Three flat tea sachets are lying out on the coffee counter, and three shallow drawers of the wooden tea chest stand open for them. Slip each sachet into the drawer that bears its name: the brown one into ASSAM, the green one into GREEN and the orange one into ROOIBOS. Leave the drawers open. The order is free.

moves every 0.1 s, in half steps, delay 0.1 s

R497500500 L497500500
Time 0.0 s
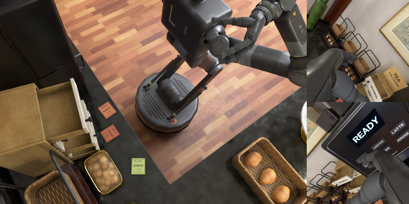C566 R464642429517518403402512485096t515488623i521606624m504606625r487607622l472604602e450688524 L556629357402518490488491599096t515512623i521394624m504394625r487393622l472396602e650674362

Lm500502500
L496498499i498500500m500519499r500511501l500502501
Li496500500m500544485r500542494l502524507
R496500499 Li495500500m501554462r502563467l506554496
Lm502539457r503549448l507560468
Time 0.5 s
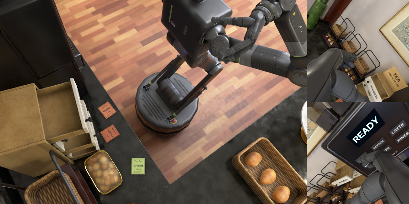C566 R464642430517518403402512485096t515488623i521606624m504606625r487607622l472604602e450688524 L556629357402518490488491599085t515512623i518395624m504430616r487425619l473413608e650674362

Li498500500m502516471l505536455
Lm501503489l501509466
Lm500501494r500500496l500499485
Lm500500495r500500498
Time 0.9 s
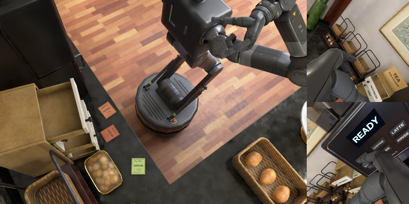C566 R464643430517518403402512485096t515488623i521606624m504606625r487607622l472604602e450688524 L556629357402518490488491599072t515512623i515395624m506456579r490461571l479462565e650674362

R499494499 L499494499r500499496l500499497
R500480500e499484493 L500480500r500500498e513480516
R500462500e499470490 L499464501r500500498e519458526
R497450500e499460490 L499452501r500500499e518446527
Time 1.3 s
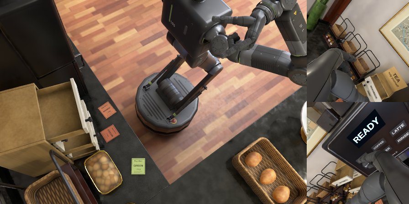C566 R464639430517518403402512485096t515488623i521606624m504606625r487607622l472604602e450684522 L557626357402518489488492599072t515512623i515394624m506456574r490460567l478461559e652669365

R494450500e499458490 L496448499e514446526
R494454497e500460492 L494452497e510450521
R494460497e500464494 L494460497e508456517
R494468497e499468499 L494468497e508462511
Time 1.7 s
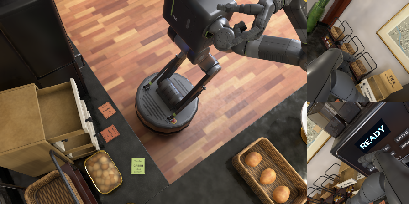C566 R464630430517518403402512485096t515488623i521606624m504606625r487607622l472604602e450677521 L557617357402518490488492599072t515512623i515394624m506456574r490460567l478460559e654660369

R496480499e500478503 L496478499e510472507
Le506488506
hold
hold
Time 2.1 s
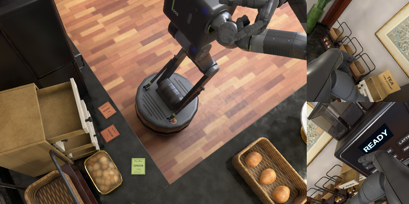C566 R464625429517518403402512485096t515488623i521606624m504606625r487607622l472604602e449673521 L556612357402518490488492599072t515512623i515394624m506456574r490460567l478460559e656654371

hold
R499498499
hold
L494500494499502499500
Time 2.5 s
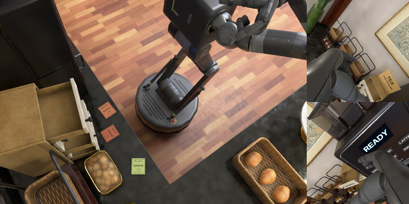C566 R464625429517518403402512485096t515488623i521606624m504606625r487607622l472604602e450673521 L556612357402518490488492599072t515512623i515394624m506456574r490460567l478460559e656654371

L490502487497502497500
L488504479494504497500
L485506473493506496500e488516467
L479510464489508494500e482520459
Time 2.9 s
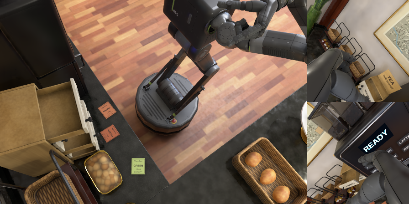C566 R464625430517518403402512485096t515488623i521606624m504606625r487607622l472604602e449673521 L555613354402519491490495599072t515512623i515394624m506456574r490460567l478460559e655655369

L475512457487510493500e479526453
L471518450485510493500e474534447
L465524444483510491500e472540446
L463532439482512490500e468548444
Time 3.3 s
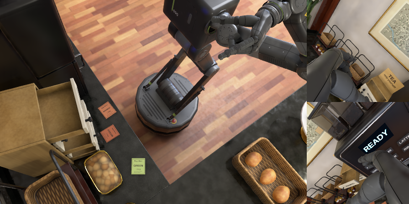C566 R464625429517518403402512485096t515488623i521606624m504606625r487607622l472604602e449673521 L550617345403524496498506600072t515512623i515394624m506456574r490460567l478460559e650661359

L460538433479512490500e463558442
L457548430477510491500e458568443
L454558427476508490500e457578447
L453570426475506488500e454586453
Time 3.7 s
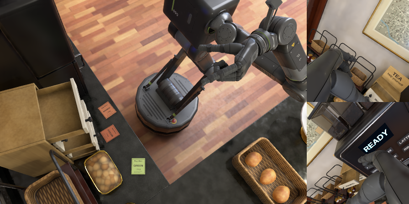C566 R464625429517518403402512485096t515488623i521606624m504606625r487607622l472604602e450673521 L540628328405532500508524597072t515512623i515394624m506456574r490460567l478460559e640678344

L453580426475504488500
L453590429475504488500
L454602433475502486500
L455612437473500484500e452612494
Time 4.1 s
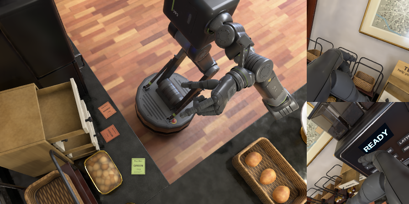C566 R464625429517519403402512485096t515488623i521606624m504606625r487607622l472604602e449673521 L531646314408540497514539591072t515512623i515394624m506456574r490460567l478460559e632693338

L458620443473498484500e450616506
L461630451475496483500e456620521
L465634461475494480500e459614532
L471638470478492477500e461608543
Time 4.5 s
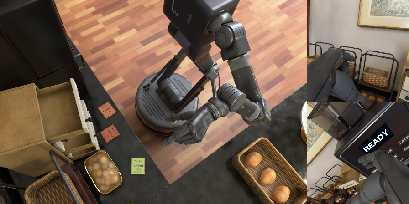C566 R464625429517519403402512485096t515488623i521606624m504606625r487607622l472604602e449673521 L522678300415551485519555581072t515512623i515394624m506456574r490460567l478460559e619725341

L475640480479492476500e464604555
L482638490478492474500e468598565
L486634500479492473500e471590570
L490630507482494473500e474580576
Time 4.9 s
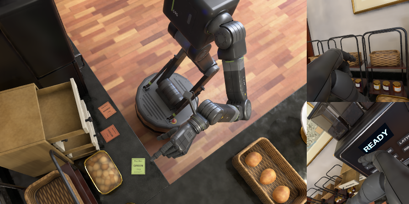C566 R464625429517519403402512485096t515488623i521606624m504606625r487607622l472604602e449673521 L518709296428563471526563573072t515512623i515394624m506456574r490460567l478460559e612746355

L494624511482494473500e476570579
L497616517485494473500e479560579
L501606521486494474500e481552578
L504592524488496476500e485542573
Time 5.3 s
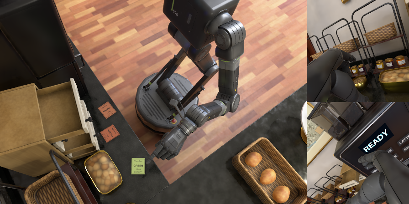C566 R464625429517519403402512485096t515488623i521606624m504606625r487607622l472604602e449673521 L518732298441571462535565567072t515512623i515394624m506456574r490460567l478460559e609757368

L505582526490496476500e486534566
L505570526492498477500e488526559
L505558523493498482500e491520554
L505546520495498486500e492514544
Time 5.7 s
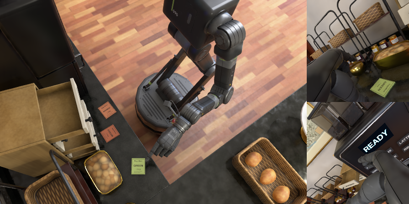C566 R464625429517518403402512485096t515488623i521606624m504606625r487607622l472604602e449673521 L519750304454577455545564563072t515512623i515394624m506456574r490460567l478460559e606765383

L505536517496498487500e494510534
L503524511497500491500e495508524
L503512506499500496500
hold
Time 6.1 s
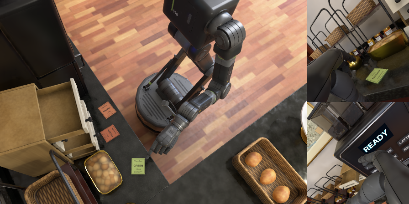C566 R464625429517518403402512485096t515488623i521606624m504606625r487607622l472604602e449673521 L520757307461579452549562561072t515512623i515394624m506456574r490460567l478460559e604767391

L500500500
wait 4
Lt521487500i506501500
Lt521479502i506512504
Lt517464501i506518504
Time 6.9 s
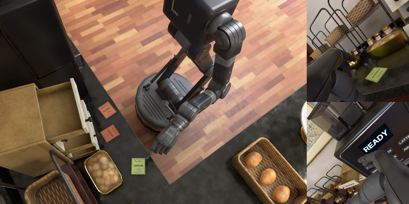C566 R464625429517518403402512485096t515488623i521606624m504606625r487607622l472604602e449673521 L520757307461579452549562561068t521509624i517395624m506456574r490460567l478460559e604767391

Lt509460496i502519503
Lt506457489i501519502
Lt503459482i499518500
Lt500464478i499518499
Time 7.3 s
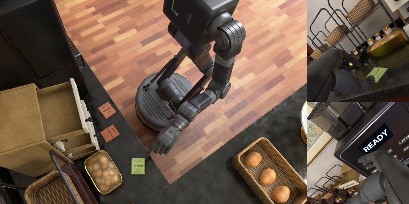C566 R464625429517518403402512485096t515488623i521606624m504606625r487607622l472604602e449673521 L520757307461579452549562561010t541462621i522418629m506456574r490460567l478460559e604767391

Lt498474479
Li499508498
Li499505498
Li500504498
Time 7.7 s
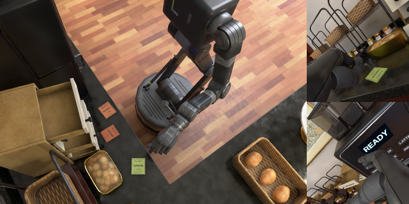C566 R464625429517518403402512485096t515488623i521606624m504606625r487607622l472604602e449673521 L520757307461579452549562561000t540424596i521436627m506456574r490460567l478460559e604767391

hold
L497500497t503499499
L482512481503498497500t502499498
L462524464506494494500
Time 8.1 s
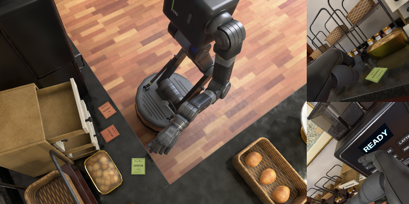C566 R464625429517518403402512485096t515488623i521606624m504606625r487607622l472604602e449673521 L520757307461579452549562561000t540422594i521440625m506456574r490460566l478460559e604767391

L452530457507492493500t501500499
L454528458507494496500
L473516476503496497500
L493504493
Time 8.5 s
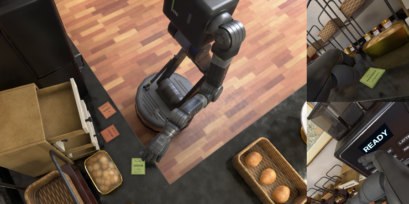C566 R463625429517518403402512485096t515488623i521606624m504606625r487607622l472604602e450673521 L511763298466583455549556567000t542422592i521440625m506456574r490460566l478460559e592767386

L503498500500500500500
hold
hold
Lt500500501
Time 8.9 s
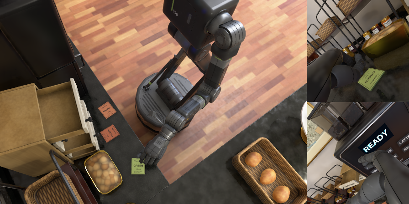C566 R464625429517518403402512485096t515488623i521606624m504606625r487607622l472604602e449673521 L510764297467583455549556567000t543422592i521440625m506456574r490460566l478460559e591767385

hold
L486500497
L460504494e475494483
L446510491e471490476
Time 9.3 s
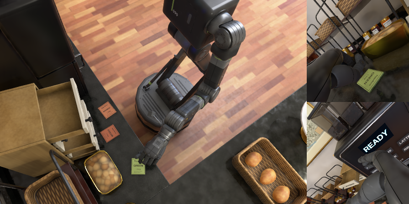C566 R464625429517518403402512485096t515488623i521606624m504606625r487607622l472604602e449673521 L508765297467583455549556567000t543422593i521440625m506456574r490460566l478460559e590767385

L449514488e468492484
L461518491e473494490
L473524495e490494490
L486524497e502496490
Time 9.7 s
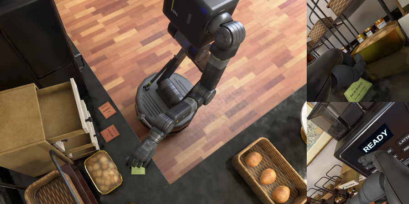C566 R463625429517518403402512485096t515488623i521606624m504606625r487607622l472604602e450673521 L498768295467583455549556567000t543422593i521440625m506456574r490460566l478460559e583765381

L496518499e504500496
L503512500
L503510500
L503508500
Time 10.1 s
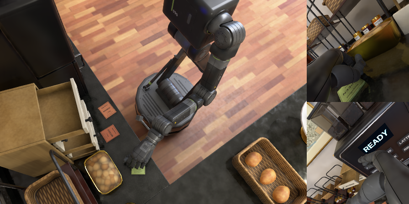C566 R463625429517518403402512485096t515488623i521606624m504606625r487607622l472604602e449673521 L496772294467583455549556567000t543422593i521440625m506456574r490460566l478460559e584765380

Li500501500
hold
Li499503500
Li499504499
Li499505499
L507504499
L520502500i500505498
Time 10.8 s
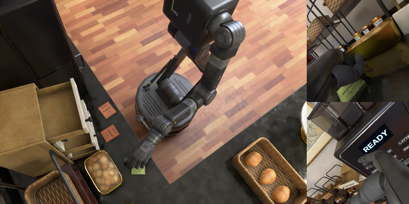C566 R463625430517518403402512485096t515488623i521606624m504606625r487607622l472604602e449673521 L496772294467582454549557567000t543422593i520440626m506456574r490460566l478460559e584765381

L537502500i501506497
L545502501i501504498
L545504501i501503498
L542504501i500501500
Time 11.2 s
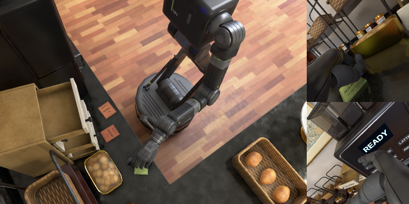C566 R463625429517518403402512485096t515488623i521606624m504606625r487607622l472604602e449673521 L502772295467583454548556567000t543422593i521442624m506456574r490460566l478460559e589765381

L540504500i500499501
L535502499i499499501
L531502500i498500501
L525502500i497502500
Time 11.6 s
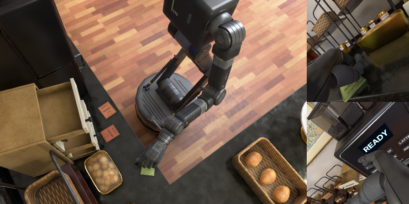C566 R464625429517518403402512485096t515488623i521606624m504606625r487607622l472604602e449673521 L510773295467583454549556567000t543422593i522439626m506456574r490460566l478460559e597765381

L521500499i498504499
L514496500i499507498
L506490500i501508497
L503480500i502506497
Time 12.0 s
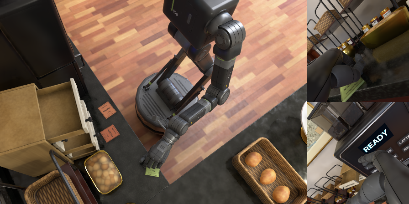C566 R464625429517518403402512485096t515488623i521606624m504606625r487607622l472604602e449673521 L514772295467583455549556567000t543422593i519441626m506456574r490460566l478460559e601765382

L503468500i503501499
L520468512496500504500i501496501
L549482527489500508500i500495502
L570494538483500511500i499496502
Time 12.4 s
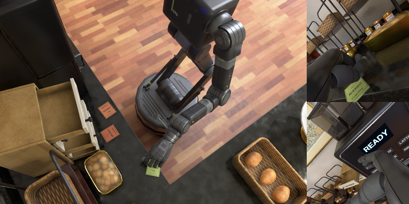C566 R463625429517518403402512485096t515488623i521606624m504606625r487607622l472604602e450673521 L516767295466582454548557566000t543422593i522445624m506456574r490460566l478460559e603764381

L574496539480500514500
L559498532486500511500
L527500516494500506500
hold
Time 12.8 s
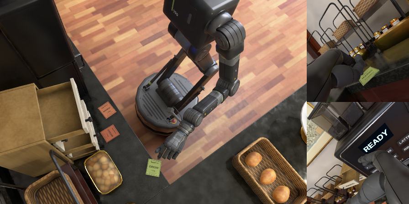C566 R464625430517518403402512485096t515488623i521606624m504606625r487607622l472604602e449673521 L531766303460573444543569559000t543422593i521441626m506456574r490460566l478460559e616765395

L497500497
hold
hold
L501506499489502508500t498514514i497496500
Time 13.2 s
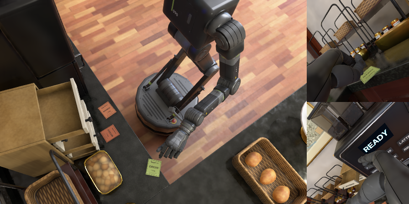C566 R463625429517518403402512485096t515488623i521606624m504606625r487607622l472604602e449673521 L531766303459572444542569559000t543422593i521441626m506456574r490460566l478460559e617765396

L503512500479506515500t476551531i494489500
L503516503476506518500t478548527
L503516503476504518500t483535514
L501516501476502521500t489516503
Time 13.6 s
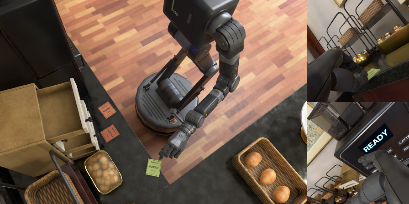C566 R464625429517518403402512485096t515488623i521606624m504606625r487607622l472604602e449673521 L531768303452561437537579548002t526461622i516432626m506456574r490460566l478460559e616766401

L500516500474500519500
L500516500476498518500
L499516501476496518500
L499514501476494518500
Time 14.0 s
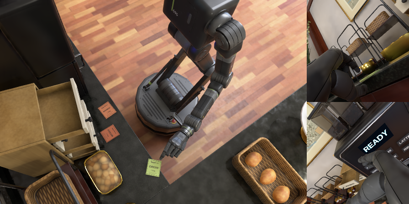C566 R464625429517518403402512485096t515488623i521606624m504606625r487607622l472604602e450673521 L531771303444538427523592530019t515477625i515430626m506456574r490460566l478461559e606769409

L499514501477492517500
L500508500
L501502499496498504500
L501498499
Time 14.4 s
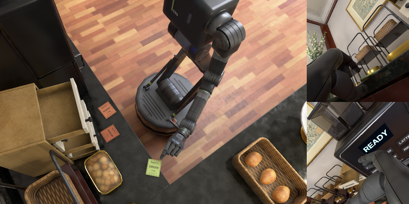C566 R463625429517518403402512485096t515488623i521606624m504606625r487607622l472604602e450673521 L531773303444523421513597519019t515477625i515430626m506456574r490460566l478461559e599770410

hold
hold
hold
L492500489t500493500i500506500
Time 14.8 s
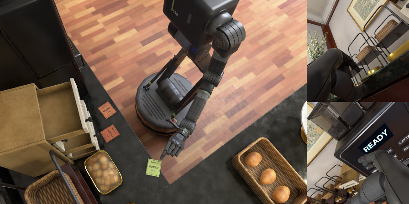C566 R464625429517518403402512485096t515488623i521606624m504606625r487607622l472604602e450673521 L531773303444522420513598518019t515477625i515430626m506456574r490460566l478461559e599770410

L483500477
L482498473t500494500i500507500
L483498474t500495500i501507500
L490500484t500496500i501507500
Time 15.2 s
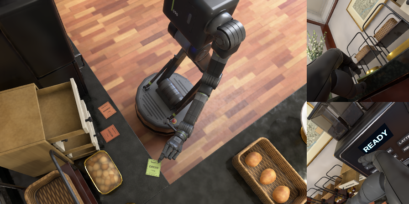C566 R464625429517518403402512485096t515488623i521606624m504606625r487607622l472604602e449673521 L528773299444522420513598518009t515470625i515437626m506456574r490460566l478461559e596770406

Lt500495500i501507500
Lt500495500i501507500
Lt500495500i501507500
Lt500495500
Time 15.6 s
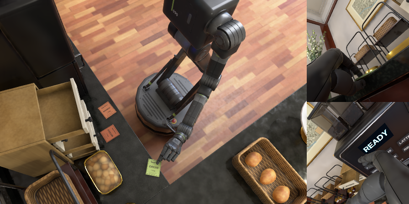C566 R464625429517518403402512485096t515488623i521606624m504606625r487607622l472604602e449673521 L527773297444522420513598518000t515464625i517445627m506456574r490460566l478461559e595770404

Lt500498500i500504499
Lt500494498i500507498r500499499
Lt501490496i502511496m500500497r500500497l501500498
Lt501487495i502514495
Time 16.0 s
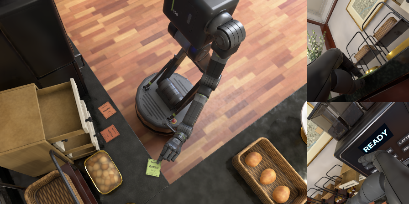C566 R464625429517518403402512485096t515488623i521606624m504606625r487607622l472604602e449673521 L527773297444522420513598518000t515463625i516447626m506456574r490460566l478461559e595770404

Lt501489496m500500497r500500497l501500497
Lm500500497r500500497
Lm500500497r500500497l500500498
L500496500m500500497r500500497l500500498
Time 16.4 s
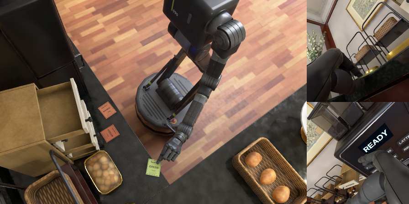C566 R464625429517518403402512485096t515488623i521606624m504606625r487607622l472604602e449673521 L527773297444522420513598518000t515462624i516447626m506456569r490460561l479460556e595770404

L494476508503502500500
L487454518504502501500m500500497r500499497l500499498
L476442529507504504500
L464438541508508506500m500500497r500499498l500499498
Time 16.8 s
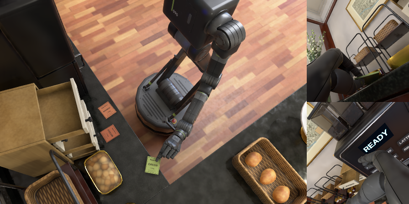C566 R464625429517518403402512485096t515488623i521606624m504606625r487607622l472604602e449673521 L525766300443524422512597520000t515462624i516448626m506456566r490460559l479460553e596770406

L457436550511510506500
L450436555511514506500m500499498r499499499l500499498
L447436557513518504500
L448436556511520500500
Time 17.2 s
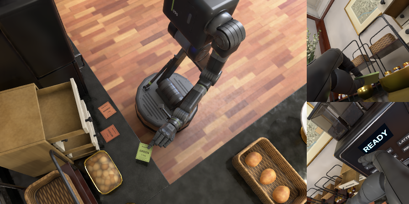C566 R464625430517518403402512485096t515488623i521606624m504606625r487607622l472604602e449673521 L514753312435528429510596528000t515462624i516448626m506456563r490459557l478459551e596770411

L447434555511524497500r500499499
L447436549510528496500
L446436542507532493500
L446438533504532490500
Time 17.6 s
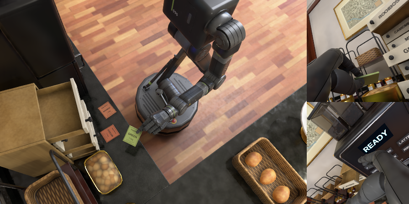C566 R464625430517518403402512485096t515488623i521606624m504606625r487607622l472604602e449673521 L502739324424535445519593533000t515462624i516448626m506455563r490458556l478458551e600770406

L445438523503532489500
L442438515502534487500
L443442508499534487500
L446442502497534486500
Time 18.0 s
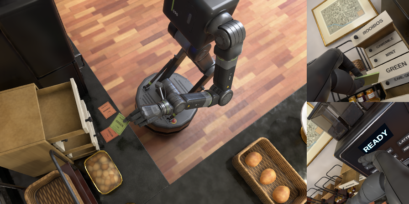C566 R464625429517518403402512485096t515488623i521606624m504606625r487607622l472604602e449673521 L489726330416543465534590528000t515462624i516448626m506455563r490458556l478458551e604764380

L449444502495534486500
L449446502493532484500
L449444502493532484500
L455448499493528484500
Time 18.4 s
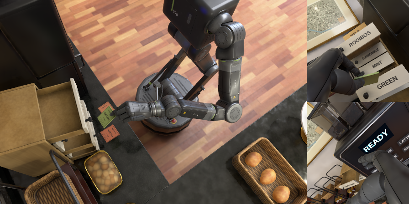C566 R464625429517519403402512485096t515488623i521606624m504606625r487607622l472604602e449673521 L477716332416552484550586514000t515462624i516448626m506455563r490458556l478458551e603744351

L475466497494518491500
hold
hold
hold
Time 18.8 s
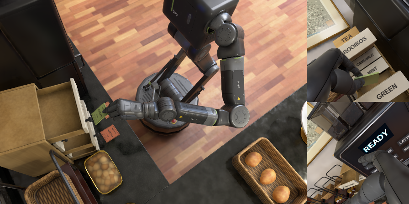C566 R463625429517519403402512485096t515488623i521606624m504606625r487607622l472604602e449673521 L473711332418556491556583506000t515462624i516448626m506455563r490458556l478458551e601726337

hold
L500496500500500500500
L484500496501498499500
L453506490501496496500
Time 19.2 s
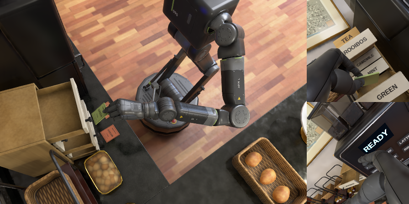C566 R464625429517519403402512485096t515488623i521606624m504606625r487607622l472604602e449673521 L472710331418556491556583506000t515462624i516448626m506455563r490458556l478458551e601726337

L432510485501494493500
L425510484500494492500
L429512485500494492500
L435512485501494493500
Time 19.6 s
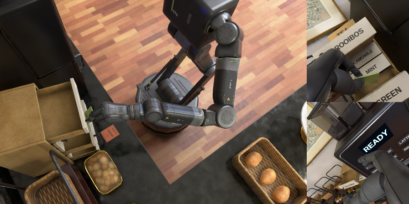C566 R463625429517519403402512485096t515488623i521606624m504606625r487607622l472604602e450673521 L458713328421560489560580509000t515462624i516448626m506455563r490458556l478458551e587727337

L446516488501494493500
L455518488500496494500
L462522490500498494500
L468524490501498493500
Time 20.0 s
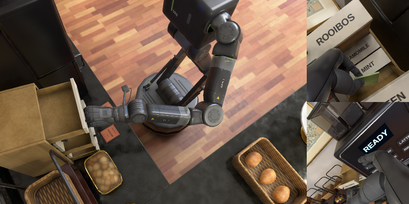C566 R463625429517518403402512485096t515488623i521606624m504606625r487607622l472604602e449673521 L446718325425565487564576511000t515462624i516448626m506455563r490458556l478458551e574726339

L470528493500500492500
L472528494500500492500t503489496r500499500
L480518494
L492508497
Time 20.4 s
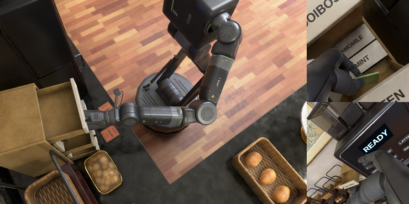C566 R463625429517518403402512485096t515488623i521606624m504606625r487607622l472604602e450673521 L439724323429569487568572512000t515462624i516448626m506455563r490457556l478458551e567723340

L500498500500500500500
L504498501
hold
L503498500t501495498i501506498
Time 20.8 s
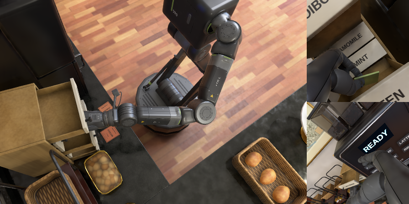C566 R463625429517518403402512485096t515488623i521606624m504606625r487607622l472604602e450673521 L439725323429569487568572512000t515462624i516448626m506455563r490457556l478458551e566723340

Lt500499500i500501500
L503494500t500501500i500499500
Lt500501500i500499500
L507490504t501502500i500498500
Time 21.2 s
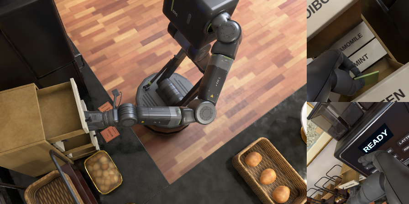C566 R463625429517518403402512485096t515488623i521606624m504606625r487607622l472604602e450673521 L439724323429569487568572512000t515463624i516446626m506455563r490457556l478458551e566723340

L514484506t500503500i499497500
L521478507t500508500i499490499m500502503r500502503l500501503
L530470510t500513500i499485499m500503505r500503504
L539464512t500511500i499487500m500501507r500502506l501502506
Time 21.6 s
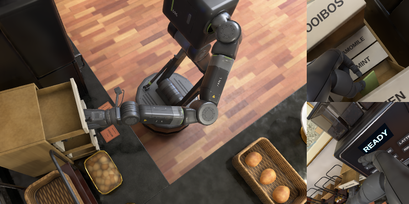C566 R463625429517518403402512485096t515488623i521606624m504606625r487607622l472604602e450673521 L443720324429569487568572512010t515472624i516437625m506457566r490459559l478459553e569723339

L554464515499502504500t500506500l500501504
L565466518498504510500t500501500m500500503r500501503l500500503
L573468521500506514500m500500502r500500502l500500502
L579480526498506513500m500500502r500500502
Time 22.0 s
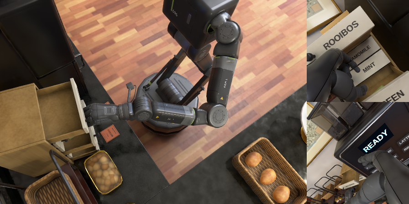C566 R463625429517518403402512485096t515488623i521606624m504606625r487607622l472604602e450673521 L454714327426566488565575510019t515477624i515429626m506458571r490460563l478460557e578724337

L584492535497506511500m500500502r500500502
L583506545499506507500m500499502r500500502l501500501
L577520553499504501500
L564536557499502493500m500499501
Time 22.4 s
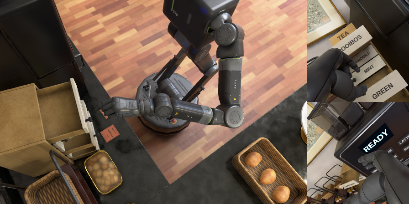C566 R464625429517519403402512485096t515488623i521606624m504606625r487607622l472604602e450673521 L471713335421560490560580507019t515477624i515429626m506457573r490460566l479460559e596728338

L552550561500500489500
L535562561502496487500
L519574560502494484500m500500501
L506582555503492483500
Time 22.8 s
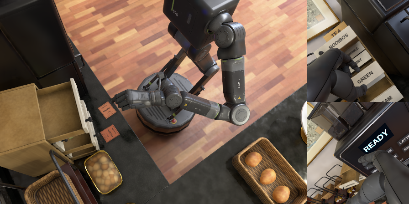C566 R464625429517519403402512485096t515488623i521606624m504606625r487607622l472604602e449673521 L482727349427567488567574508019t515477624i515429626m507457574r490460566l479460559e606738346

L494588551503490483500
L482590545504488484500
L474590536506488483500
L466592528506486480500
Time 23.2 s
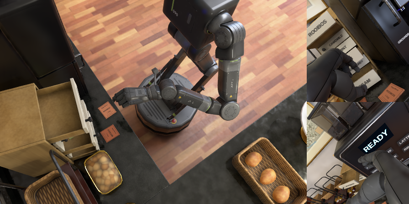C566 R464625429517518403402512485096t515488623i521606624m504606625r487607622l472604602e449673521 L480745358436575485573566516019t515477624i515429626m507457574r490460566l479460559e603749356

L457590516506484480500
L463570511506488486500
L483532505
L499504501500498497500
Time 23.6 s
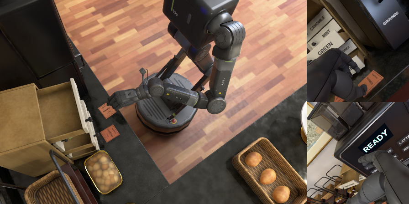C566 R463625429517518403402512485096t515488623i521606624m504606625r487607622l472604602e449673521 L472762362446583483579556525019t515477624i515429626m507457574r490460566l479460559e593759367

hold
hold
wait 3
L503498497
hold
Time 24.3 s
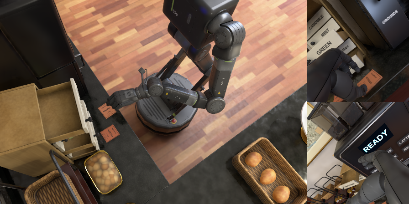C566 R463625429517518403402512485096t515488623i521606624m504606625r487607622l472604602e449673521 L472762361447583483579555526019t515477624i515429626m507457574r490460566l479460559e592759368

L501498499
hold
hold
Lt508494501i505505500
Lt517478498i505511500
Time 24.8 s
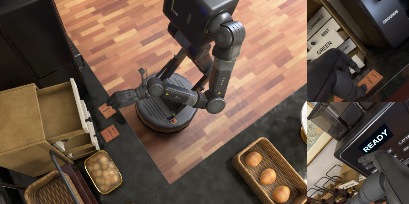C566 R463625429517518403402512485096t515488623i521606624m504606625r487607622l472604602e449673521 L472762361447583483579556526019t515477624i515430626m507457574r490460566l479460559e592759368

Lt516467488i504510500
Lt512462479
Lt506466474
hold
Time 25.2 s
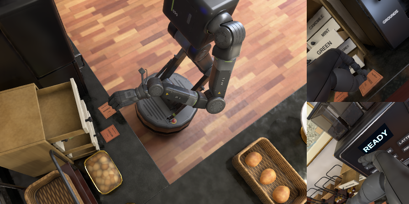C566 R463625429517518403402512485096t515488623i521606624m504606625r487607622l472604602e449673521 L472762361447583483579556526000t535438610i520440626m507457574r490460566l479460559e592759368

Lt501489489
hold
hold
L480506480t500498498
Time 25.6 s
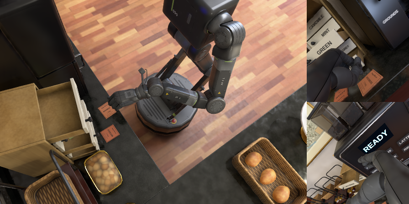C566 R463625429517518403402512485096t515488623i521606624m504606625r487607622l472604602e449673521 L472762361447583483579556526000t537424597i520440626m507457574r490460566l479460559e592759368

L457516461t503499498
L452520460
L461524466t501499498
L473528476t500499499
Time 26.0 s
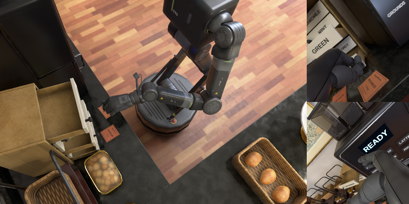C566 R463625429517518403402512485096t515488623i521606624m504606625r487607622l472604602e450673521 L465765355447583483579555526000t540422595i520440626m507457574r490460566l479460559e586758366

L483530483t501500499
L492522491
L500516497t501500500
L506508503t501500500
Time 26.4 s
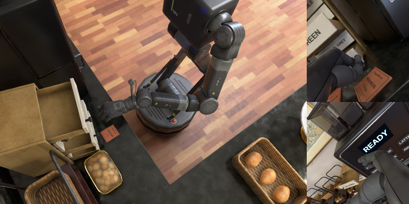C566 R463625429517518403402512485096t515488623i521606624m504606625r487607622l472604602e449673521 L460771351447583483579555526000t540422593i520440626m507457574r490460566l479460559e583757366

L510502507
L521498516t501500500i501501499
L531498523t501500500
L534498526t501500500i501501498e531506509
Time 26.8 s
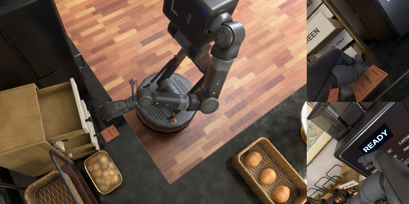C566 R463625429517518403402512485096t515488623i521606624m504606625r487607622l472604602e449673521 L462772353447583483579556526000t541422593i521440626m507457574r490460566l479460559e585758368

L529498524i501501499
L522498517i500499500
L517498512i499499501
L508490506
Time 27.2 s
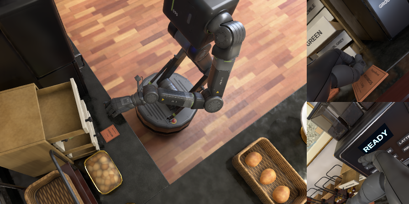C566 R463625429517518403402512485096t515488623i521606624m504606625r487607622l472604602e449673521 L468772358447583483579556526000t542422593i522441624m507457574r490460566l479460559e590760370

L503484500
L503472500
L508468506500500503500
L532478519497500511500
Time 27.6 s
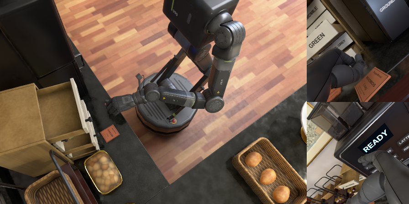C566 R463625429517518403402512485096t515488623i521606624m504606625r487607622l472604602e449673521 L469769358447583483579556526000t542422593i521440625m507457574r490460566l479460559e591760369

L558492533494500517500
L570500543493500521500
L565500540493500521500
L541500525496500513500
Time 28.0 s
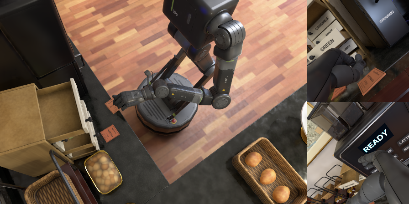C566 R463625429517518403402512485096t515488623i521606624m504606625r487607622l472604602e449673521 L479766364438576480572565523000t542422593i521440625m507457574r490460566l479460559e603763378

hold
hold
hold
hold
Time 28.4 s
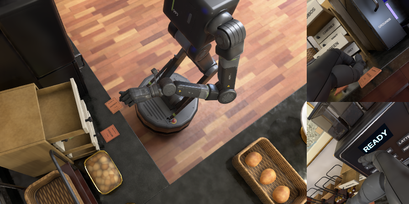C566 R464625430517518403402512485096t515488623i521606624m504606625r487607622l472604602e450673521 L484766368434572478569569522000t542422593i521441625m507457574r490460566l479460559e609764384

hold
hold
L501500501
hold
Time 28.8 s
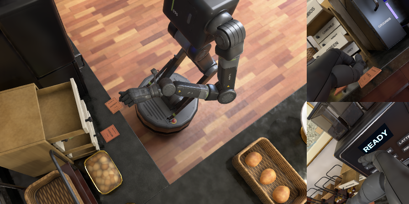C566 R464625430517518403402512485096t515488623i521606624m504606625r487607622l472604602e449673521 L484766368434572479569569522000t542422593i521441625m507457574r490460566l479460559e609764384

hold
hold
L504506499498508513500t489534526i495490501
L507512499495514524500t479550531i495489501
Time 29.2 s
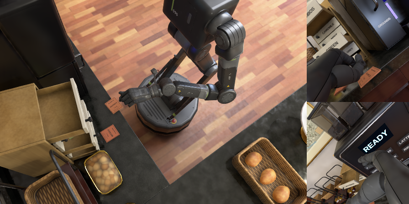C566 R463625430517518403402512485096t515488623i521606624m504606625r487607622l472604602e450673521 L484766368433571479568570521000t542423595i521440625m507457574r490460566l479460559e609764384

L508514500491514528500t479544523
L508514503491510531500t487527508i498497500
L508516503493506532500t490512502
L508516503494500531500i499500499
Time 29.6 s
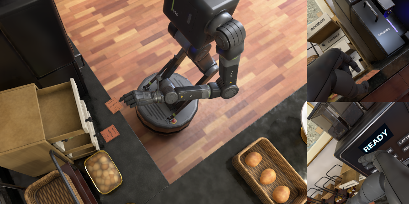C566 R464625429517518403402512485096t515488623i521606624m504606625r487607622l472604602e450673521 L485769368416551482550586511017t519475625i515430626m507457574r490460566l479461559e613766396

L507514504493494530500
L506514503491492531500
L506514503491488531500
L504512504493486527500
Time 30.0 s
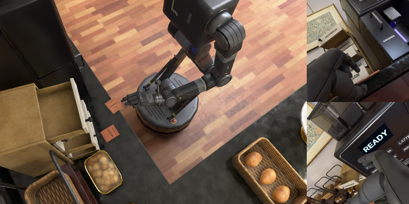C566 R464625430517518403402512485096t515488623i521606624m504606625r487607622l472604602e449673521 L486772369408532476531595508018t515477625i515430625m507457574r490460566l479460559e608768410

L503508503496490516500
hold
hold
hold
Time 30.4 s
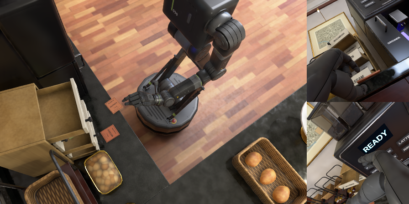C566 R463625430517518403402512485096t515488623i521606624m504606625r487607622l472604602e449673521 L486773369407523470522597507019t515477625i515430625m507457574r490460566l479460559e602769419

hold
L490498496t500496500i500502501
L482498493t500494500i500504501
L477500491t500494500i500505500
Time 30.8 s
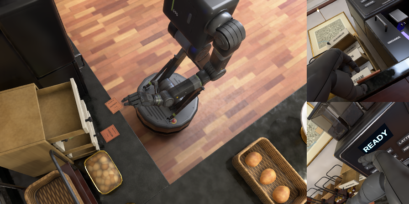C566 R464625430517518403402512485096t515488623i521606624m504606625r487607622l472604602e449673521 L485772369407523470522597507016t515475625i515431626m507457574r490460566l479460559e602769419

L477500491t500494500i501508500e483504483
L477500491t500495500i501507500
L480500491t500495500i501507500
L487498493t500495500i501507500
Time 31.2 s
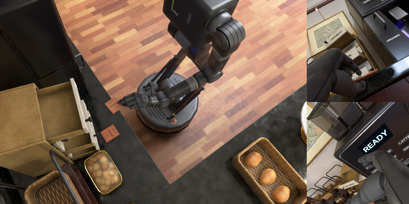C566 R463625430517518403402512485096t515488623i521606624m504606625r487607622l472604602e450673521 L480773367407523470522597507005t515467625i516439626m507457574r490460566l479460559e598770416

Lt500495500i501507500
Lt500495499i501507499
Lt500495500i500505499
Lt500497499i500505499
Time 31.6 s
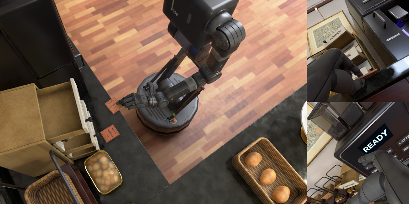C566 R463625430517518403402512485096t515488623i521606624m504606625r487607622l472604602e449673521 L479773367407523470522597507000t515463625i517446626m507457574r490460566l479460559e596770415

Lt500493498i501509497m500500498r500500499l500500499
Lt501489496i502513495m500500497r500500497l500500497
Lt501487495i502512495m500500497
Lt501486495i502510496m500500497r500500497l501500498
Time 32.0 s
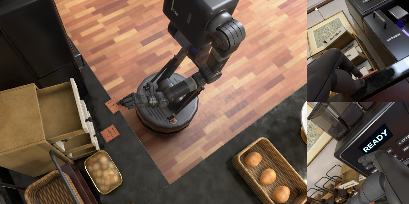C566 R463625430517518403402512485096t515488623i521606624m504606625r487607622l472604602e449673521 L479772367407523470522597507000t515463625i517449625m507457572r490460564l479460557e596770415

Lt501487495m500500497r500500497l501499498
L501498499m500500497r500500497l501499498
L501480499503498497500
L500458494504496493500m500500497r500500497l500500498
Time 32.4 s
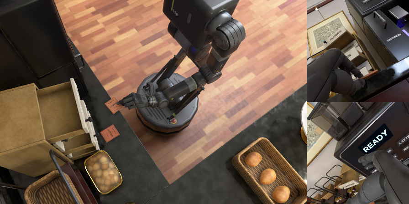C566 R463625430517518403402512485096t515488623i521606624m504606625r487607622l472604602e449673521 L479772367407523470522597507000t515464625i517450625m507457568r490460561l479460555e596770415

L496446490506494486500
L495444486507492479500i501507497m500500497r500499497l500500498
L492442483510494473500
L490440479512496472500t504486496m500499498l500499499
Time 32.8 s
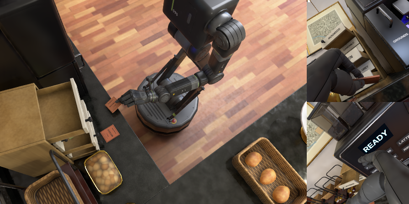C566 R463625430517518403402512485096t515488623i521606624m504606625r487607622l472604602e449673521 L478761365413536467534593513000t514464624i517451625m507457565r490460558l479459552e599770414

L490438476510498473500m500499498r499499499l500499499
L492434474510502476500
L495428472507506482500
L496422470504508487500m500499500r500498499
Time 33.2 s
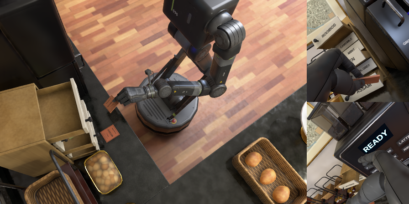C566 R463625430517518403402512485096t515488623i521606624m504606625r487607622l472604602e449673521 L476746359422555471552583520000t514464625i517451625m507456563r490459557l478458551e599767387

L496412467501508493500
L498406466500508500500
L499402467500508503500
L499400467499508501500
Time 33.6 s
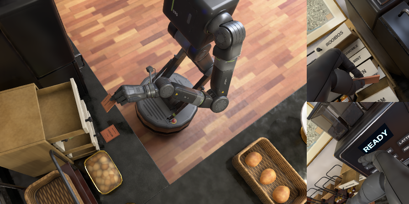C566 R463625429517518403402512485096t515488623i521606624m504606625r487607622l472604602e449673521 L475729353422557476555582517000t514464625i517451625m507455563r490457556l478458551e596760370

L498400466499510501500
L498400466500510503500
L499400465500508503500
L499400467500508503500t504485495i500506498
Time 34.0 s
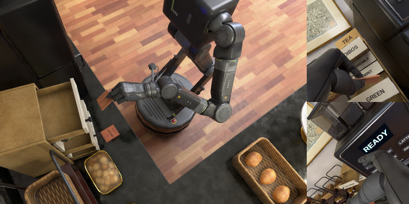C566 R463625429517518403402512485096t515488623i521606624m504606625r487607622l472604602e449673521 L474707346420556481555583513000t514464625i517451625m507455563r490457556l478458551e592746351

L499400467499508504500
L499400467499508504500
L499400467500510503500
L499400467500510503500
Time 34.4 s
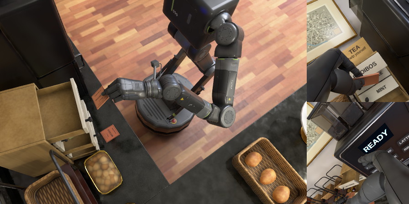C566 R463625429517518403402512485096t515488623i521606624m504606625r487607622l472604602e449673521 L473686339417554486554584509000t515462624i517448626m507455563r490457556l478458551e588730339

L499398467500508503500
L500406472500508503500
L502442484
L501480496
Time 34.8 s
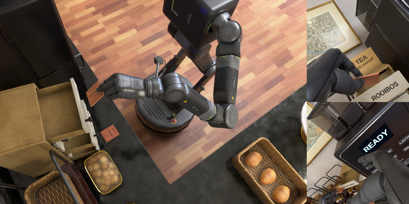C566 R463625429517518403402512485096t515488623i521606624m504606625r487607622l472604602e449673521 L473666332416553491553585506000t515462624i517448626m507455563r490457556l478458551e584714332

hold
L503498503499500501500
hold
L497498500
L470504493501498499500
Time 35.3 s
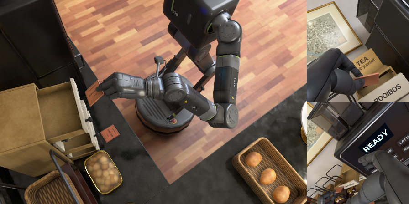C566 R463625429517519403402512485096t515488623i521606624m504606625r487607622l472604602e449673521 L473665332416553491553585505000t515462624i517448626m507455563r490457556l478458551e584713332

L442508487501494496500
L428510484500494494500
L427512485499494496500
L435514485500494497500
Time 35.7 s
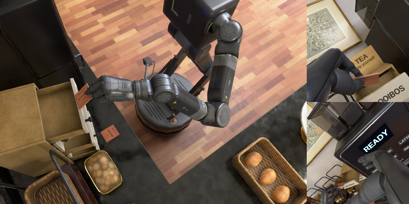C566 R463625429517519403402512485096t515488623i521606624m504606625r487607622l472604602e449673521 L460668328418556489555583508000t515462624i517448626m507455563r490457556l478458551e571712334

L442516487501494496500t505487496
L452518488500496494500
L459520490500498494500
L465524490500498494500
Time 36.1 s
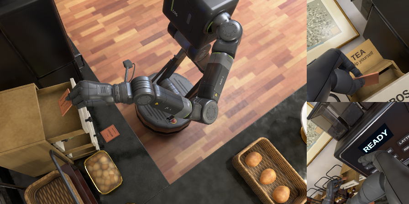C566 R463625429517518403402512485096t515488623i521606624m504606625r487607622l472604602e450673521 L449671326420559487558581510000t516462624i516448626m507455563r490457556l478458551e563711336

L469526491501498493500
L473526493501498493500
L476524493501500493500
L486514497
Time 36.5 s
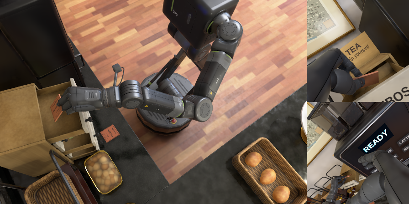C566 R463625429517518403402512485096t515488623i521606624m504606625r487607622l472604602e450673521 L440678323424563486562577511000t516462624i516448626m507455563r490457556l478458551e557709339

hold
hold
hold
hold
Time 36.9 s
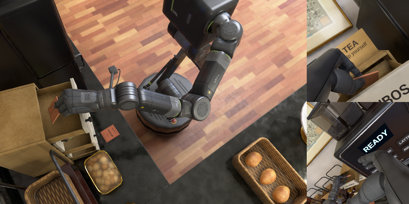C566 R463625429517518403402512485096t515488623i521606624m504606625r487607622l472604602e450673521 L439680323425564487563577511000t516462624i516448626m507455563r490457556l478458551e556709339

hold
L504496501
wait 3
Lt502493498i501505499
L503496500t500501500i500499500
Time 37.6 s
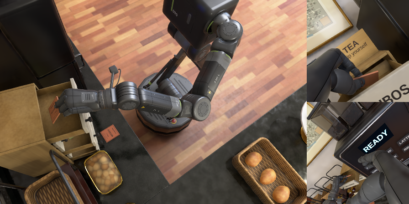C566 R463625429517518403402512485096t515488623i521606624m504606625r487607622l472604602e450673521 L439679323425564487563577511000t516462624i516448626m507455563r490457556l478458551e556709339

L503494500
L504492501t500502500i500499500
L510488504t500502500i499499500
L518482507t500503500i499498500
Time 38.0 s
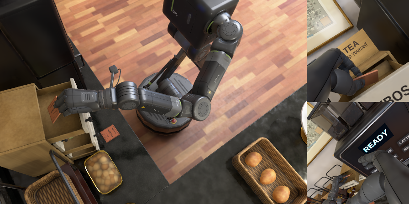C566 R463625429517518403402512485096t515488623i521606624m504606625r487607622l472604602e450673521 L439679323425564487563577511000t515464625i516446626m507455563r490457556l478458551e556709338

L527474507t500508500i499490500m500502503r500501504l500500502
L535468510t500512500i499486500m500501504l500501503
L547464513500502503500t500511500i499487500m500501507r500503504l501502506
L558464516500502506500t500505500r500501505
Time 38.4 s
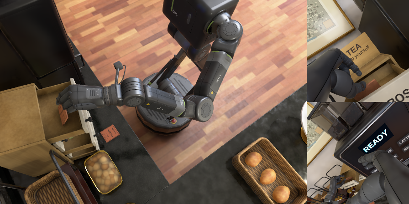C566 R463625429517518403402512485096t515488623i521606624m504606625r487607622l472604602e450673521 L444674325424564487563577511010t515472625i515437626m507456566r490458559l478459553e559708337

L569468519500504508500m500500502r500501505l500500503
L578474522497506511500i500499499m500500502r500500504l500500502e568510481
L582488526497506511500e577518484
L586502531498504510500m500500502
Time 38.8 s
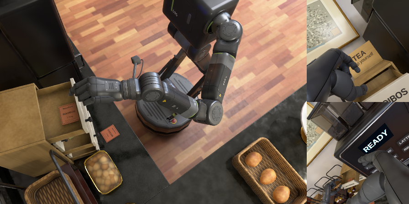C566 R463625429517518403402512485096t515488623i521606624m504606625r487607622l472604602e450673521 L458667328420559488558581509019t515477625i515430626m507456571r490460565l478460558e570710333

L579524535500500506500m499500502r500500501l500501501
L569542536500496503500
L552562533500492497500m500500502
L538578527503490494500
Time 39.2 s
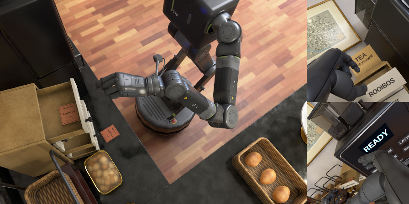C566 R464625429517519403402512485096t515488623i521606624m504606625r487607622l472604602e449673521 L476673336417555486554584509019t515477625i515430625m506456573r490460566l478461559e590719334

L522590517503488494500
L511598509504486493500
L504604504504484493500
L501604501503484492500
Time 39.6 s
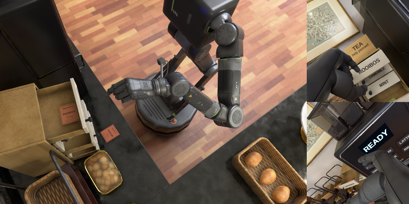C566 R464625429517519403402512485096t515488623i521606624m504606625r487607622l472604602e449673521 L481691339421558481556581515019t515477625i515429625m506457574r490460566l478461559e595728338

L500604500504482490500
L500602500507480490500
L500604503509480489500
L500604503507480487500
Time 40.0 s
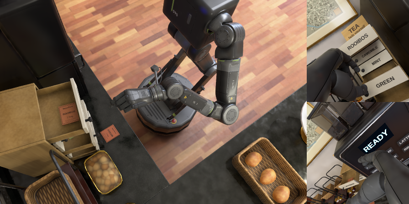C566 R463625429517519403402512485096t515488623i521606624m504606625r487607622l472604602e449673521 L481714338428564473558577526019t515477625i515429625m506457574r490460566l478461559e597743349

L499604499506478486500
L497602497507476485500
L493602496509474483500
L486600491509474483500e468534553
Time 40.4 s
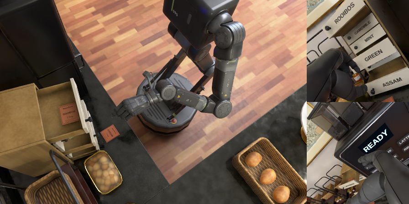C566 R464625429517519403402512485096t515488623i521606624m504606625r487607622l472604602e449673521 L481740338442574466561568542019t515477625i515429625m506457574r490460566l478461559e594758365

L478598486509474480500
L476590484509476480500
L485556490504486487500
L496516496
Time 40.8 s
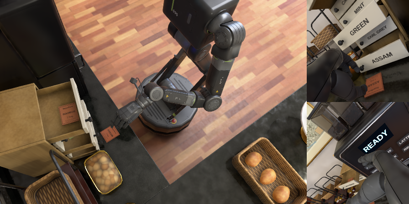C566 R463625429517518403402512485096t515488623i521606624m504606625r487607622l472604602e449673521 L477761335459583462560556557019t515477625i515429625m506457574r490460566l478461559e586762374

hold
hold
Lt507493500i504505500
Lt517476496i505509501
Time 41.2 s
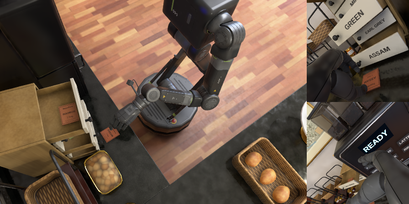C566 R463625429517518403402512485096t515488623i521606624m504606625r487607622l472604602e449673521 L477762334460583461560556557019t515477625i515429625m506457574r490460566l478461559e586762373

Lt516466487i505509501
Lt511463478i502506500
Lt506467475
hold
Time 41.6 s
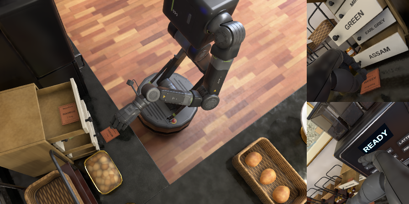C566 R463625429517518403402512485096t515488623i521606624m504606625r487607622l472604602e449673521 L477762334460583461560556557000t534437609i521439626m506456575r490460566l478461559e586762373

hold
Lt500496495
hold
hold
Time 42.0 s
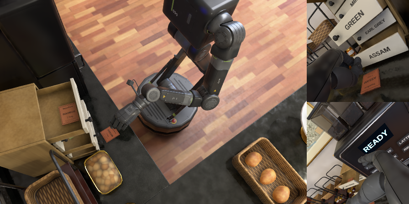C566 R463625429517518403402512485096t515488623i521606624m504606625r487607622l472604602e449673521 L477762334460583461560556557000t537424597i521439626m506456575r490460566l479461559e586762373

Lt502498498
Lt502498498
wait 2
Lt501500499i500501500
L501500499
hold
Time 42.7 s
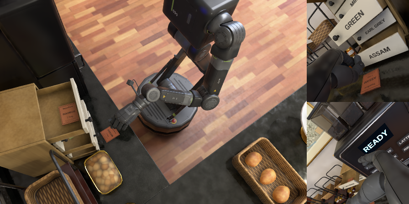C566 R463625429517518403402512485096t515488623i521606624m504606625r487607622l472604602e449673521 L477762334460583461560556557000t539422594i521440626m506456575r490460566l479461559e586762373

Lt501500500
hold
Lt501500500
L489502491499498501500t501500500
L465512476497498503500
L448520467497500506500t501500500
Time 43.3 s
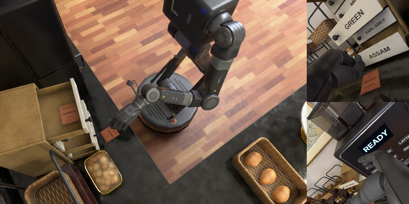C566 R463625429517518403402512485096t515488623i521606624m504606625r487607622l472604602e449673521 L476762334460583461560556557000t541422594i521441626m506456575r490460566l479461559e585762374

L451524467497500506500
L464526474497500503500
L475530483497500503500t501500500
L485528490
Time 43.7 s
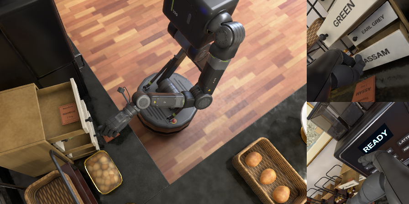C566 R463625429517518403402512485096t515488623i521606624m504606625r487607622l472604602e449673521 L465767327458581459558559556000t542422594i521441626m506456575r490460566l479461559e576761374

L496520496
L503510500
L507504501
L517500506e516502496
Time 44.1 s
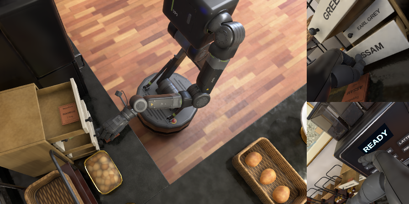C566 R463625429517518403402512485096t515488623i521606624m504606625r487607622l472604602e449673521 L463772326457580458558560555000t543422594i521441626m506456575r490460566l479461559e575761376

L534498512i501501499
L544498516
L546498516i501501498
L544498516i500500499
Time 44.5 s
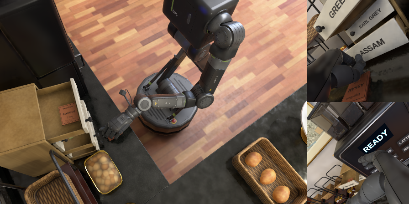C566 R463625429517518403402512485096t515488623i521606624m504606625r487607622l472604602e449673521 L470772328457580458558560555000t543422594i522441625m506456575r490460566l479461559e583763376

L539498515i499499501
L537498512
L534500512
L531500512
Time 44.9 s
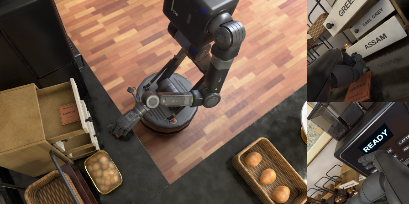C566 R463625429517518403402512485096t515488623i521606624m504606625r487607622l472604602e449673521 L478772331457580458557560556000t543422594i521440625m506456575r490460566l479461559e589764378

L530498510
L524498507
L517498506
L511496503
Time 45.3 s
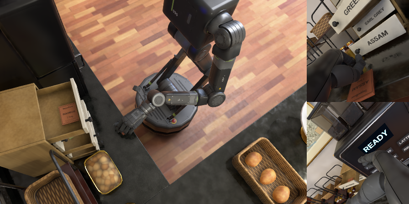C566 R463625429517518403402512485096t515488623i521606624m504606625r487607622l472604602e449673521 L483772333457580458557560555000t543422594i521440626m506456575r490460566l479461559e595764379

L504488501e504494490
L503478500
L504468501
L522472512496502504500
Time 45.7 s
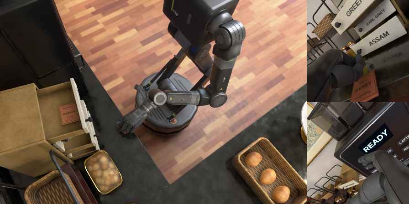C566 R463625429517518403402512485096t515488623i521606624m504606625r487607622l472604602e449673521 L485769334457580458557560556000t543422594i521440626m506456575r490460566l479461559e597763377

L553486526490508510500
L577498536487510515500
L584500541484512518500
L568500532487508515500e583492553
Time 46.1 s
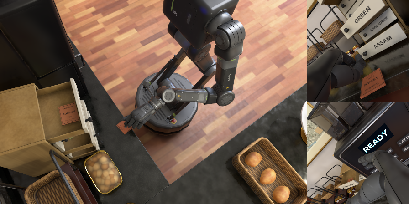C566 R463625429517518403402512485096t515488623i521606624m504606625r487607622l472604602e449673521 L494766339450574456556567549000t543422594i521440626m506456575r490460566l479461559e609763382

L532500516493504507500e539494526
Le507500507
hold
hold
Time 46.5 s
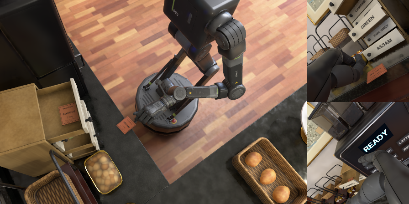C566 R464625430517518403402512485096t515488623i521606624m504606625r487607622l472604602e450673521 L503766343443568454553573542000t543422594i521440626m506456575r490460566l479461559e620762389

hold
hold
Le490512532
Le478522563
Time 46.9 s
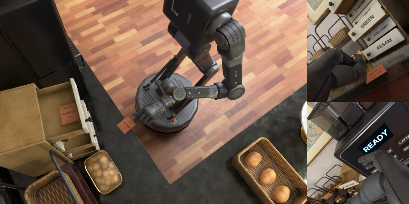C566 R464625429517518403402512485096t515488623i521606624m504606625r487607622l472604602e449673521 L503766343443568454553573543000t543422594i521440626m506456575r490460566l479461559e619763392

Le474522570
Le471516568
Le471512562
Le470510558
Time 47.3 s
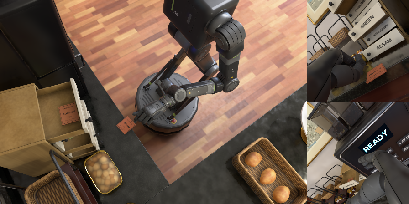C566 R464625430517518403402512485096t515488623i521606624m504606625r487607622l472604602e449673521 L503766343443568454553573543000t543422594i521440626m506456575r490460566l479461559e615767403

Le470510552
Le468506548
Le468504545
Le467502543
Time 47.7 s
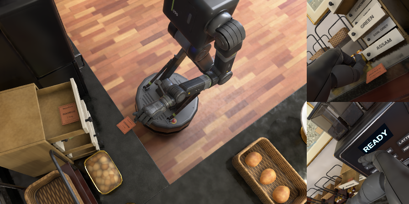C566 R464625430517518403402512485096t515488623i521606624m504606625r487607622l472604602e449673521 L503766343443568454553573543000t543422594i521440626m506456575r490460566l479461559e608768414

L500502500500506500500t491529523i495492500e489500514
L500504500497520503500t478550530i494490500e539496454
L501510501494528506500t478545524
L503512500494528508500t485529509i498496500
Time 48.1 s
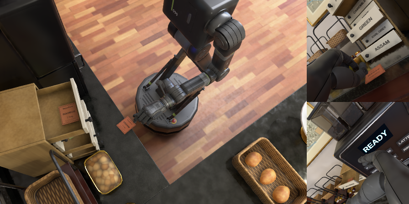C566 R463625430517518403402512485096t515488623i521606624m504606625r487607622l472604602e450673521 L502767343440567457555574538000t534447615i517434626m506456575r490460566l479461559e608768415

L503512503494526514500t490513502
L501514504491520520500
L500514506490514524500
L499512507488506528500
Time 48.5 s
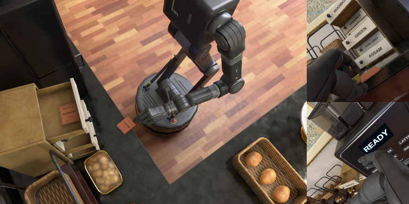C566 R464625429517519403402512485096t515488623i521606624m504606625r487607622l472604602e449673521 L502769344426558466553581524018t516476624i515430626m506456575r490460566l478461560e622764397

L499512507487498530500
L500512508486492528500
L500512508487488527500
L497510508488484525500
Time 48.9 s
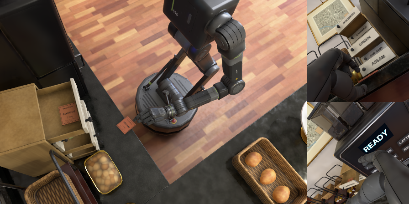C566 R464625429517518403402512485096t515488623i521606624m504606625r487607622l472604602e449673521 L502771346416538461535593515019t515477624i515430626m506456575r490460566l478461560e621764398

L497508506490486521500
L497504503496492510500
L500500500500498503500
hold
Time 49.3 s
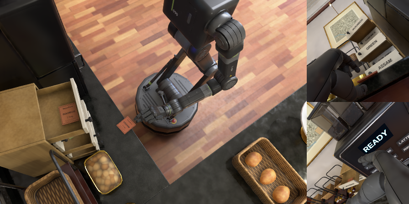C566 R463625430517518403402512485096t515488623i521606624m504606625r487607622l472604602e449673521 L501772347416523451520597511019t515477624i515430626m506456575r490460566l478461560e614767405

hold
hold
L499500499
hold
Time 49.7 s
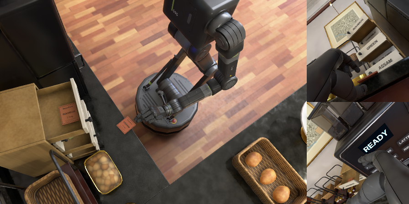C566 R464625430517518403402512485096t515488623i521606624m504606625r487607622l472604602e449673521 L501772347416522451519597511019t515477624i515430626m506456575r490460566l478461560e614767405

L499500499
hold
hold
L489498491t500498500i500503500
L478498486t500495500i500506500
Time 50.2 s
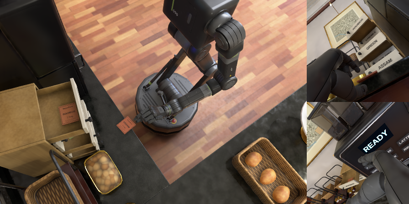C566 R464625430517518403402512485096t515488623i521606624m504606625r487607622l472604602e449673521 L501773347416523451519597511019t515477624i515430626m506456575r490460566l478461560e614767405

L473500484t500495500i500506500
L475500486t500496500i501506500
L485500490t500496500i501506500
Lt500496500i501506500
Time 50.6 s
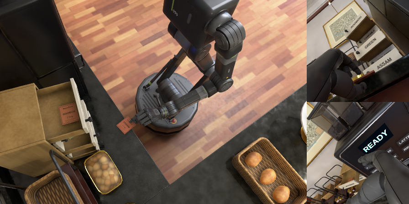C566 R463625429517518403402512485096t515488623i521606624m504606625r487607622l472604602e449673521 L495772344416522451519597511010t515471624i516437626m506456575r490460566l478461560e609768402

Lt499496500i500506500
Lt499496500i500506500
Lt500496500i501506500
Lt500496500i501506499
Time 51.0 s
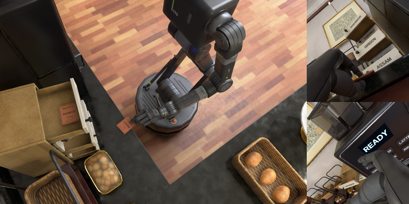C566 R464625430517518403402512485096t515488623i521606624m504606625r487607622l472604602e449673521 L495773344416522451519597511001t515466624i516444626m506456575r490460566l478461560e608768402

Lt500496500
Lt500499500
Lt501495498i501508498m500500499r500500499l501499499
Lt501491497i502512496m500500497r500500497l501499498
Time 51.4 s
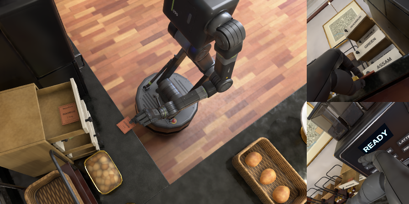C566 R464625430517518403402512485096t515488623i521606624m504606625r487607622l472604602e449673521 L495773343416522451519597511000t515465625i516447626m506456575r490460566l478461559e608768402

Lt501489496i502514495l501500497
Li502513495m500500497r500500497l501500497
L500496500m500500497r500500497
L500470500503504500500m500500497r500500497l500500498
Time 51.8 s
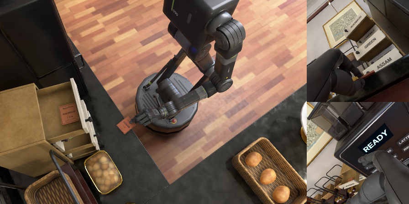C566 R464625430517518403402512485096t515488623i521606624m504606625r487607622l472604602e449673521 L495772344416522451519597511000t515463624i517448626m506456570r490460562l479461556e608768402

L499440501506508503500m500500497r500500497l500500498
L492424500510514507500
L480424494513518507500m500500497r500499497l500499498
L463426483515522507500
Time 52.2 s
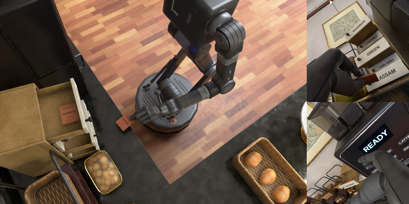C566 R464625430517518403402512485096t515488623i521606624m504606625r487607622l472604602e449673521 L494760344411522459517597515000t514463624i517449625m507456567r490460559l479461554e611767399

L447434471517526509500m500500497l500499498
L433444457518526507500m500500497r499499499
L428458452517522506500
L455476468511512503500m500499499r500499499l500499499
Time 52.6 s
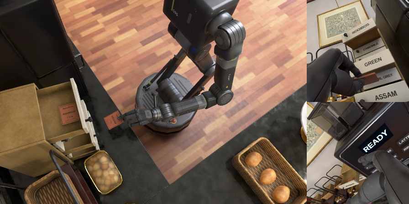C566 R464625429517518403402512485096t515488623i521606624m504606625r487607622l472604602e449673521 L479746337404521481516595526000t514463624i517449625m507456563r490459557l478459552e601763377

L486490489504504501500
L501498501
Lr499499499
hold
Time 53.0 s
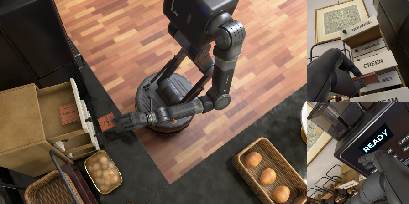C566 R463625429517518403402512485096t515488623i521606624m504606625r487607622l472604602e449673521 L477745335404521483516595527000t514463624i517449625m507455563r490458556l478458551e600762374

hold
L473500493501496501500
L448502487504494501500
L438502485506494500500
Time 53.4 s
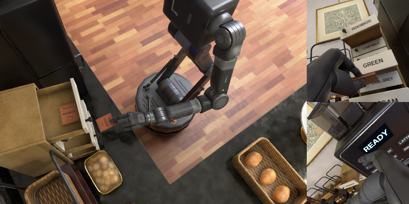C566 R464625429517518403402512485096t515488623i521606624m504606625r487607622l472604602e450673521 L471745334404520481514595529000t514463624i517449625m507455563r489458556l478458551e593763375

L444504485506494500500
L449504485510494502500
L458504485513494504500
L465506487516494504500
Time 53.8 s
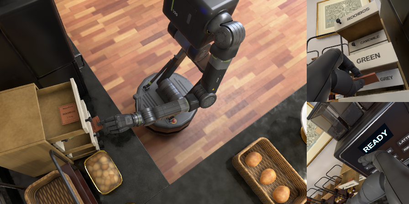C566 R463625429517518403402512485096t515488623i521606624m504606625r487607622l472604602e449673521 L461746331404521479512593535000t514463624i517449625m507455563r489458556l478458551e583763377

L469508488518494504500
L470508490520494506500
L475508491520496506500
L480506491518496504500
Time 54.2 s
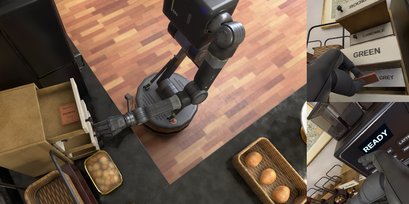C566 R463625429517518403402512485096t515488623i521606624m504606625r487607622l472604602e449673521 L453748328404520478507588548000t514463624i517449625m507455563r489458556l478458551e572763381

L482504493518496504500
L485504493516496504500
L486504494514496503500
L489502494513496502500
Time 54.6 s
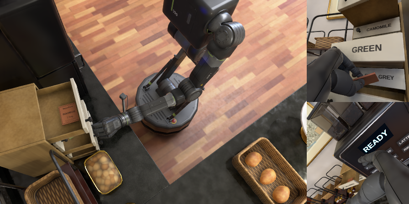C566 R463625429517518403402512485096t515488623i521606624m504606625r487607622l472604602e449673521 L449750327404519478503581558000t514463624i517449625m507455563r489458556l478458551e566762384

L490500496510498504500
L494500497506498503500t503490497i502511496r500499500
hold
hold
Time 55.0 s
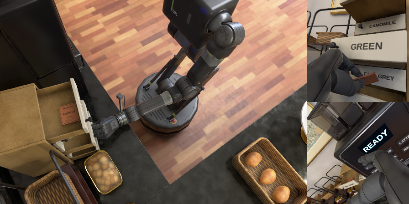C566 R463625429517518403402512485096t515488623i521606624m504606625r487607622l472604602e449673521 L446750326404519478501577564000t515463624i517449626m507455563r490457556l478458551e561761386

hold
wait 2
L506496500
hold
hold
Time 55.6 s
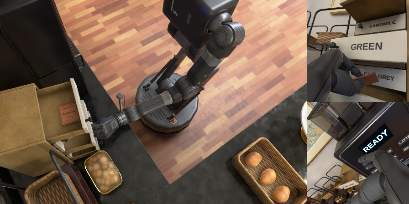C566 R463625429517518403402512485096t515488623i521606624m504606625r487607622l472604602e449673521 L447750326404519478501577563000t515462624i517448626m507455563r490457556l478458551e561761387

hold
Lt505505500i500501500l501500500
Lt505504500i500501500
Lt505504500i500501500
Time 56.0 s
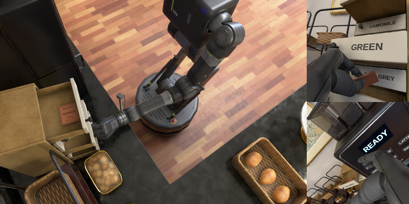C566 R463625429517518403402512485096t515488623i521606624m504606625r487607622l472604602e449673521 L447750326404519478501577563000t518465624i517448626m507455563r490457556l478458551e562761387

Lt504505500
Lt503506500
Lt503506500i500499500
Lt502504501
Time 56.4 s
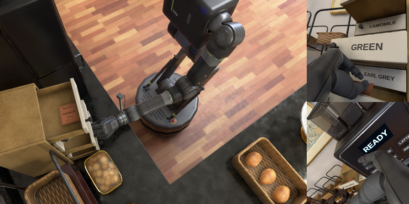C566 R463625429517518403402512485096t515488623i521606624m504606625r487607622l472604602e449673521 L447750326404519478501577563004t523471624i517450625m507455563r490457556l479458551e562761387

Lt503502501
hold
Lt502501500
Lt502501500
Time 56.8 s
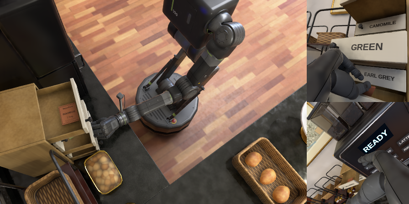C566 R463625429517518403402512485096t515488623i521606624m504606625r487607622l472604602e449673521 L447750326404519478501577563006t526475625i517453624m507455563r490457556l479458551e562761387

hold
hold
Lt501500500
L506498500t501500500
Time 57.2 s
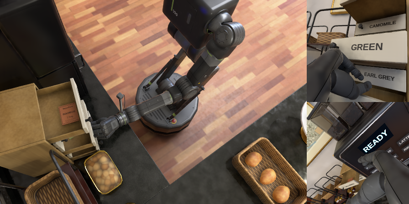C566 R463625429517518403402512485096t515488623i521606624m504606625r487607622l472604602e449673521 L447750326404519478501577563006t527475625i517453624m507455563r490457556l479458551e562761387

L523494506t501500500
L539488512t501500500
L549486516496502499500t501500500
L555486516490502498500t501500500
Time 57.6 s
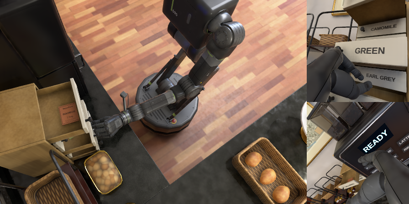C566 R463625429517518403402512485096t515488623i521606624m504606625r487607622l472604602e449673521 L452749328404519478501578563006t529475625i517453624m507455563r490457556l479458551e565763389

L562486512486504497500t501500500
L568486509482508496500
L575484508476510493500t501500500
L579484504473512493500
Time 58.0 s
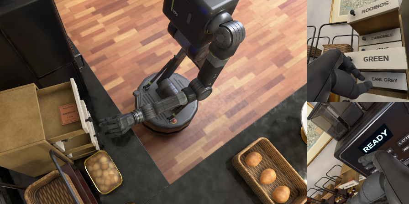C566 R463625430517518403402512485096t515488623i521606624m504606625r487607622l472604602e449673521 L466746331404520479506585553006t529475625i517453624m507455563r490457556l479458551e580766388

L583482500473514493500t501500500
L578482497473516493500
L547486499484510496500t501500500
L514494500496504499500
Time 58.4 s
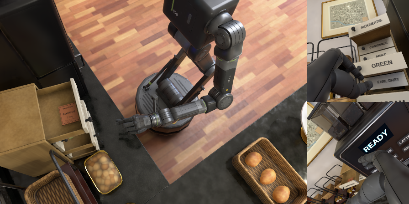C566 R464625429517518403402512485096t515488623i521606624m504606625r487607622l472604602e449673521 L482743330404523484516592535007t530475625i517453624m507455563r490457556l479458551e602762375

L500498500
Lt501500500
hold
hold
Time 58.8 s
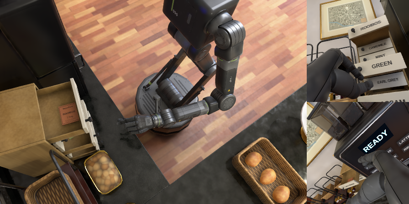C566 R463625429517518403402512485096t515488623i521606624m504606625r487607622l472604602e449673521 L483743331404523485516593534007t531475625i517453624m507455563r490457556l479458551e605760373

Lt501500500
L500498500
hold
hold
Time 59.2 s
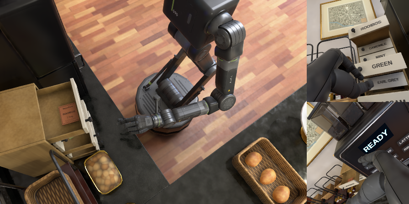C566 R464625429517518403402512485096t515488623i521606624m504606625r487607622l472604602e449673521 L483743331404522485516593534007t532475625i517453624m507455563r490457556l479458551e605760373

Lt501500499
hold
hold
Lt501500500
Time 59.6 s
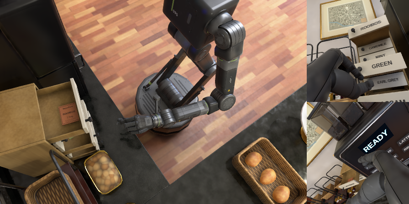C566 R464625429517518403402512485096t515488623i521606624m504606625r487607622l472604602e449673521 L483743331404523485516593534007t533475624i517453624m507455563r490457556l479458551e605760373

hold
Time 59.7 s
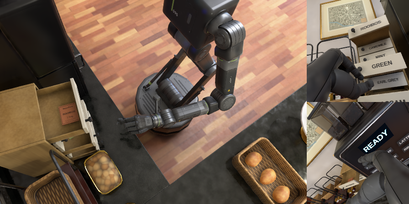C566 R464625429517518403402512485096t515488623i521606624m504606625r487607622l472604602e449673521 L483743331404523485516593534007t533475624i517453624m507455563r490457556l479458551e605760373

Lt501500500
Lt501500500
hold
Lt501500500
hold
Lt501500500
hold
Lt501500500
hold
Lt501500500
hold
Lt501500500
hold
Lt501500500
hold
Lt501500500
hold
Lt501500500
hold
hold
Lt501500499
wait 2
Lt501500500
hold
Lt501500500
Lt501500500
done
